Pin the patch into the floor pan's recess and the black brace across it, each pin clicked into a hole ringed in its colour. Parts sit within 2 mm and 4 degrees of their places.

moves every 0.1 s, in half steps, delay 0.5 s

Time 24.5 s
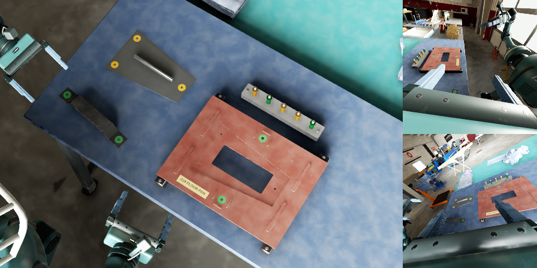C568 R458887359531534589588527460110e459915254 L393893441571532437431511428110e312934454

hold
R500496500 L500496500
R500486500e500484500 L500486500e500486500
R500470500e502470500 L500470500e500470500
R500456500e502458502 L500458500e498456500
R500448500e496448500 L500450500e502450500
R500446500e492446497 L500446500e504450500
R500458500e496458498 L500458500e502460500
R500466500e500466500 L500464500e500466500
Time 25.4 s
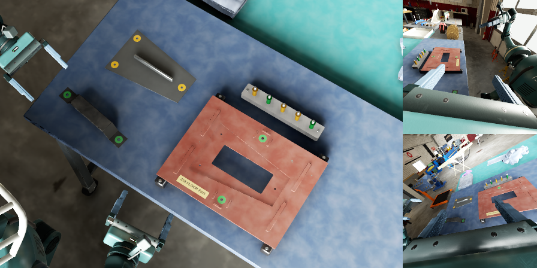C568 R458885359531534589588527460110e459914253 L393890441571532437431511428110e312932454

R500466500e502466500 L500466500e500466500
R500462500e502462500 L500460500e500460500
R500458500e502460500 L500460500e500458500
R500458500e500458500 L500458500e500458500
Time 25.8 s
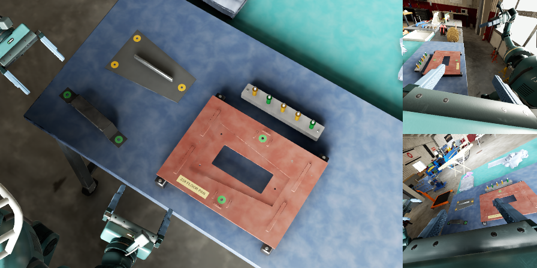C568 R458873359531534589588527460110e458901253 L393879441571532437431512428110e312920454

R500460500e500460500 L500460500e500460500
R500464500e502464500 L500462500e498462500
R500472500e508474503 L500472500e494468499
R500486500 L500486500e494484499
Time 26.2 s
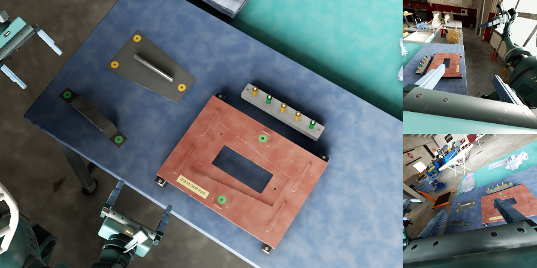C568 R458865359531534589588527460110e458893253 L393870441571532437431511428110e313912454

hold
hold
hold
hold
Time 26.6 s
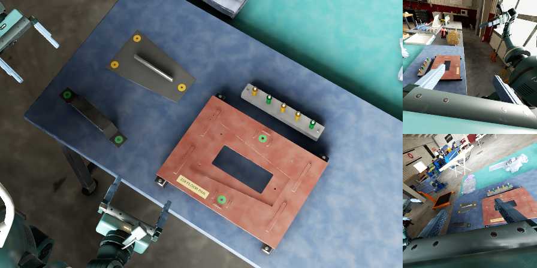C568 R458858359531534589588527460110e458886253 L393863441571532437431512428110e313905454

hold
B503497501
B511491505
B522484509
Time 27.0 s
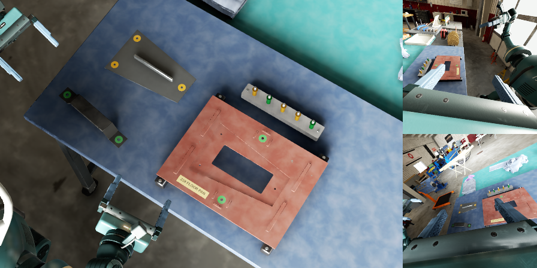C568 R458857359531534589588527460110e459885254 L393862441571531437431511428110e312903454

B531477512
B538472515
B542469517
B543468517
B541470516
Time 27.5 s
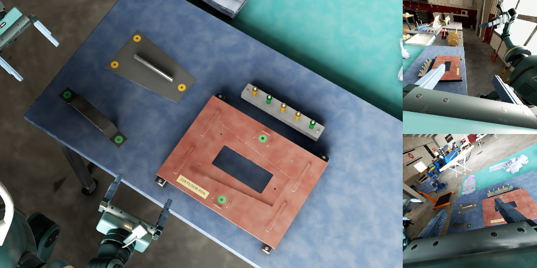C568 R460856360530533589588527460110e462885255 L394862442571531437432512428110e313903454

B537473515
B530478513
B522484509
B511491505
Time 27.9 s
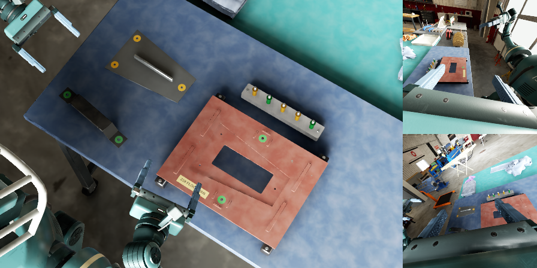C568 R480857371526534591590527465110e490885268 L411862450574531441435512425110e331903459

hold
hold
hold
hold
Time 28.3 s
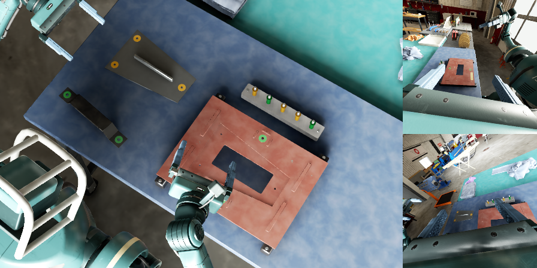C568 R496857381522534592591527468110e506885276 L423862457577532444438511422110e340903462

hold
hold
hold
L503516506500500502460
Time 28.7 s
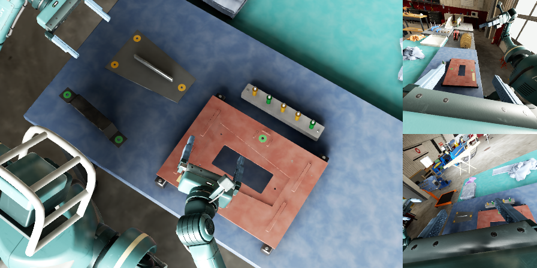C568 R498857382521534592591527469110e510885278 L425862458577531445439512422110e343903462

L508534515502500504460
L513556526503498506460
L516574532503498508460
L519592539503498510460
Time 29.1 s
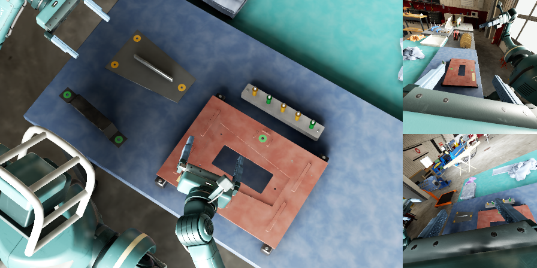C568 R498857382521534592591527469110e510885278 L425862458577531445439512422110e343903462

L523600545505498511460
L523604545505498513464
L523604545505498513500
L523604545505498511500
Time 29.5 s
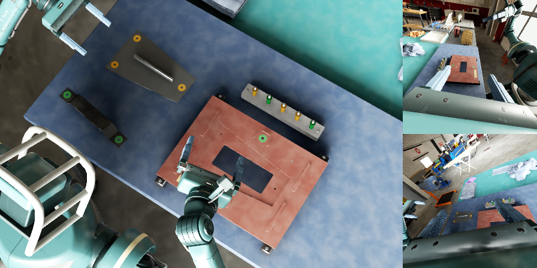C568 R498857382521534592591527469110e510885278 L427871462576535446439510421082e343906462

L523604545505498511500
L523604545505498513500
L523602545505498513500
L523602545506498513500
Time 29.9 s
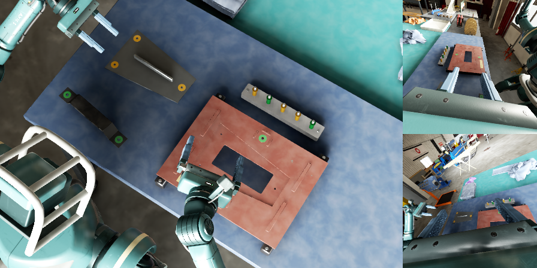C568 R498857382521534592591527469110e510885278 L432895472573544448440507421041e344914461

L523604545506498513500
L523604545505498513500
L523602545505498511500
L521592543505498511500
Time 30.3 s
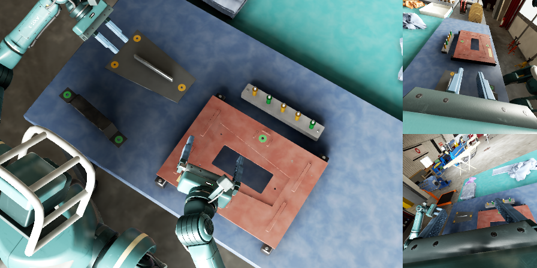C568 R498857382521534592591527469110e510885278 L437915481570550450440505420032e348917461

L517582538505496511500
L514562530505496509500
L509542521
L505520511502500502500
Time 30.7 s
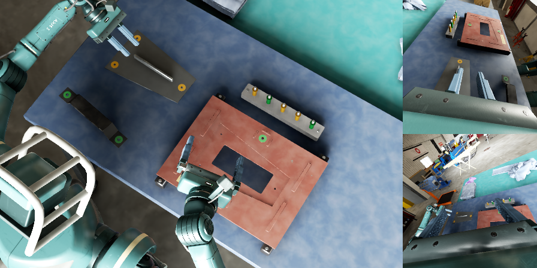C568 R498857382521534592591527469110e510885278 L442938491566558452440502420032e357920460

hold
L500500502
hold
hold
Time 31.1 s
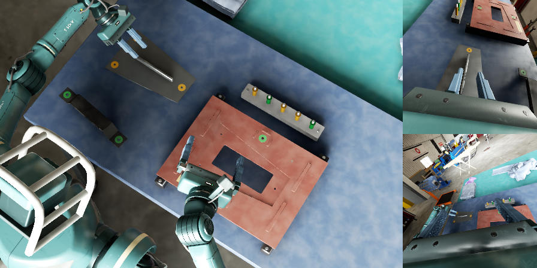C568 R498857382521534592591527469110e510885278 L445954498563564455441500419032e370918459

L506510497
L513522494
L522540489502500500500
L526552485
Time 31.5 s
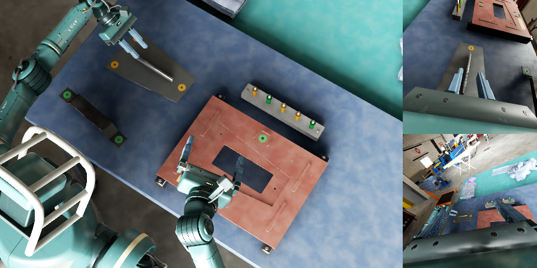C568 R498857382521534592591527469110e510885278 L445955499562564455441500419032e375916458

L522554487
L517544490
L511530493
L505518495
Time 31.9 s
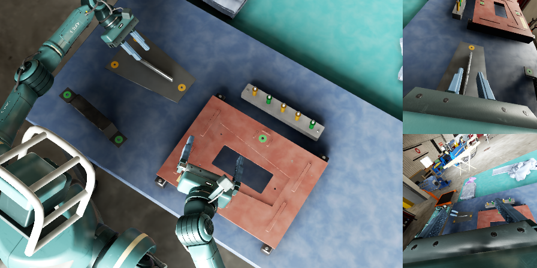C568 R498857382521534592591527469110e510885278 L447958498562564455441500419032e376917457

L502510498
Le496502500
hold
hold
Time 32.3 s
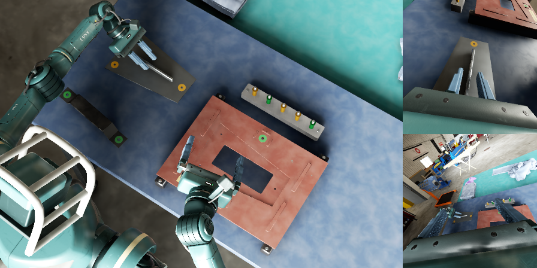C568 R498857382521534592591527469110e510885278 L452969495562565456441501419032e385918454

L500498500500500500500
Le485508504
R500504500 L500504500
R500506500 L500508500e494508499
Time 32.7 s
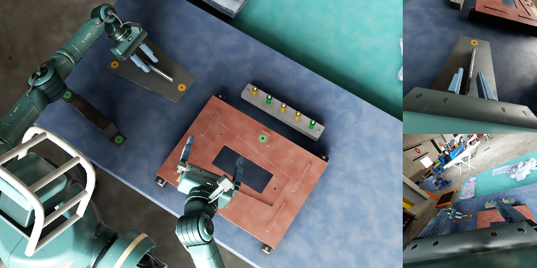C568 R498857382521534592591527469110e510885278 L452971495562565456441501419032e385919453

R500506500 Le496508500
hold
L500500500
hold
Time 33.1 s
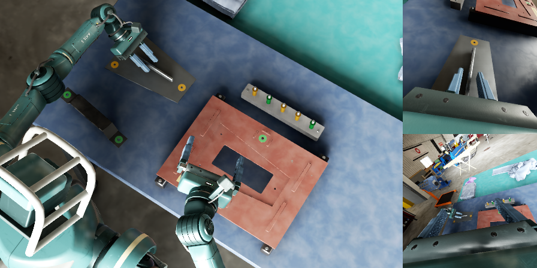C568 R498857382521534592591527469110e509885278 L452971495562565456441501419032e384920454

hold
L500500500500500500468
hold
hold
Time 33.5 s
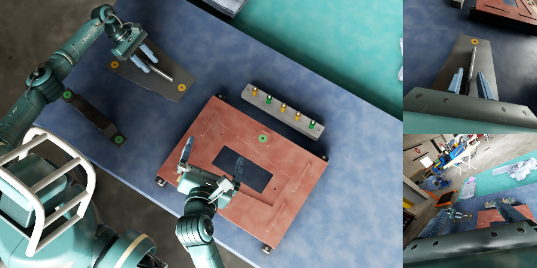C568 R498858382521534592591527469110e509886278 L452971495562565456442501419032e383921454

hold
hold
hold
hold
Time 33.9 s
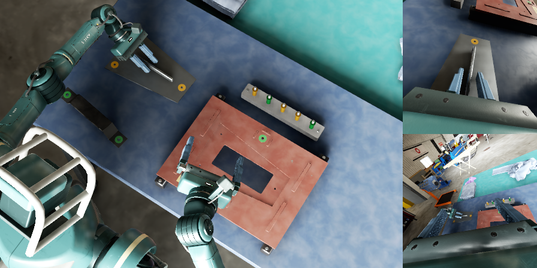C568 R498858382521534592591527469110e509886278 L452972495562565456441501419026e384921454

hold
L500484500
L500464500
L498432500
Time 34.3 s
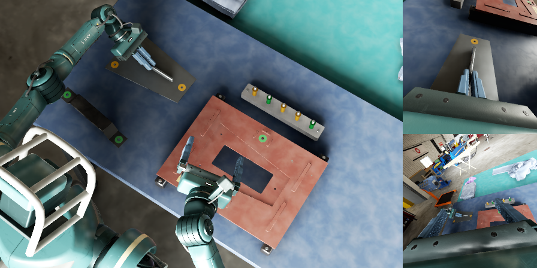C568 R498858382521534592591527469110e509886278 L452972495562565456441501419007e384921454

L500412500
L500420500
L500446500
L500476500
L500490500
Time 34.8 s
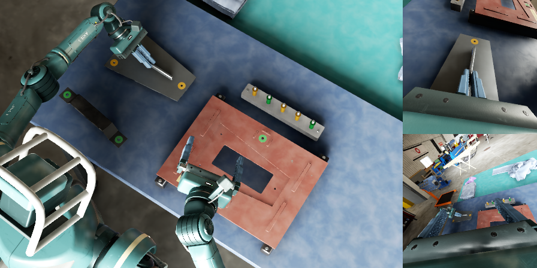C568 R498858383521534592591527469110e510886278 L452967495562565456442501419007e379922456

L500498500
hold
hold
B500498500
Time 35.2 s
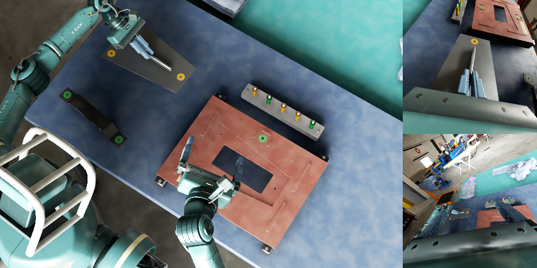C568 R498858382521534592591527469110e509886278 L452953495562565456442501419007e373918458

B500494500
B500490500
B500485500
B500481500
B500477500
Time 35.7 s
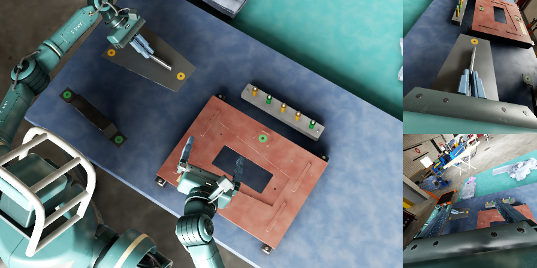C568 R498858382521534592591527469110e509886278 L452953495562565456442501419007e373917459

B500474500
B500471499
B500468499
B500466500
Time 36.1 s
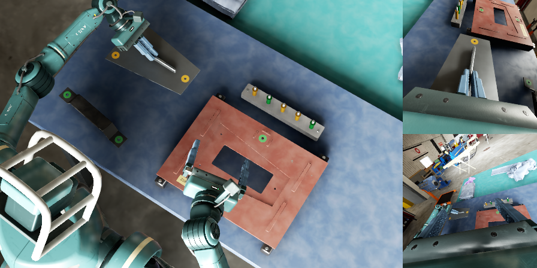C568 R502858380521534592591527469110e513886275 L456953492562565456442501419007e377917456

B500464500
B500463500
B500462500
B500462500
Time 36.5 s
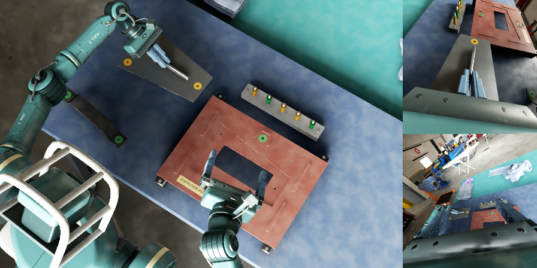C568 R512858373522534592591527469110e522886269 L466953486562565456441501419007e386917450

B500462499
B500463499
B501464500
B501466500
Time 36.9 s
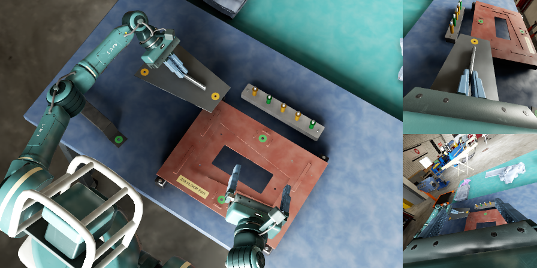C568 R525858364522534592591527469110e535886261 L479953477562565456441501419007e399917442

B500468500
B500471500
B500474500
B500477500
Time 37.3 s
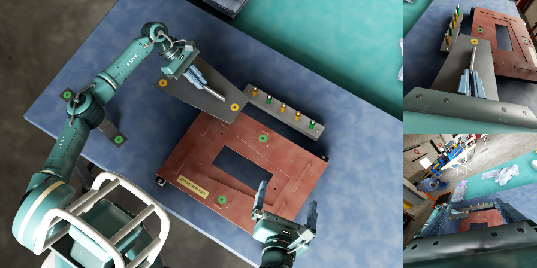C568 R541858354522534592591527469110e552886249 L495953467562565456441501419007e416917431

R500500500 B500481500
B500485500
B500489500
B500494500
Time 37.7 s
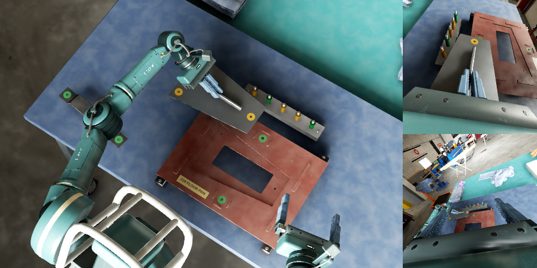C568 R551858348522534592591527469110e560886244 L505952461562565456441501419007e425917425

hold
hold
hold
hold
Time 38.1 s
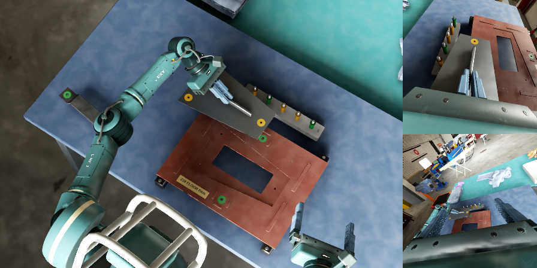C568 R558858343522534592591527469110e568886239 L512953456562565456441501419007e433917420

L500498498
L501498488
L503500474
L506500450500498500500
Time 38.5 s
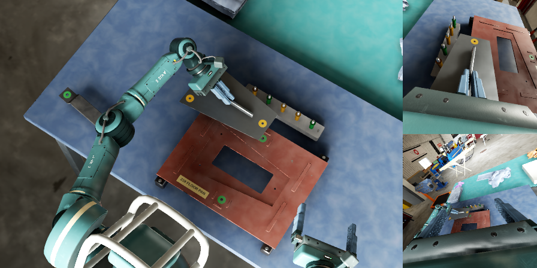C568 R558858343522534592591527469110e569886238 L512953456562565456441501419007e433917420

L509500425
L511500407498498498500
L512500399
L515502395
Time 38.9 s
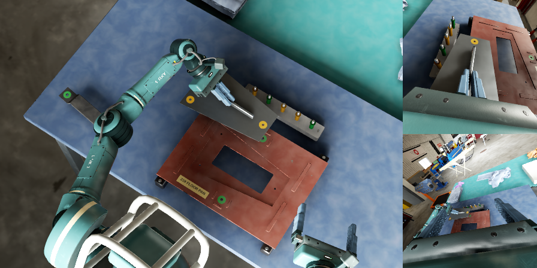C568 R558858343522534592591527469110e569886238 L512953454562565456441501419007e432918420

L515502397500498500500
L513502407
L510502421
L508504436498500500500
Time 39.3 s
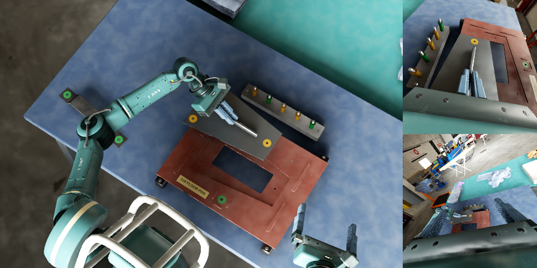C568 R558858343522534592591527469110e569886238 L515953438563565457443501418007e419925420

L506506454
L503510472
L502512486
L501508494
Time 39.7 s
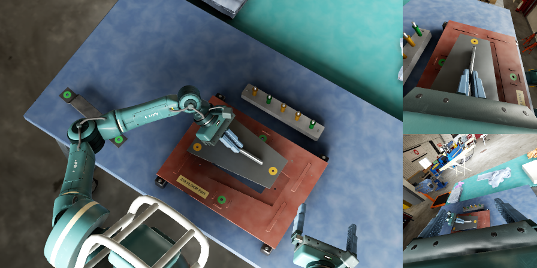C568 R558858343522534592591527469110e569886238 L518954417564565458444501417007e412930419

hold
hold
hold
L500506502
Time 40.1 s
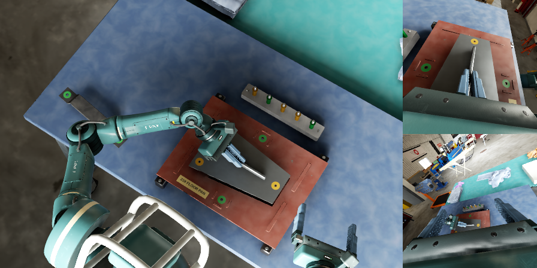C568 R558858343522534592591527469110e569886238 L519956408564565458445501417007e411932418

L500514502
L500518502
L500514502
L500512500
L500508500
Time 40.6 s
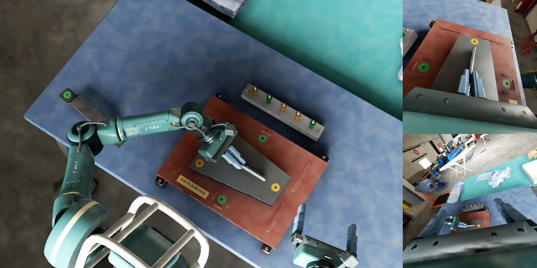C568 R558858343522534592591527469110e569886238 L519957408564565458444501417007e411932418

hold
hold
L500498500
hold
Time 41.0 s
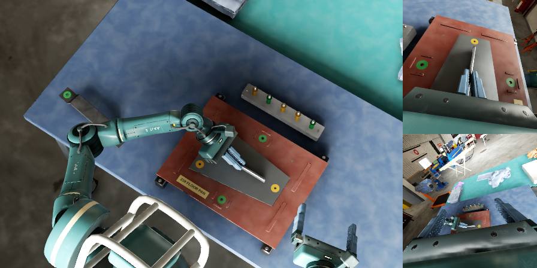C568 R558858343522534592591527469110e569886238 L519961408564565458444501417007e411934417

hold
hold
L500500500500500500517
hold
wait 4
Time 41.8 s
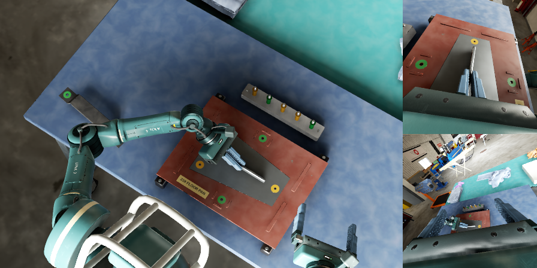C568 R558858343522534592591527469110e569886238 L519962408564565458444501417007e411934417

L500496500
L500486500500498500500
L505474505500494498500
L516464514500484498500
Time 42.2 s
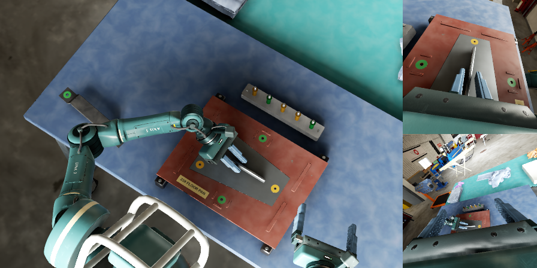C568 R558858343522534592591527469110e569886238 L519962408564565458444501417024e411934417

L531462526500474500497
L548470540500464498500
L560482552500456498500
L567488561500446498500
L573490565500440496500
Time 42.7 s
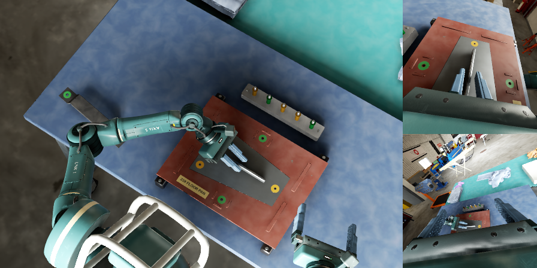C568 R558858343522534592591527469110e569886238 L520958409565564460447501415024e411932418

L575494566500440496500
L572498567500440496500
L570500569502438496500
L568502567502440498500
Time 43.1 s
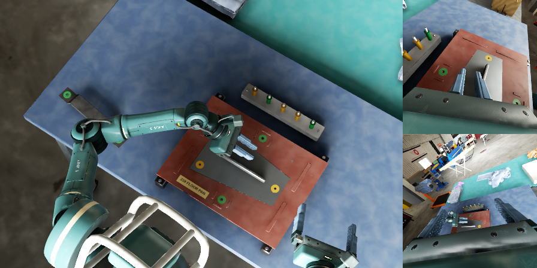C568 R558858343522534592591527469110e569886238 L531952418575564481474501404021e417929419

L563502562500444498500
L554506555500450498500
L543508546502458498500
L532510534502468498500
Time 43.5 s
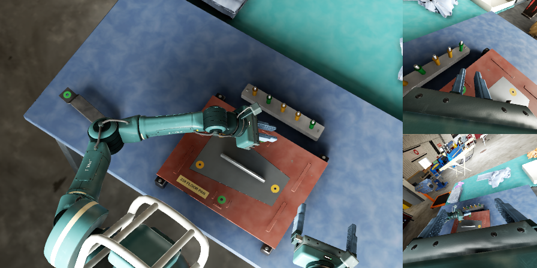C568 R558858343522534592591527469110e569886238 L545951431578562510512501401021e428928418

L518516520500480498500
L507518509500488500500
hold
hold
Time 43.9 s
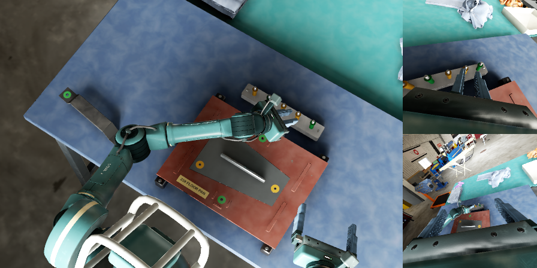C568 R558858343522534592591527469110e569886238 L559951445567560543554501416021e450926410

hold
L500508502
L502514504
L502518502
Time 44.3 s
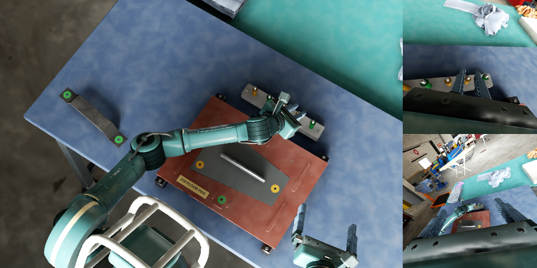C568 R558858343522534592591527469110e569886238 L563954449561560552564501423021e455926406

L502514502e506496501
L500508502
hold
L500502498
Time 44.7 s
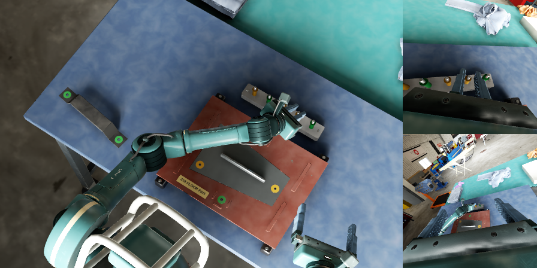C568 R558858343522534592591527469110e569886238 L563956449561560552565501424021e456926406

L500500500500498502479
L500500500
L502500500500500500500
hold
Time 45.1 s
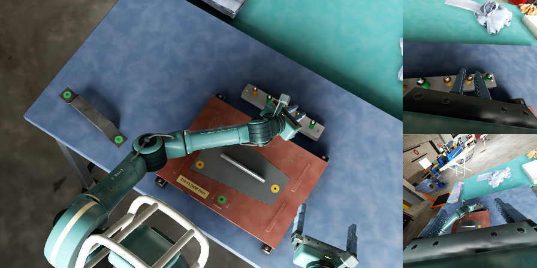C568 R558858343522534592591527469110e569886238 L563958450561560552565501424021e456926406

hold
hold
hold
hold
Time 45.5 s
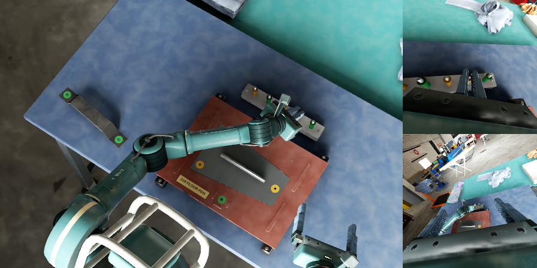C568 R558858343522534592591527469110e569886238 L563958450560560553565501424008e456926406

L500490498
L500474498
L497452494500502500500
L494442483500504500500
L485446456500506500500
L477458427500510500500
L468472412500512500500
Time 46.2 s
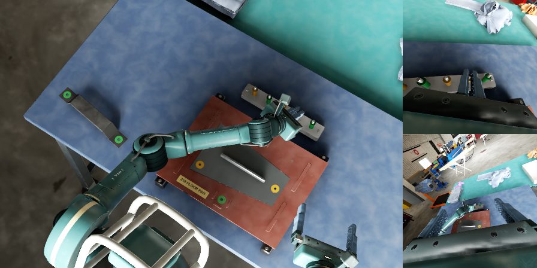C568 R558858343522534592591527469110e569886238 L563955449560560552565501424007e456925406

L467486403500514500500
L466496401500514502500
L466500399500514502500
L466502399498514500500
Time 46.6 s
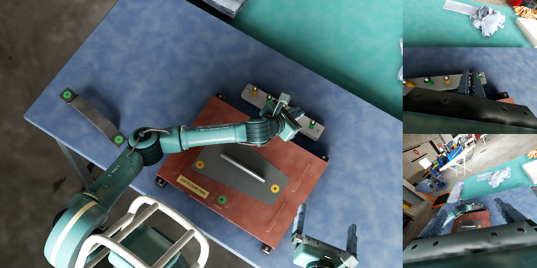C568 R558858343522534592591527469110e569886238 L561945443562560550562501422007e453923409

L467506403498514500500
L472506414500512502500
L477508427500510502500
L479510437500508500500
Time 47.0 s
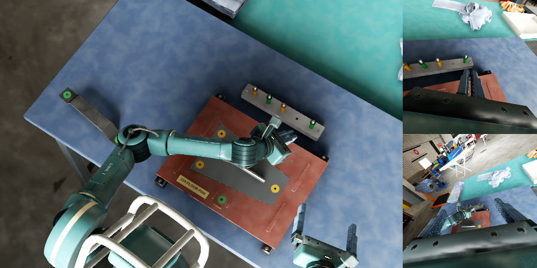C568 R558858343522534592591527469110e569886238 L554942422567560544554502416007e446926412

L484512450500508500500
L490514469
L496516485
L499512494498502500500
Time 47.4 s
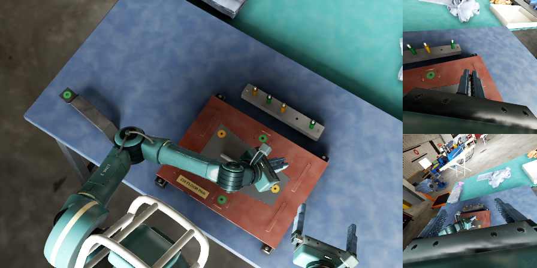C568 R558858343522534592591527469110e569886238 L547943401571560537545501411007e443930412

hold
hold
hold
L500506502
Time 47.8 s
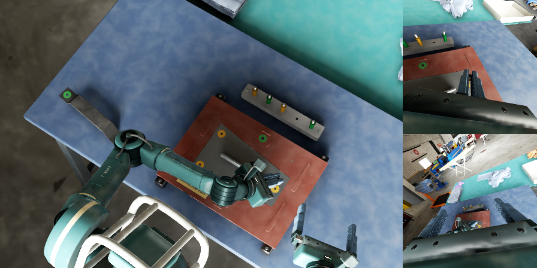C568 R558858343522534592591527469110e569886238 L544946393572560535542502409007e442932411

L500514502e496500502
L500518502
L500516502
L500514500
L500512500
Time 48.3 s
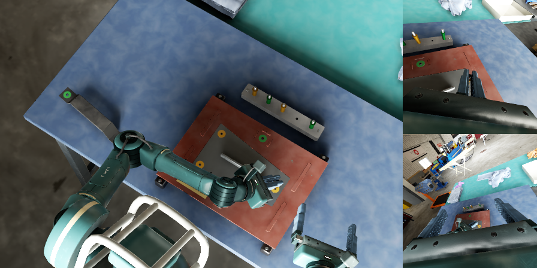C568 R558858343522534592591527469110e569886238 L544947393572560533541501409007e442933411

hold
hold
hold
L498518500
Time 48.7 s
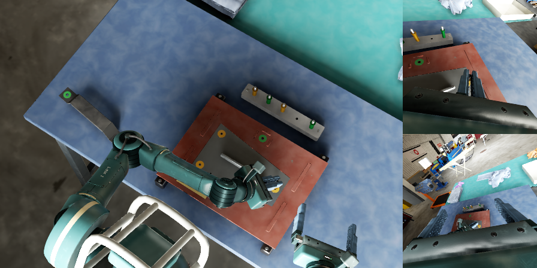C568 R558858343522534592591527469110e569886238 L544950393572560533541501409007e441934411

L498530500
L498534500
L498538500
L498538500
hold
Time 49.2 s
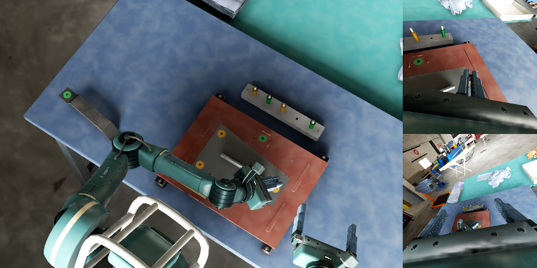C568 R558858343522534592591527469110e569886238 L544950393573560534541501409007e440935411

hold
L498520500
L498512502
L500504502
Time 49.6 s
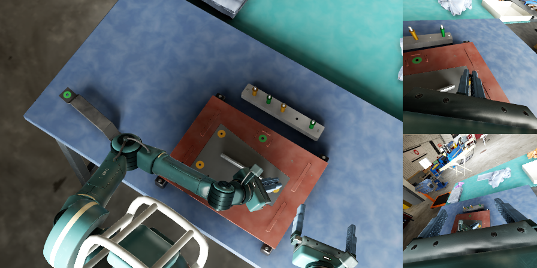C568 R557857343522533592591527469110e569886238 L544953393574558534541501409007e439937410

L500498502
L500496500
hold
hold
L500496500502500500516
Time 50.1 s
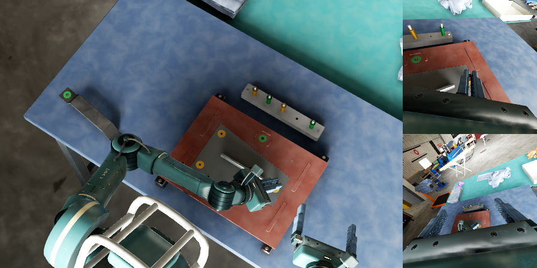C568 R558858343522533592591527469110e569886238 L544953393574559534541501409007e439937410

hold
hold
hold
L500496500
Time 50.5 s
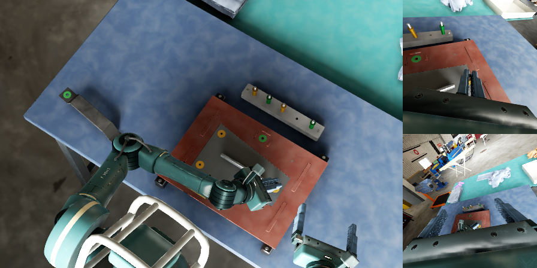C568 R558858343522534592591527469110e569886238 L544953393572561533541501409007e440936410

L500484500
L499478508500498500500
L496478520498496500500
L494484535498494502500
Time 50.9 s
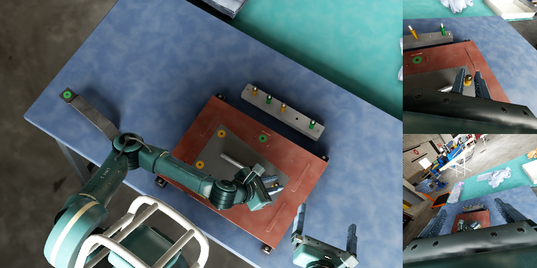C568 R558858343522534592591527469110e569886238 L544953393572560534541501409023e440936410

L491488553500492502500
L489492571500488502500
L486496585498486502500
L484496595498486502500
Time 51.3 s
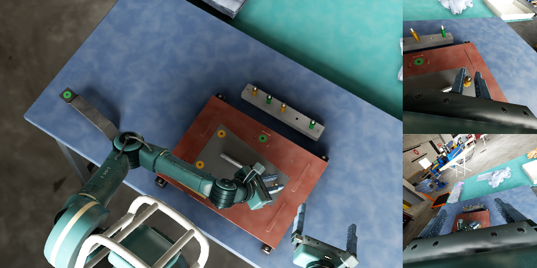C568 R558858343522534592591527469110e569886238 L544950394572560534542501409023e441934411

L483498603498486502500e472482517
L483498605498484502500e476480515
L483500605500484502500
L483502605500484502500
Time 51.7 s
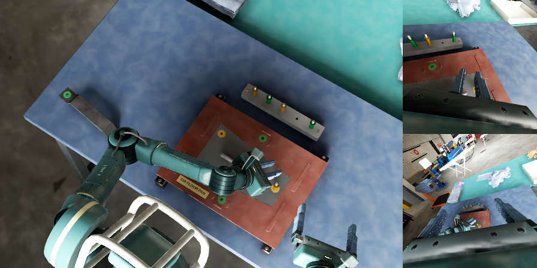C568 R558858343522534592591527469110e569886238 L542947405569562538547501412023e438932413

L483502607498484502500
L483504603498484502500
L484508599500484502500
L485508587500486502500
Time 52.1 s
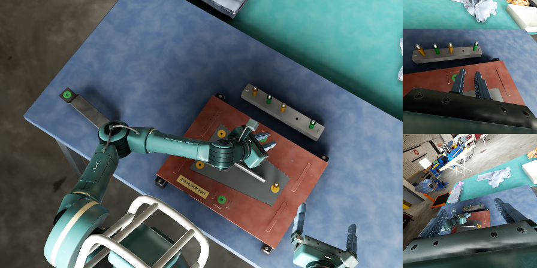C568 R558858343522534592591527469110e569886238 L539947426564563544557500418023e432928417

L490508569500490502500
L491514553500492500500
L492520547500492500500
L493524537500492502500
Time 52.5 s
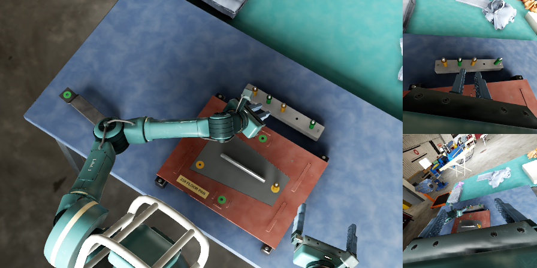C568 R558858343522534592591527469110e569886238 L535947449557565550566500425023e430926418

L495526522
L497520508500498500500
L500510502
hold
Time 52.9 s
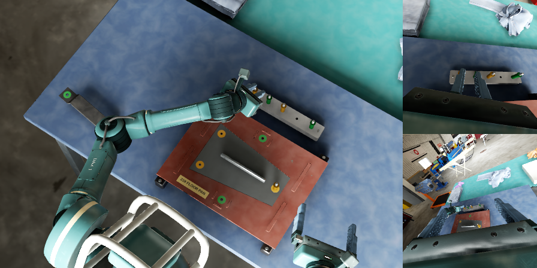C568 R558858343522534592591527469110e569886238 L532949465552566555572500431023e431924418

hold
hold
L502506500
L504512500
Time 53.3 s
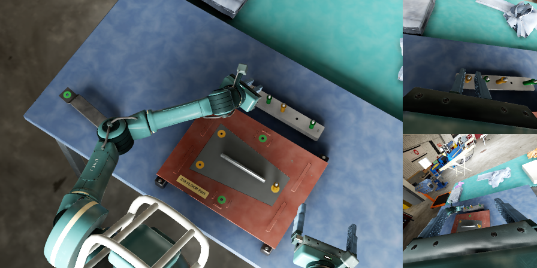C568 R558858343522534592591527469110e569886238 L531954470549566556575501434023e432926418

L502516502500500502500
L502514502
hold
hold
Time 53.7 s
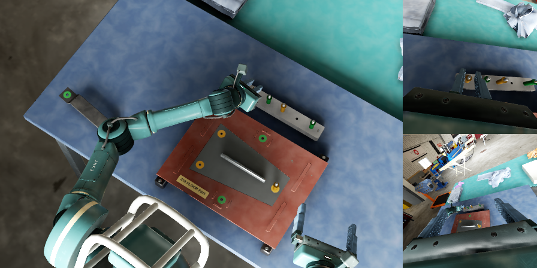C568 R558858343522534592591527469110e569886238 L531955470549566556575500434023e432926418

L498500500500500500478
hold
hold
hold
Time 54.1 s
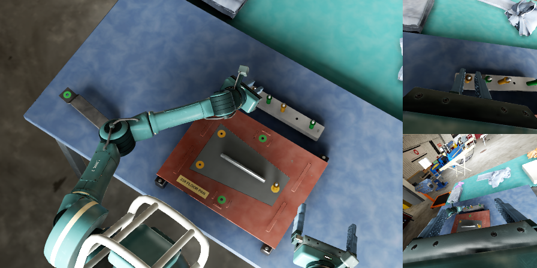C568 R558858343522534592591527469110e569886238 L532958471549567556575501434023e433927417

hold
hold
hold
hold
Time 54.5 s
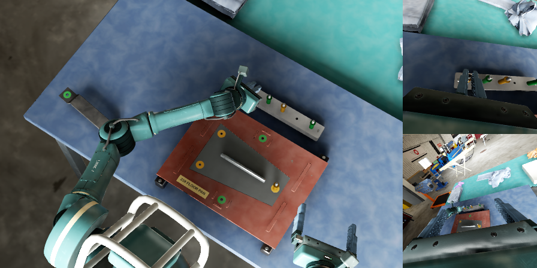C568 R558858343522534592591527469110e569886238 L532958471549567556575501434008e433927417

L500488500
L500472500
L495450493
L486436480
L467444456
L450460433
L439478420
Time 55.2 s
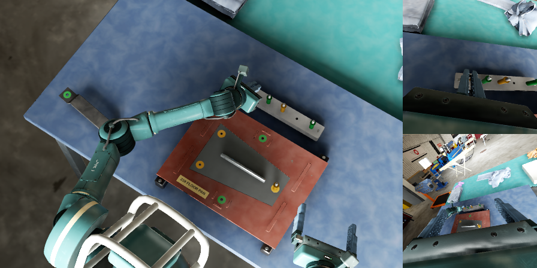C568 R558858343522534592591527469110e569886238 L532956471549567556575501434006e433926417

L436492416
L436502416e441508503
L439506420e447504502
L452510434
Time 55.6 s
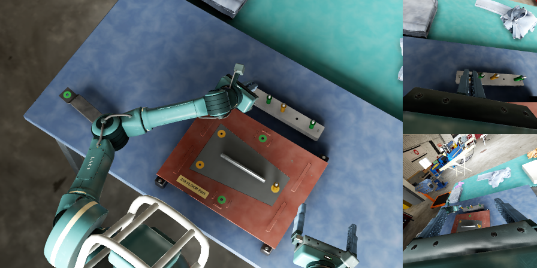C568 R558858343522534592591527469110e569886239 L527944464549566556575501434007e429923419

L464512451
L478518469
L488520484
L497514494
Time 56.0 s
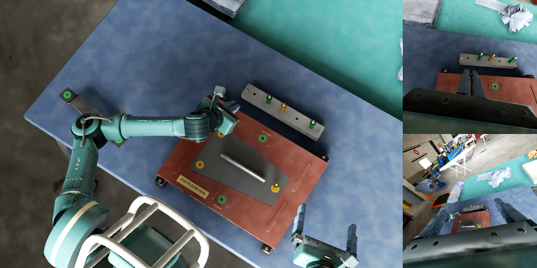C568 R558858343522534592591527469110e569886238 L513942446549566557575501434007e415925421

hold
hold
hold
L500508500
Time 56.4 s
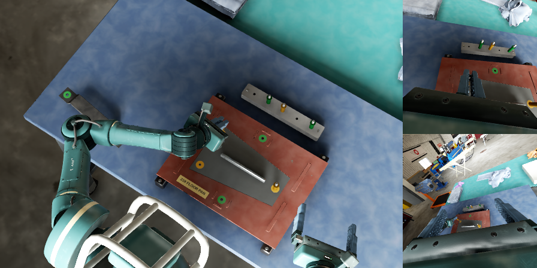C568 R558858343522534592591527469110e569886238 L506946436549566556575501434007e408927420

L500514500
L500518500
L500516500
L500514500
L500512500
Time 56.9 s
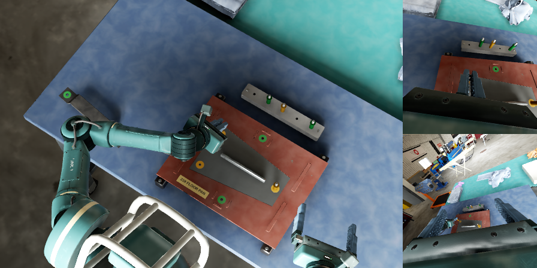C568 R558858343522534592591527469110e569886238 L506946436549567556575501434007e407927420

hold
hold
hold
L498520500
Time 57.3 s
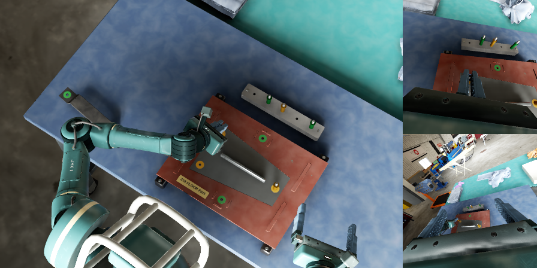C568 R558858343522534592591527469110e569886238 L506950436549567556575501434007e407929419

L498530500
L498536498
L498540498
L498540498
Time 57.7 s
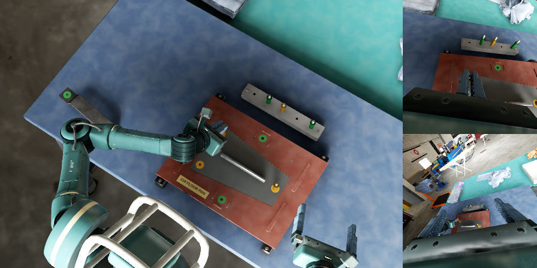C568 R558858343522534592591527469110e569886238 L506950436549566557575501434007e407929419

hold
hold
hold
L498518500
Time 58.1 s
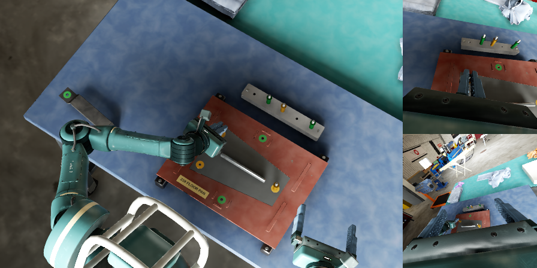C568 R558857343522533592591527469110e569886238 L506952436550564558575501434007e406931418

L498510500
L500504500
L500498500
L500496500
hold
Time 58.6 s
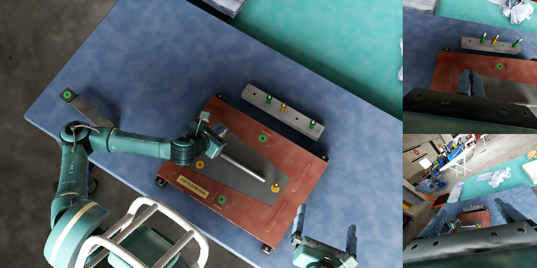C568 R558858343522533592591527469110e569886238 L506954436550564558575501434007e406932418

hold
L500496500500500500516
hold
hold
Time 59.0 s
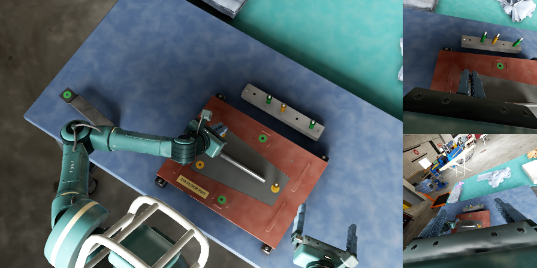C568 R558858343522534592591527469110e569886238 L506954436549567556575501434007e406931418

hold
L498494500
L498484500
L508476503
L523476509
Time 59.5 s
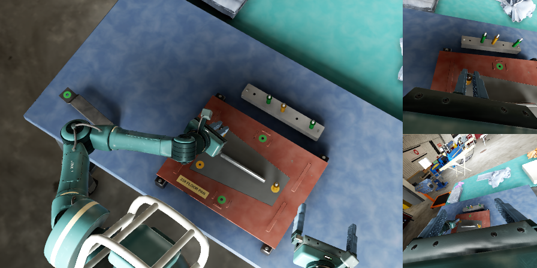C568 R558858343522534592591527469110e569886238 L506953436549566556575501434019e406931419

L542480517500502498500
L559486527
L577492533502504498500
L590496539502504498500
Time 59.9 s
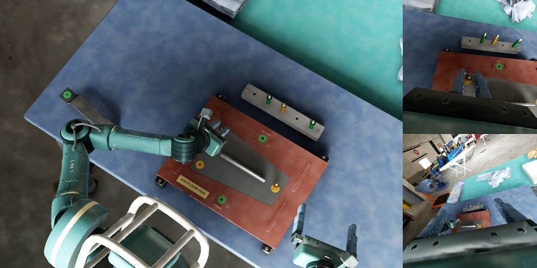C568 R558858343522534592591527469110e569886238 L506951436549567556575501434023e407930419

L598498542504504497500e582484492
L602502543504504497500
L594506540502504496500
L582510536502504498500
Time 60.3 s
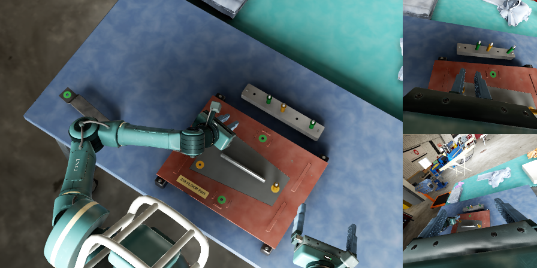C568 R558858343522534592591527469110e569886238 L514947440550566556574500433023e414928420

L567516530502504498500
L552522522
L535528514502502498500
L517530508
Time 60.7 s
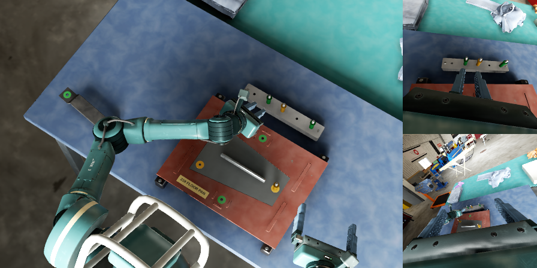C568 R558858343522534592591527469110e569886238 L535947449553564556572501431023e432925418

L506524503
L502510502
hold
hold
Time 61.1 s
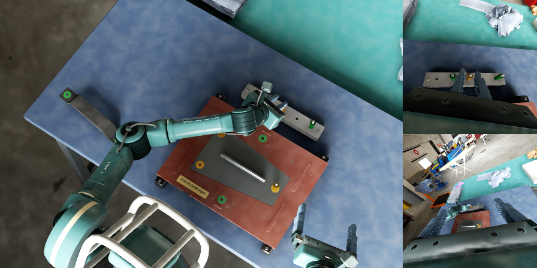C568 R558858343522534592591527469110e569886238 L550950455554564555571501429023e446924413

hold
L502508500
L504514500
L504516500
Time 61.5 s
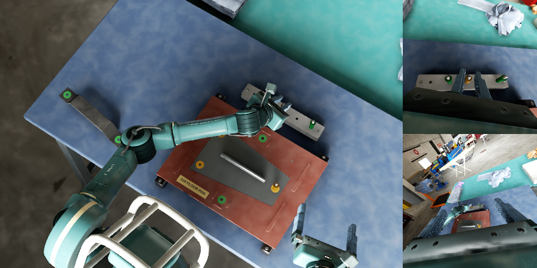C568 R558858343522534592591527469110e569886238 L552955456555563555570501429023e448925411

L502514500
hold
hold
hold
L500500502500500500478
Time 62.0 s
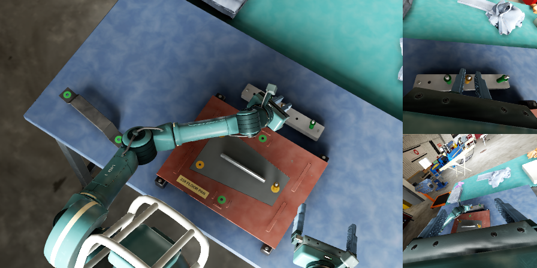C568 R558858343522534592591527469110e569886238 L553957457555563555570501429023e449926411

hold
L500500500
hold
hold
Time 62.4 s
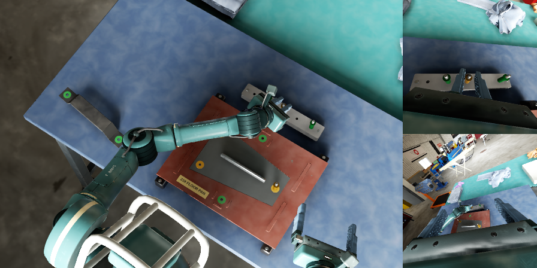C568 R558858343522534592591527469110e569886238 L553958457555563555570501429023e449926410

hold
hold
hold
L500486500
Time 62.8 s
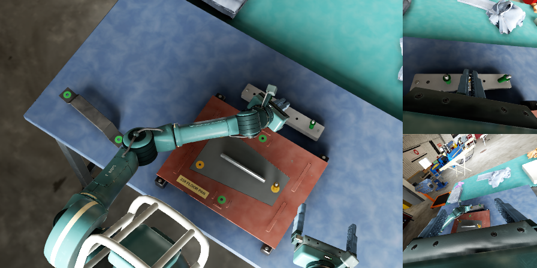C568 R558858343522534592591527469110e569886238 L553958457555563555570501429007e449926410

L498470500
L491448493
L478438483500502500500
L452442466500504500500
L428458449498506500500
L413474439498506500500
L409486435500506500500
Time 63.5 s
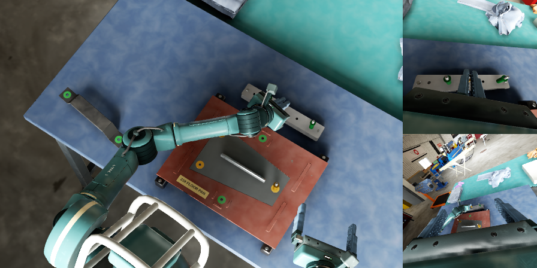C568 R558858343522534592591527469110e569886238 L553955457555563555570501429007e449925411

L409492435500506502500
L409496435498504502500
L409500435498504500500e421504506
L409504435500506500500
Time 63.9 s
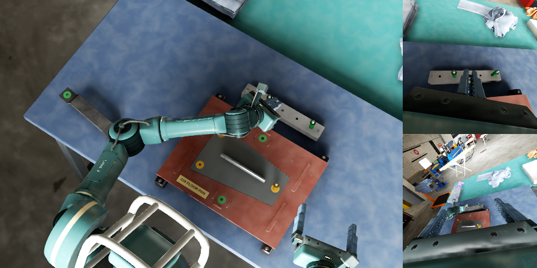C568 R558858343522534592591527469110e569886238 L543943450557563553568501427007e438923417

L407506436500506502500
L411508439498506502500
L424510446
L439510456500504500500
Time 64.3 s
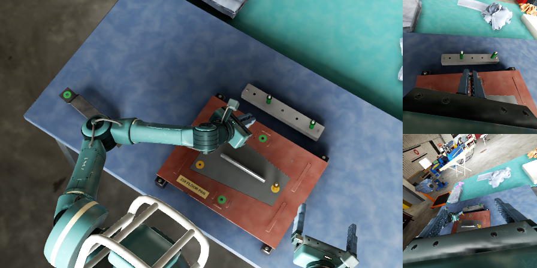C568 R558858343522534592591527469110e569886238 L521940434559563551565500424007e415926420

L450514464500504500500
L457518469
L472522479
L485522488500502502500e480500496
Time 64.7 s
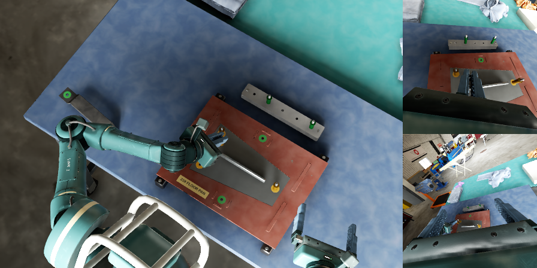C568 R558858343522534592591527469110e569886238 L504941422561563549562501421007e402927419

L495516495
hold
hold
hold
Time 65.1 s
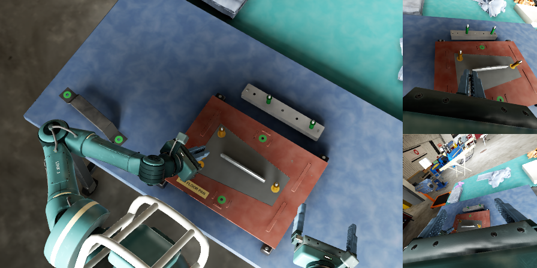C568 R558858343522534592591527469110e569886238 L491945413562563547560501420007e390928416

L500506500
L500512502
L500514502
L498514500
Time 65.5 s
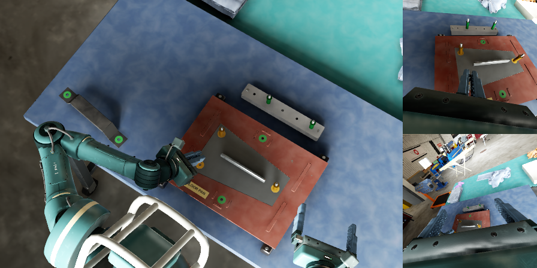C568 R558858343522534592591527469110e569886238 L490947412562563547559501420007e389928416

L500514500
L500512500
hold
L498508500
hold
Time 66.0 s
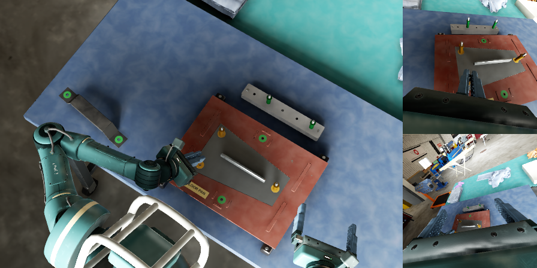C568 R558858343522534592591527469110e569886238 L490950412562563547559501420007e388929415

hold
L498518500498500502500
L498528500
L498532500
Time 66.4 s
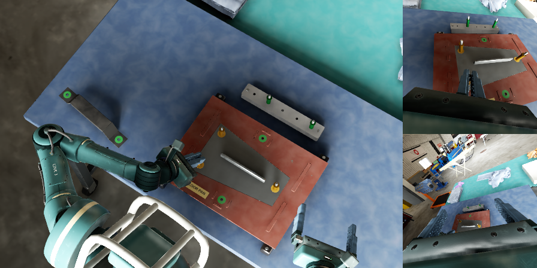C568 R558858343522534592591527469110e569886238 L490951412562563547559501420007e388930415

L496536498
L498534500
hold
hold
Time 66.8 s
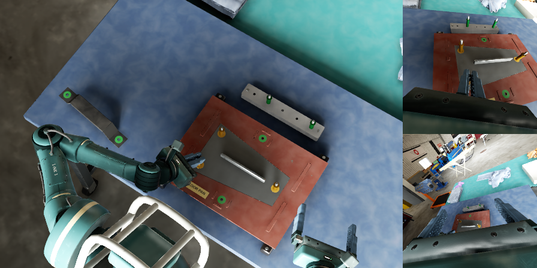C568 R558858343522534592591527469110e569886238 L490952412563562547559501419007e387930415

L498520500
L498512500
L500504502
L500498502
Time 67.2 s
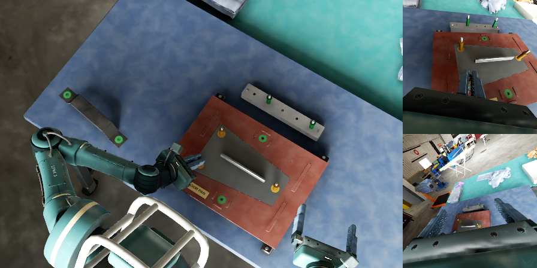C568 R558858343522533592591527469110e569886238 L490954412564560548559501419007e386932413

L500496500
hold
L498496500
hold
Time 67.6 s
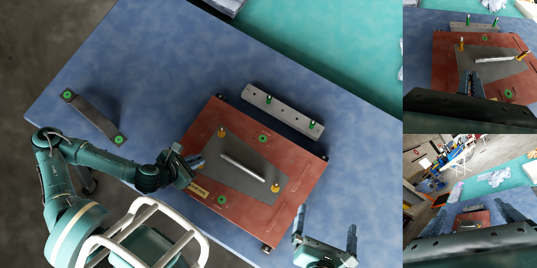C568 R558858343522534592591527469110e569886238 L490954412563562547559501419007e386931414

L500500500
hold
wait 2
L500500500500500500516
hold
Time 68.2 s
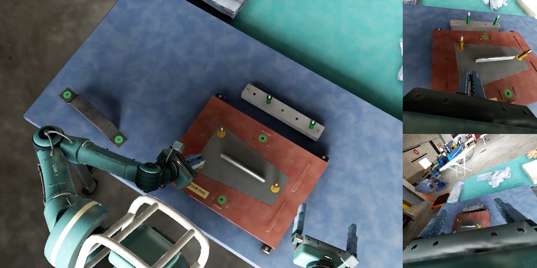C568 R558858343522534592591527469110e569886238 L490954412562563546559500419007e387931414

hold
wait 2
L498490500
L498476500500502500500
L492474503500506500500
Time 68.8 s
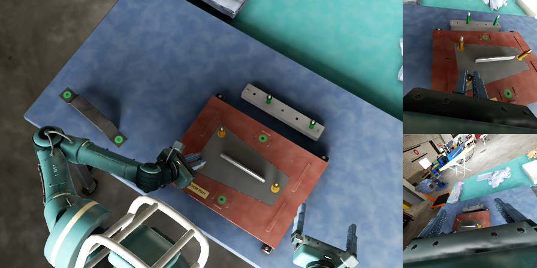C568 R558858343522534592591527469110e569886238 L490954412562563546559500419018e387931414

L481480510500512500500
L465486520500518500500
L452490526500522500540
L444494531500526500540
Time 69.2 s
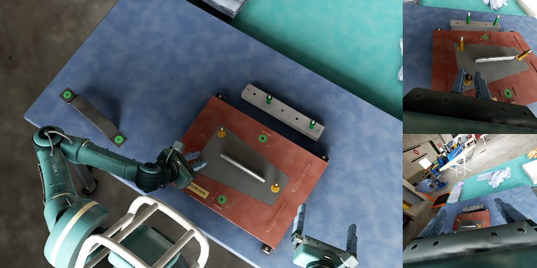C568 R558858343522534592591527469110e569886238 L490953412562563546559500420023e387931414

L437496535500528500540
L435496536500530500500
L433496536500530500500
L435496536500530500500
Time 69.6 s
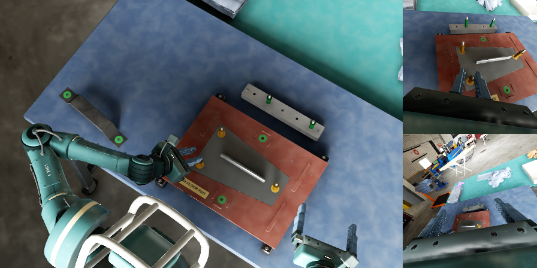C568 R558858343522534592591527469110e569886238 L486948414566563541552501415023e379925413

L435498536500530500500
L435500536500532500500
L431500538500534500500
L425498539500536500500
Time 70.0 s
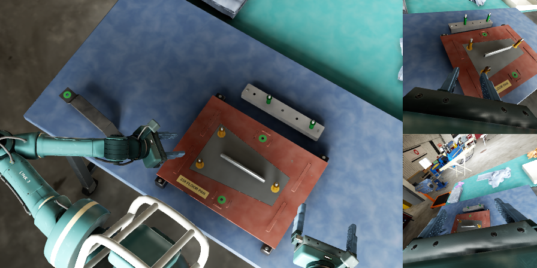C568 R558858343522534592591527469110e569886238 L471947422573564525531501405057e355907399

L423498539500538500500
L421498539500540500500
L420500541500540500500
L420500543500538500500
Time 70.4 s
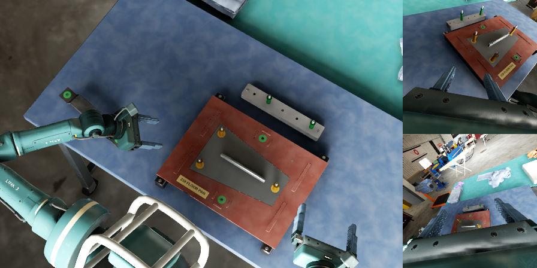C568 R558858343522534592591527469110e569886238 L456947431576564508510501400066e348901391

L418504542500538500500
L416506542500538500500
L416508544500536502500
L418512544502536502500
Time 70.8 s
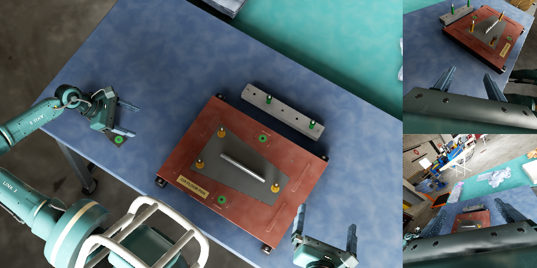C568 R558858343522534592591527469110e569886238 L441947438576564489486501401066e348900390

L424516541502534502500e558524553
L433520536500532504500
L453520524500524504500
L474524513500514502500
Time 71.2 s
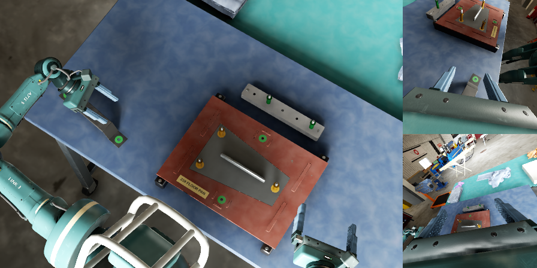C568 R558858343522534592591527469110e569886238 L421947449569564466456501410066e355907399

L487516505
hold
L500502500
L502502500500502502500
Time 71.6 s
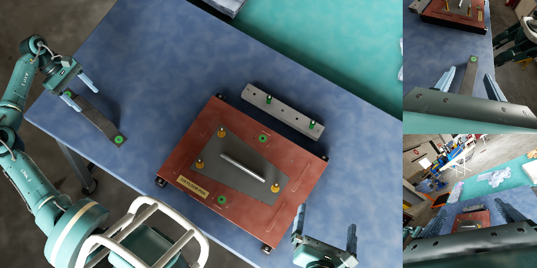C568 R558858343522534592591527469110e569886238 L406949456561564453438501422066e365911408

hold
hold
L505510495
L513522490
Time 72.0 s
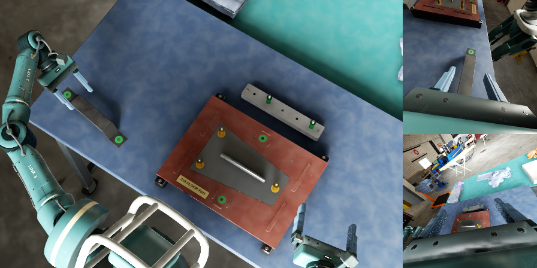C568 R558858343522534592591527469110e569886238 L403952458557564449433501426066e370912411

L520538482498500500500
L527550477496500498500
L525550477
L518542482
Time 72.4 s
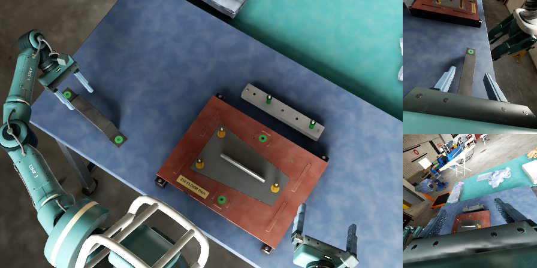C568 R558858343522534592591527469110e569886238 L403953458556564448432500426066e370912411

L511534489
L507528493
L504516497
hold
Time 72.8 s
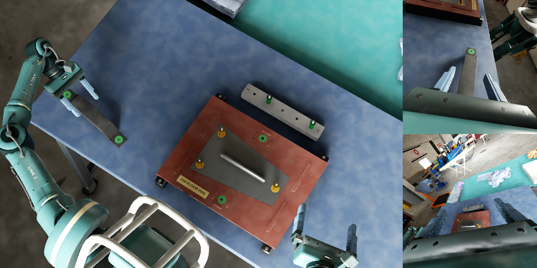C568 R558858343522534592591527469110e569886238 L407960454557563447432499426066e368915409

hold
hold
L500500500500500500460
L500500500500500500460
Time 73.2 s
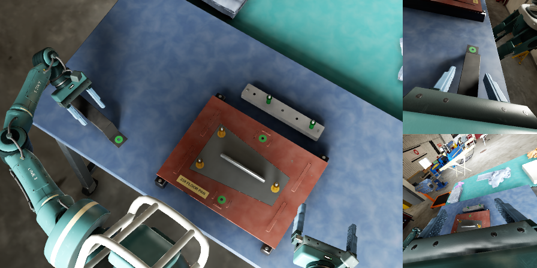C568 R558858343522534592591527469110e569886238 L410968451557563447432500426066e367917408

L500500500500500500460
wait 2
L500500500500500500460
L500500500500500500460
L500500500500500500460
hold
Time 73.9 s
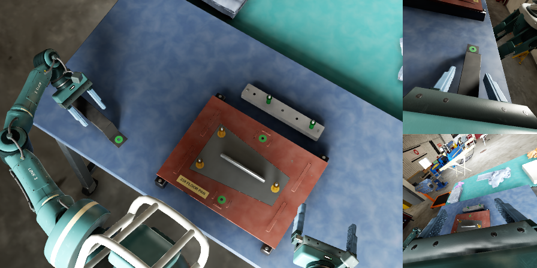C568 R558858343522534592591527469110e569886238 L410969451557563447432500426059e367917408

hold
hold
hold
L500486500
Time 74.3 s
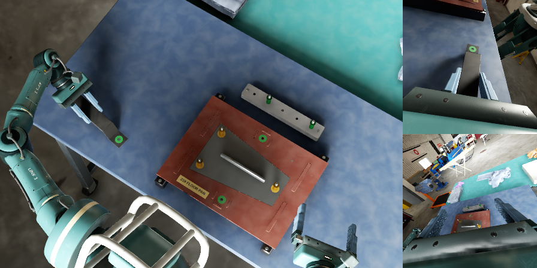C568 R558858343522534592591527469110e569886238 L410969451557563447432500426040e367917408

L502468498500498500500
L510440497502494500500
L523420493502488500500
L548416484502480500500
L570424474500472500500
L584438470500466500500
L592454469500462500500
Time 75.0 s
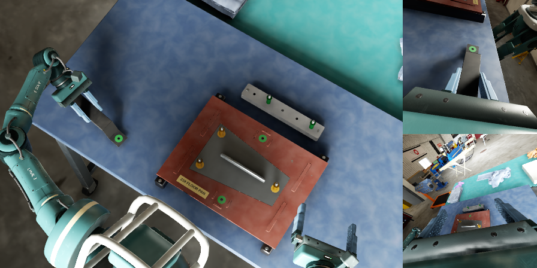C568 R558858343522534592591527469110e569886238 L411966451557563447433499426040e366916407

L595468467500462500500
L593476467500462498500
L590484469500460498500
L590490471500460500500
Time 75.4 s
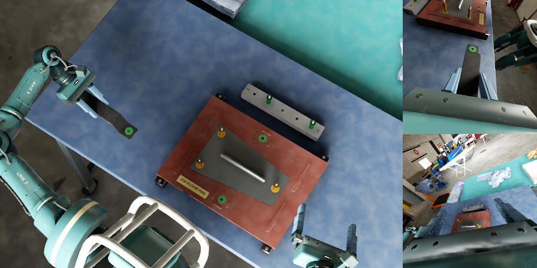C568 R558858343522534592591527469110e569886238 L420949448563565457444500417040e358909402

L588492472500460500500
L588494470500462500500
L586498470500462500500
L586500470500462498500
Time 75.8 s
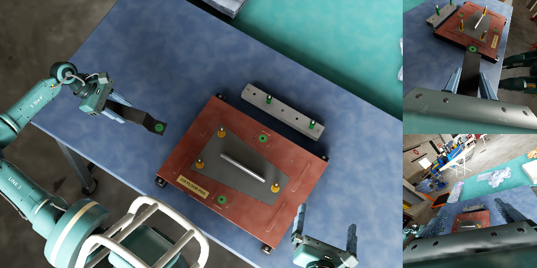C568 R558858343522534592591527469110e569886238 L440941441572565477469501405040e352904396

L584500470500462498500e547522544
L584500470500460500500e562528554
L584500472500460500500e585538561
L584504472500460500500e603542563
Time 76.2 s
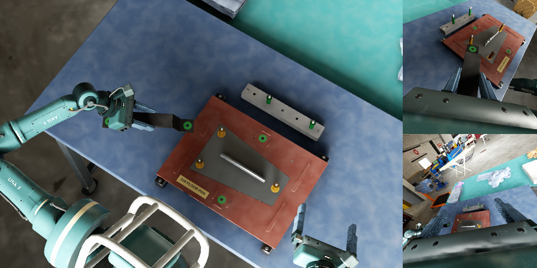C568 R558858343522534592591527469110e569886238 L459939435576565499498501400040e353905397

L584504472500460498500
L584504472500460498500
L582508470500460500500
L584510468500460500500
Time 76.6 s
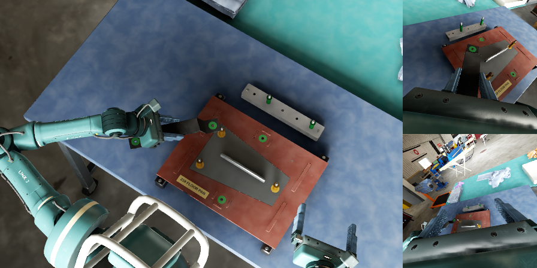C568 R558858343522534592591527469110e569886238 L477939428573565520526501403040e363910406

L583514468500462498500
L579520467502464498500e643520487
L570532470500468500500e623500483
L559542475500474500500e597484484
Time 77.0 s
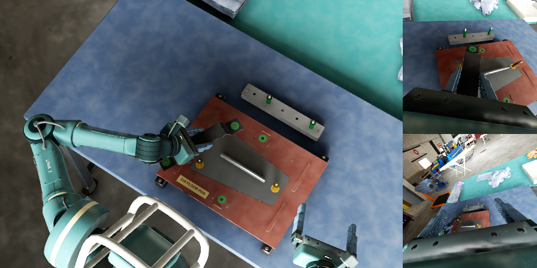C568 R558858343522534592591527469110e569886238 L496941422565564540552501415040e389920419

L536540484500482500500e558480491
L513532494500492500500e525482497
L500520498e502492502
Le498498502
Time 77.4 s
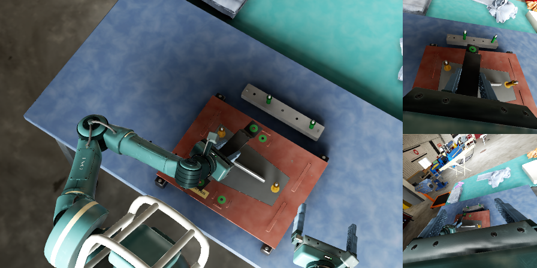C568 R558858343522534592591527469110e569886238 L514944415551564558575500433040e422927420

hold
hold
L500506500e502494500
L502514498e502492502
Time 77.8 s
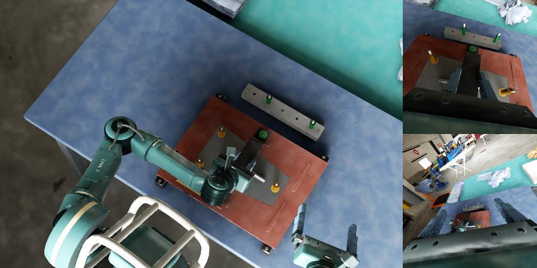C568 R558858343522534592591527469110e569886238 L522952411542564565583501445040e436923417

L502518498e502490502
L500516498e502490502
L500510500e502488502
L500508500e500488504
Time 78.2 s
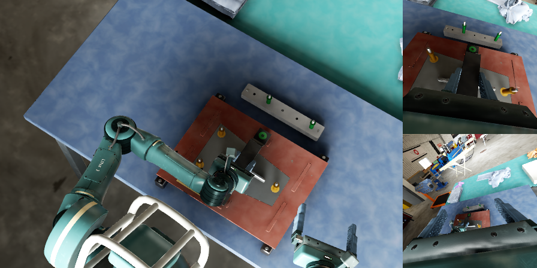C568 R558858343522534592591527469110e569886238 L522953411543564564583500444040e436922418

L500504500
hold
hold
hold
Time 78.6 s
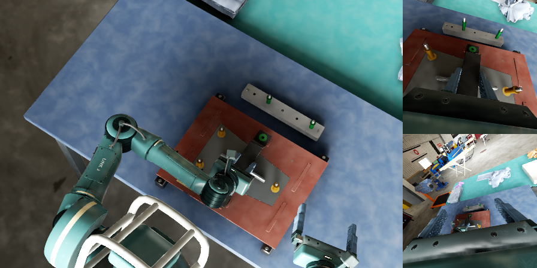C568 R558858343522534592591527469110e569886238 L522957411543564564583500444040e437920418

L500502496
L499504494
L500504496
L504502502
L502502504
L498502504
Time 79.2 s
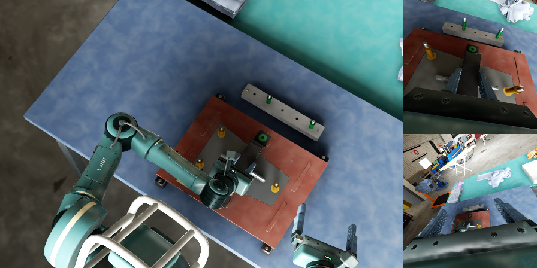C568 R558858343522534592591527469110e569886238 L522957411543563565583500445040e437920418

L494502501
L494502499498500502500
L498504498
L500504498
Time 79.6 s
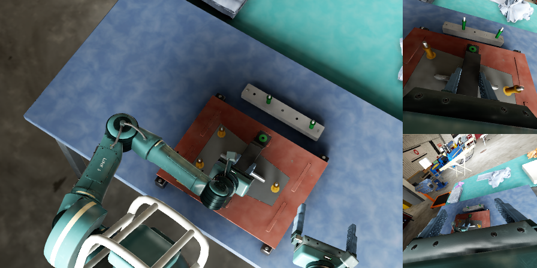C568 R558858343522534592591527469110e569886238 L523957411543563565583501445040e437920418

hold
hold
L502504498
L506502499
hold
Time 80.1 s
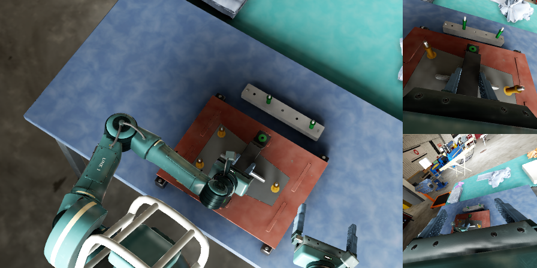C568 R558858343522534592591527469110e569886238 L522957411543563565583500445040e436920418

L502502504
L500502504
L496502500
L496502498
L499502494
L503504494
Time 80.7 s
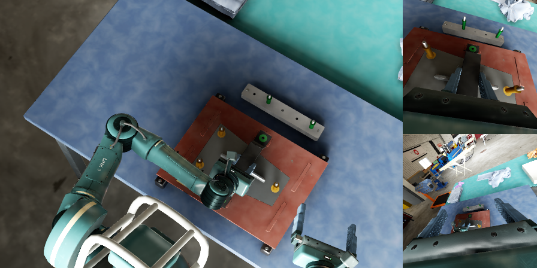C568 R558858343522534592591527469110e569886238 L523957411543563565583501445040e437920418

L504504498
L502504500
hold
hold
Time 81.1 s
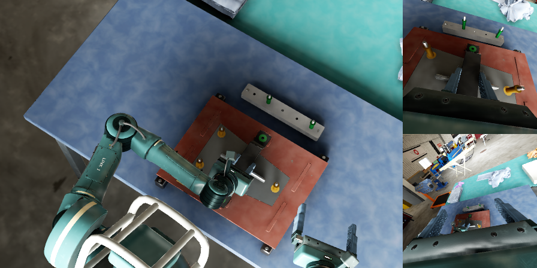C568 R558858343522534592591527469110e569886238 L522957411543563564583500444040e436920418

L500500500500500500516
hold
hold
hold
hold
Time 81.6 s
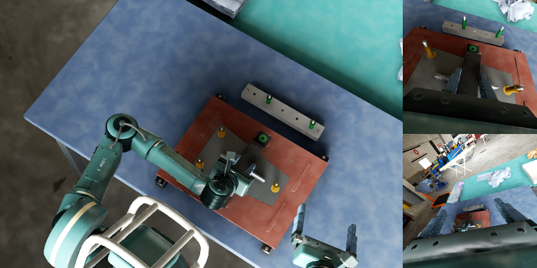C568 R558858343522534592591527469110e569886238 L522957411543563564583500444040e437920418

hold
L502494500
L502484500
L502476504498502502500
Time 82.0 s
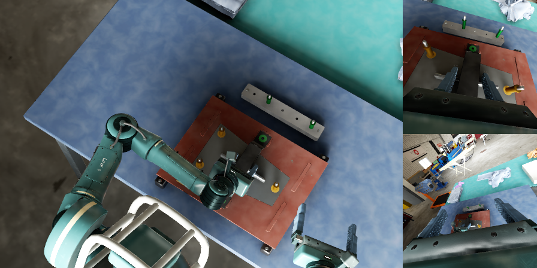C568 R558858343522534592591527469110e569886238 L522958411543564564583500444056e437920418

L505472511
L509476525500502500466
L517484544500504500500
L525490563500506500500
L531494580500508500500
L534496589498508500500
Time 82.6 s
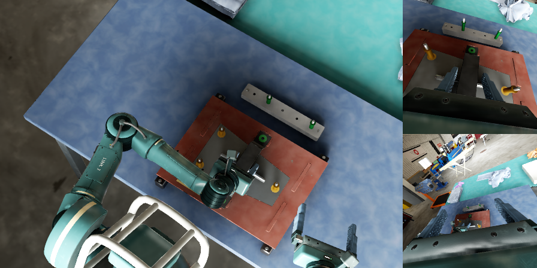C568 R558858343522534592591527469110e569886238 L523954411543564563583500444056e437918419

L535498595498508500500
L537500597500508500500e500488502
L537502597500510500500e510488499
L536504589500510500500e517494496
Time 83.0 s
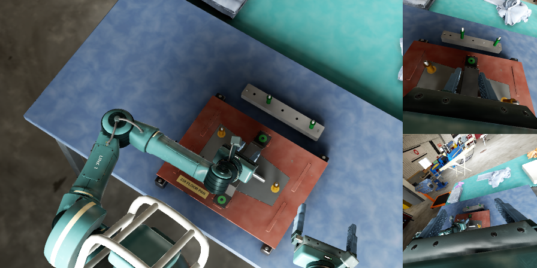C568 R558858343522534592591527469110e569886238 L526951420544564562581500442036e435916420

L531506578500508498500e519498494
L526510566500506498500
L520514555500506500500
L515518538
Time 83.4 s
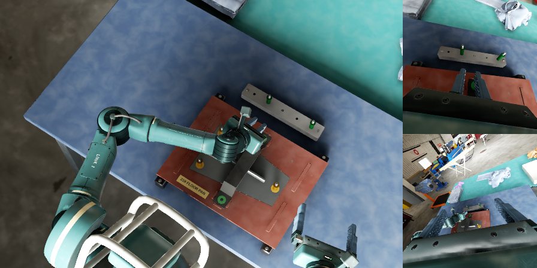C568 R558858343522534592591527469110e569886238 L533950440548565559578500437022e433914420

L509520521500502500500
L505518507
hold
hold
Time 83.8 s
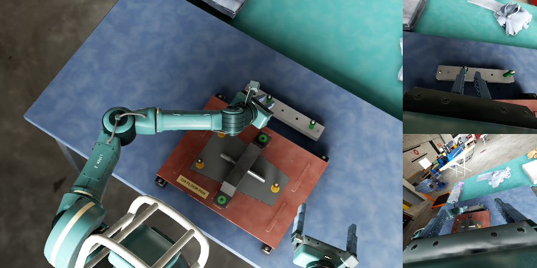C568 R558858343522534592591527469110e569886238 L540951458551565556574500433022e437913419

hold
L500508502502500500500
L500516504502500500478
L502514502502500500500
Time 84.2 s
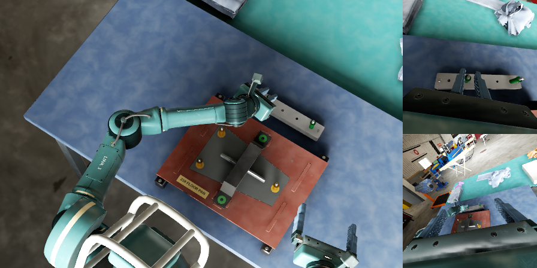C568 R558858343522534592591527469110e569886238 L542956463552566555572500431022e440915418

hold
hold
hold
hold
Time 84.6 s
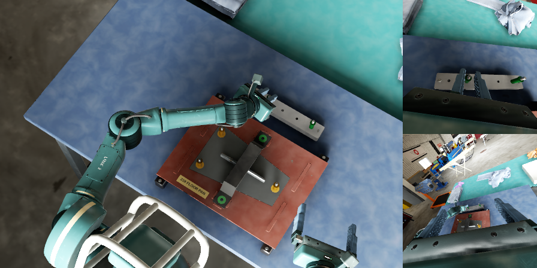C568 R558858343522534592591527469110e569886238 L542957464552565555572501431020e440915418

L500486500
L500468500
L497438496
L494418487
L482418464
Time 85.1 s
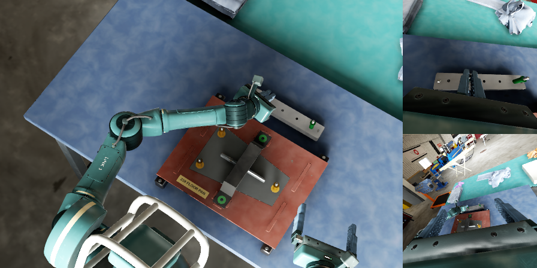C568 R558858343522534592591527469110e569886238 L542958464552565556572501431007e441916417

L473434438
L462462419
L453486406e456490513
L450500399e463496510
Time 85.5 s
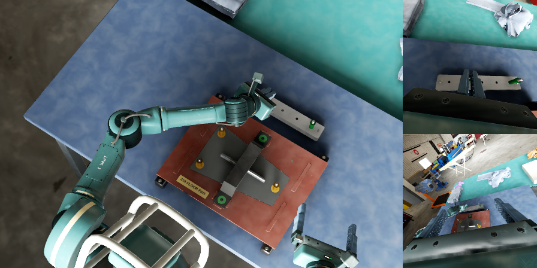C568 R558858343522534592591527469110e569886238 L542951463552565556572501431007e440913418

L450502397e471500507
L450504397e481500504
L450504397e492500501
L450502397e496500502
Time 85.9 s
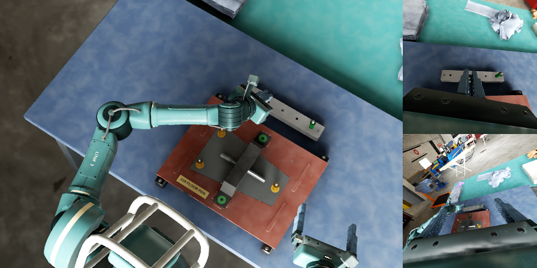C568 R558858343522534592591527469110e569886238 L535937449552564556572501431007e431906422

L450504395e510502497
L450504395e516502498
L452504397
L453508404e537490492
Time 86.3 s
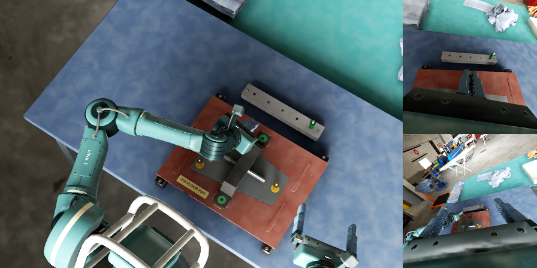C568 R558858343522534592591527469110e569886238 L526937429552564556572501431007e426906423

L458516412e546466489
L468528432e544462487
L479538455e533474490
L489540478e519486494
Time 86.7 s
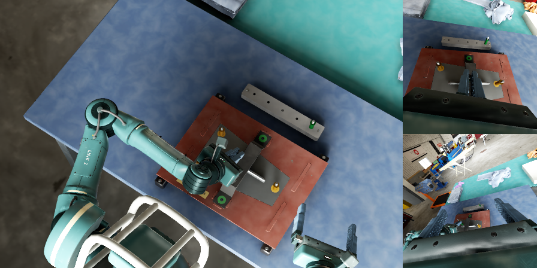C568 R558858343522534592591527469110e569886238 L515937407553564556572501431007e427906423

L495534491e510494497
L498520496e506504497
hold
hold
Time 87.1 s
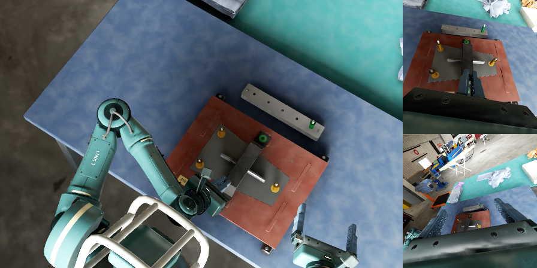C568 R558858343522534592591527469110e569886238 L507940389553564556572501431007e436901420

hold
L502504498e504494498
L502510496e508488497
L502512496e511486495
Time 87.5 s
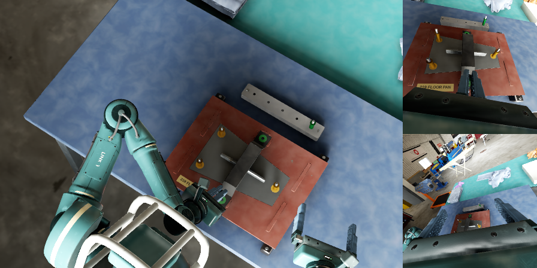C568 R558858343522534592591527469110e569886238 L505947386552564556572501431007e439900419

L502512498e506488499
L500512500
L500510502
L498508500
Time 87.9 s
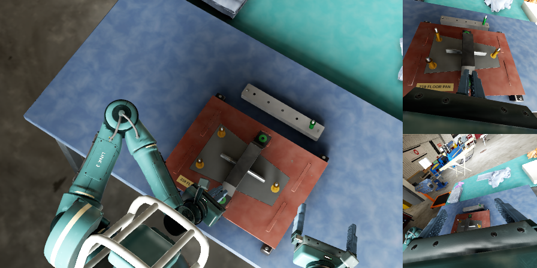C568 R558858343522534592591527469110e569886238 L505947386552565556572501431007e440899419

hold
hold
L498516500
L498526500
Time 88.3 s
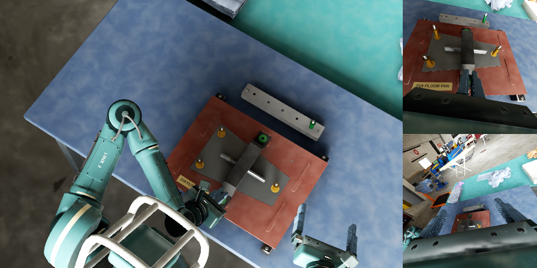C568 R558858343522534592591527469110e569886238 L506950385553564556572501431007e441898418

L498532498
L496534498
L498530500
hold
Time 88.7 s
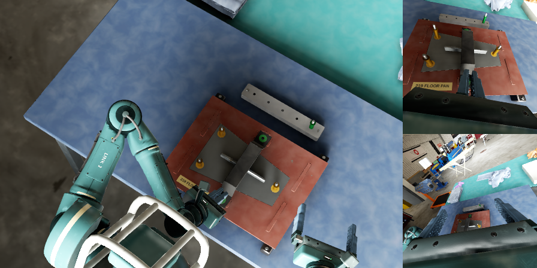C568 R558858343522534592591527469110e569886238 L506950385553564556572501431007e441898418

hold
hold
L498516500
L498510500
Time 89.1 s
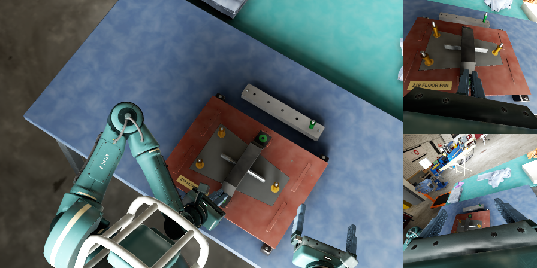C568 R558858343522533592591527469110e569886238 L506953385554562557573500431007e442900418

L498502500
L498496500
hold
hold
L500500500
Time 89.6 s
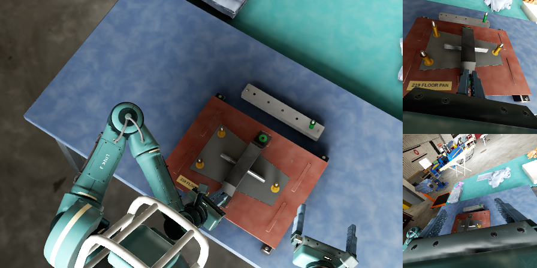C568 R558858343522533592591527469110e569886238 L506953385554563557572500431007e442900418

hold
hold
hold
L498500500500500500516
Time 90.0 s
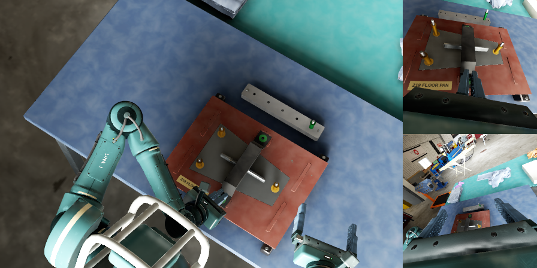C568 R558858343522534592591527469110e569886238 L506953385553565555572501431007e441900419

hold
hold
L500500500
hold
L500488500
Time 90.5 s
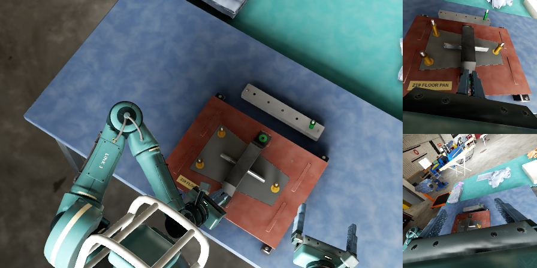C568 R558858343522534592591527469110e569886238 L506953385552565555572501431007e441900419

L500476500
L507474507
L520478517500502500500
L535484528
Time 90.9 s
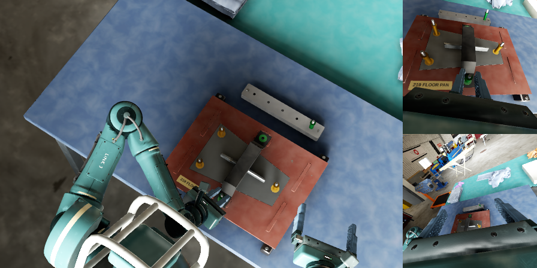C568 R558858343522534592591527469110e569886238 L506953385552565555572501431023e441900419

L546490538502502498500
L557494547502504498500e492490503
L566496554502504498500e496490502
L573496561502504496500e500496500
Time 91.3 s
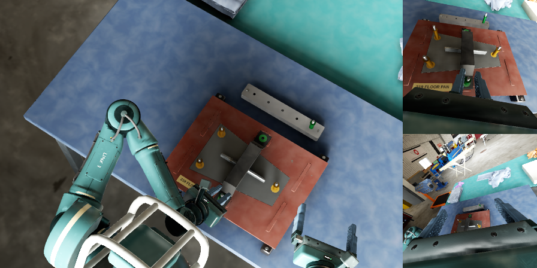C568 R558858343522534592591527469110e569886238 L507949386553565555572501431023e440898419

L581496566502506496500e504500498
L582496568502506496500e513504495
L582498568502506496500e521510492
L583500566e528506489
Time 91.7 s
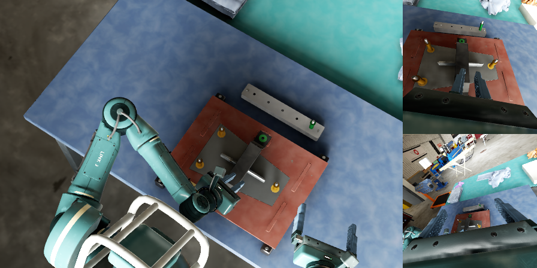C568 R558858343522534592591527469110e569886238 L519946397554563555571501429023e438895419

L585502567500506496500
L585502567502506496500
L583506566502506496500
L577508562502506496500
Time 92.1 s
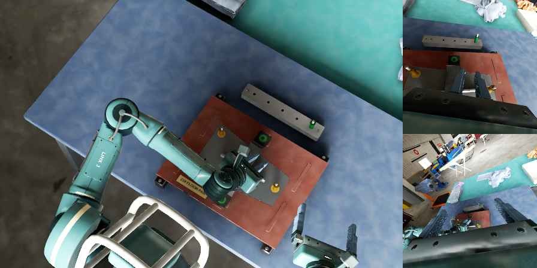C568 R558857343522534592591527469110e568886238 L534945410557562554568501427023e440896419

L572510557e550516470
L561512548502504498500
L548512538502504498500
L539518531
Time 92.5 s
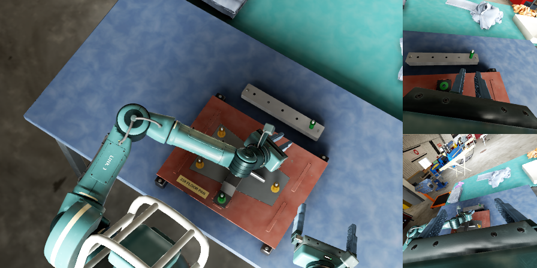C568 R558858343522534592591527469110e569886238 L552946425560560553566501425023e447898416

L537524527500502498500
L528528520
L513528510500502498500
L504518502
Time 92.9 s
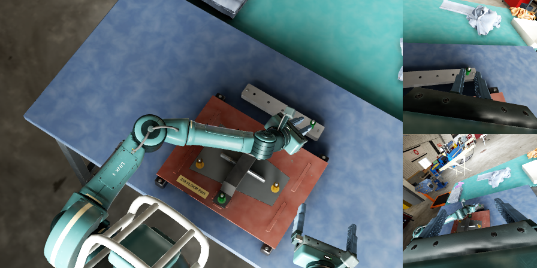C568 R558858343522534592591527469110e569886238 L566948437563558552563501423023e457902410

hold
hold
hold
L502506502
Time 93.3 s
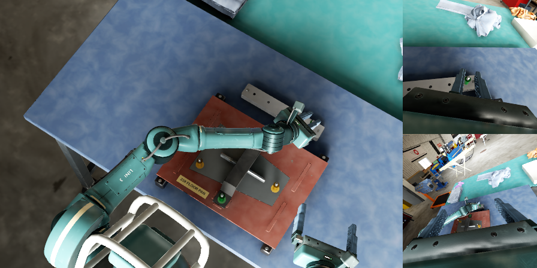C568 R558858343522534592591527469110e569886238 L573953442564558551562500422023e464907404

L504512502
L504516500
L502514500
L500510500
hold
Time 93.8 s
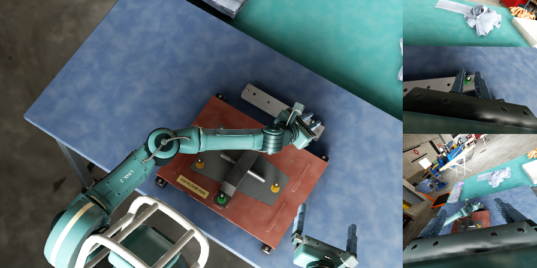C568 R558858343522534592591527469110e569886238 L573954442564557551562500421023e465909403

L500500500
L500498500500500500478
hold
hold
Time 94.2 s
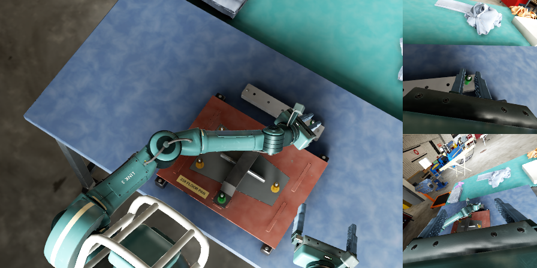C568 R558858343522534592591527469110e569886238 L574957442564557551562500422023e466911402

hold
hold
hold
hold
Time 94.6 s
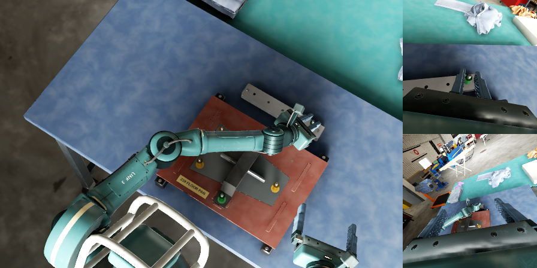C568 R558858343522534592591527469110e569886238 L574957442564557551562500421017e466911402

hold
L500488500
L500474500
L494454499
L482440496
L457440489
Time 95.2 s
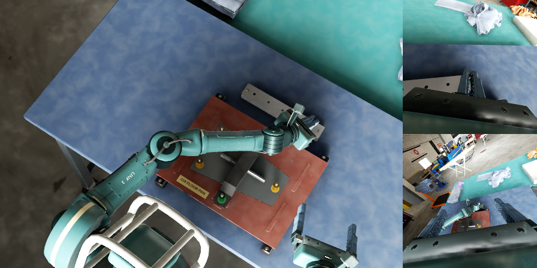C568 R558858343522534592591527469110e569886238 L574957442564557551562500422007e466911402

L430454479e431450554
L412474475e417460554
L402490474
L404500474
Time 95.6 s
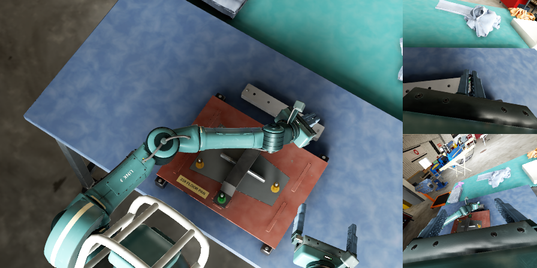C568 R558858343522534592591527469110e569886238 L573950442564557551562500422007e465908403

L410506475
L428510479
L445514485
L467518490
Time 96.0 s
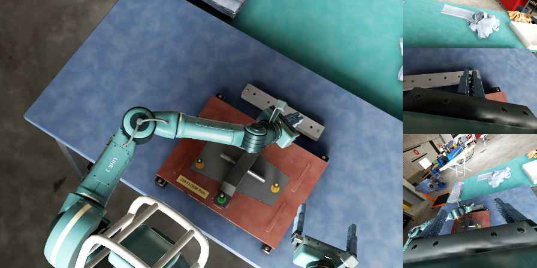C568 R558858343522534592591527469110e568886238 L557941437565557551562500421007e451898414

L484520496
L494514499
hold
hold
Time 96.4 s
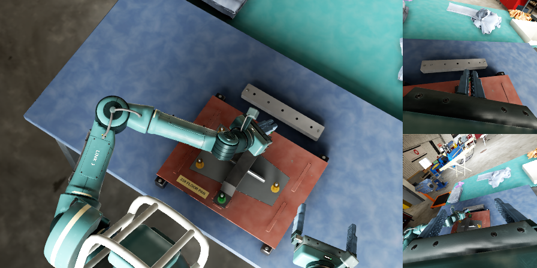C568 R558858343522534592591527469110e569886238 L540942433565557551562500421007e434897421

hold
L500506500e500496500
L498514500
L498516500
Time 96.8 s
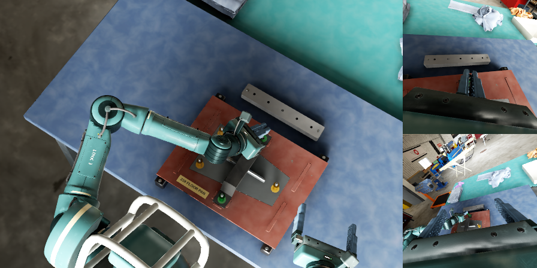C568 R558858343522534592591527469110e569886238 L537946432564557551562500421007e430899422

L500516500
L500514500
L500512500
hold
L500510500
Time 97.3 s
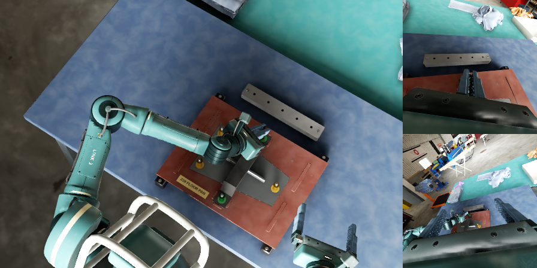C568 R558858343522534592591527469110e569886238 L536947432564557551562500421007e430899422

hold
hold
L498520500
L498530500
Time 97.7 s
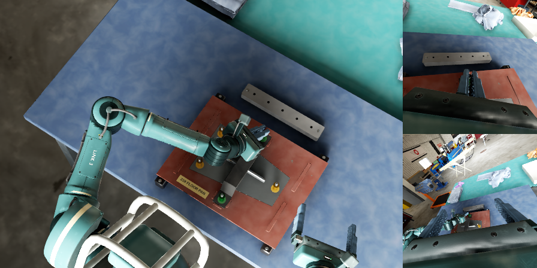C568 R558858343522534592591527469110e569886238 L537949432565556551562500421007e430901422

L496538500
L496540500
L496540500
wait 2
L496542500
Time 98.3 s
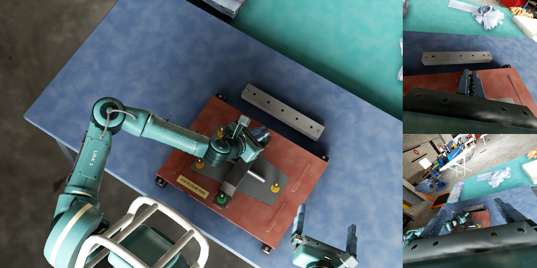C568 R558858343522533592591527469110e569886238 L537950432565556552562500421007e430902422

L496550500
L496546500
hold
hold
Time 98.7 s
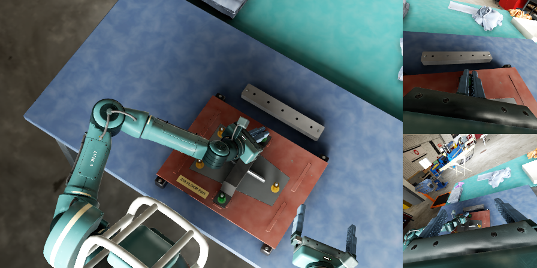C568 R557858343522533592591527469110e569886238 L536952432566554552562500421007e430904422

L496532500e506498499
L498520500e506490499
L498508500e508484499
L498498500
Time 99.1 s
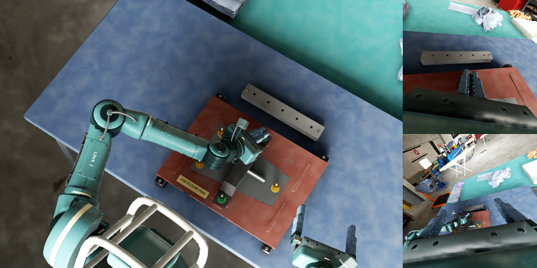C568 R557857343522533592591527469110e569886238 L536953432567553553562500421007e430905422

L498496500
hold
hold
hold
L500500500
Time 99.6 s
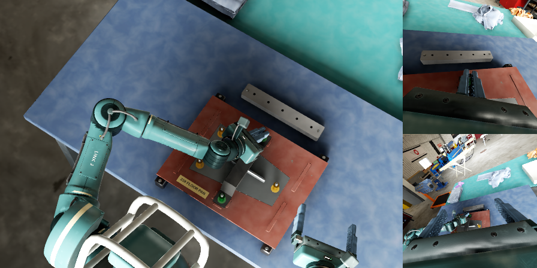C568 R558858343522534592591527469110e568886238 L537953432565556551562500421007e431902422

hold
hold
hold
L500500500500500500516
hold
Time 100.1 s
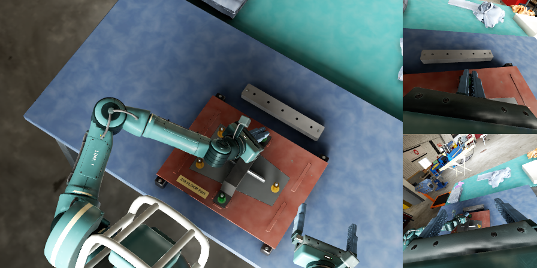C568 R558858343522534592591527469110e568886238 L537953432565557551562500421007e431902422

hold
hold
L498494500
L498480500
L494462501
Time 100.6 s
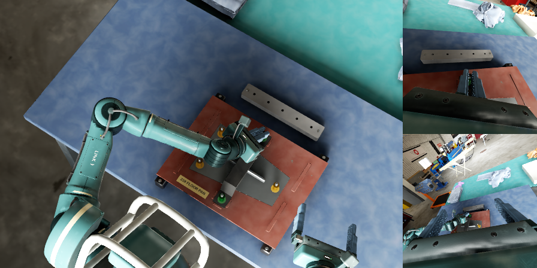C568 R558858343522534592591527469110e569886238 L537953432565557551562500421013e431902422

L481448504
L457446509500498502540
L428456515498496502540e431464508
L405470519498496502540e411468505
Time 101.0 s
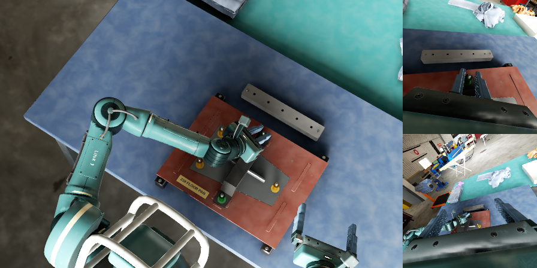C568 R558858343522534592591527469110e569886238 L536952432564557551562500421023e431902422

L393482519498496504540
L391490519498496504540
L389492521498494504540
L389492521498494504540e386498478
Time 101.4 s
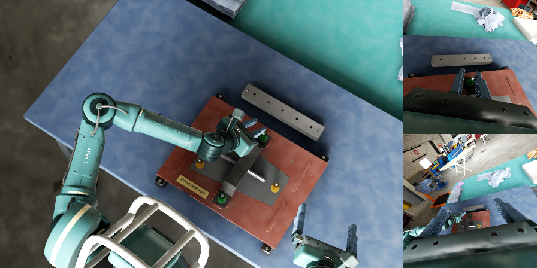C568 R558858343522534592591527469110e569886238 L530941433564557551563500422029e425896423

L389492521498496504540e385502468
L389492521498496504532e388506458
L389494521498496504500e391512448
L393492519498496504500e396516441
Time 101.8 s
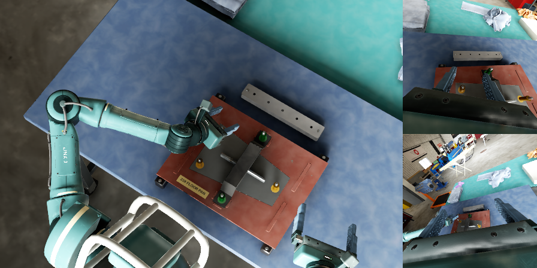C568 R558858343522534592591527469110e569886238 L507937437561559552565500424065e404892423

L399492518498496502500
L415492516498496502500
L440496513
L467498508500498502500
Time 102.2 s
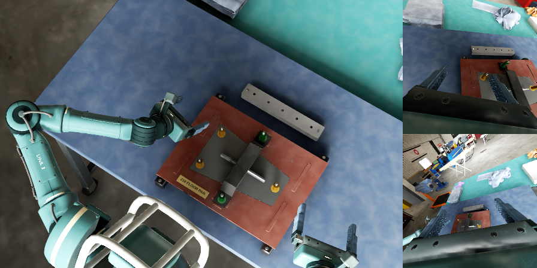C568 R558858343522534592591527469110e569886238 L483935441558562553568501426101e379893416

L488500503
L496500500
L500500500
hold
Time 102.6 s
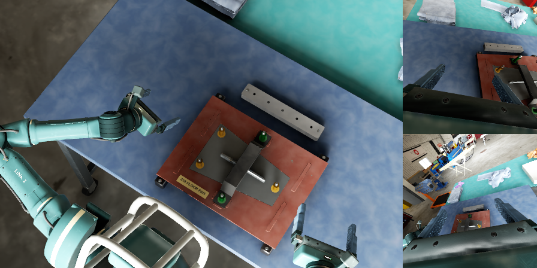C568 R558857343522534592591527469110e568886238 L462934445555563554570500428110e359898403

hold
hold
hold
hold
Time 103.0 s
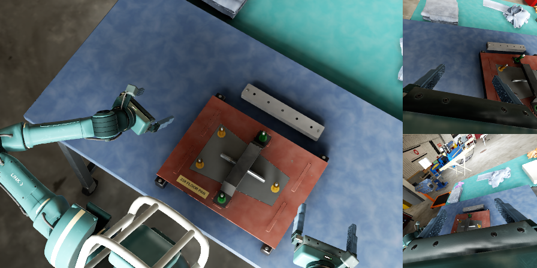C568 R558858343522534592591527469110e568886238 L459934445555564554570501428110e356899400

hold
hold
hold
hold
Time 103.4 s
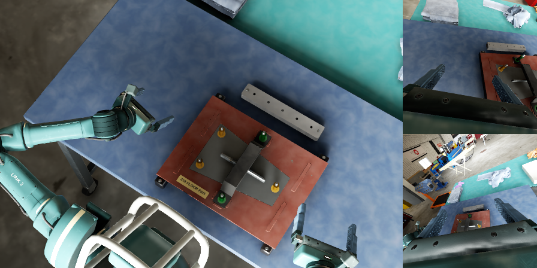C568 R558858343522534592591527469110e568886238 L459933445555564554570501429110e356899400

hold
hold
hold
hold
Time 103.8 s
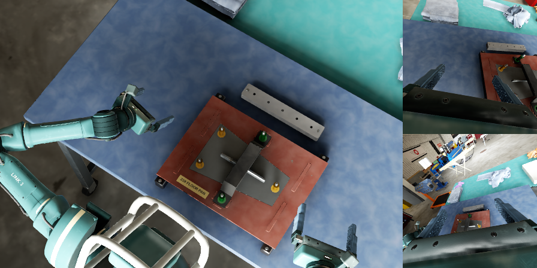C568 R558858343522534592591527469110e568886238 L460933445555564554570501429110e356899400

done
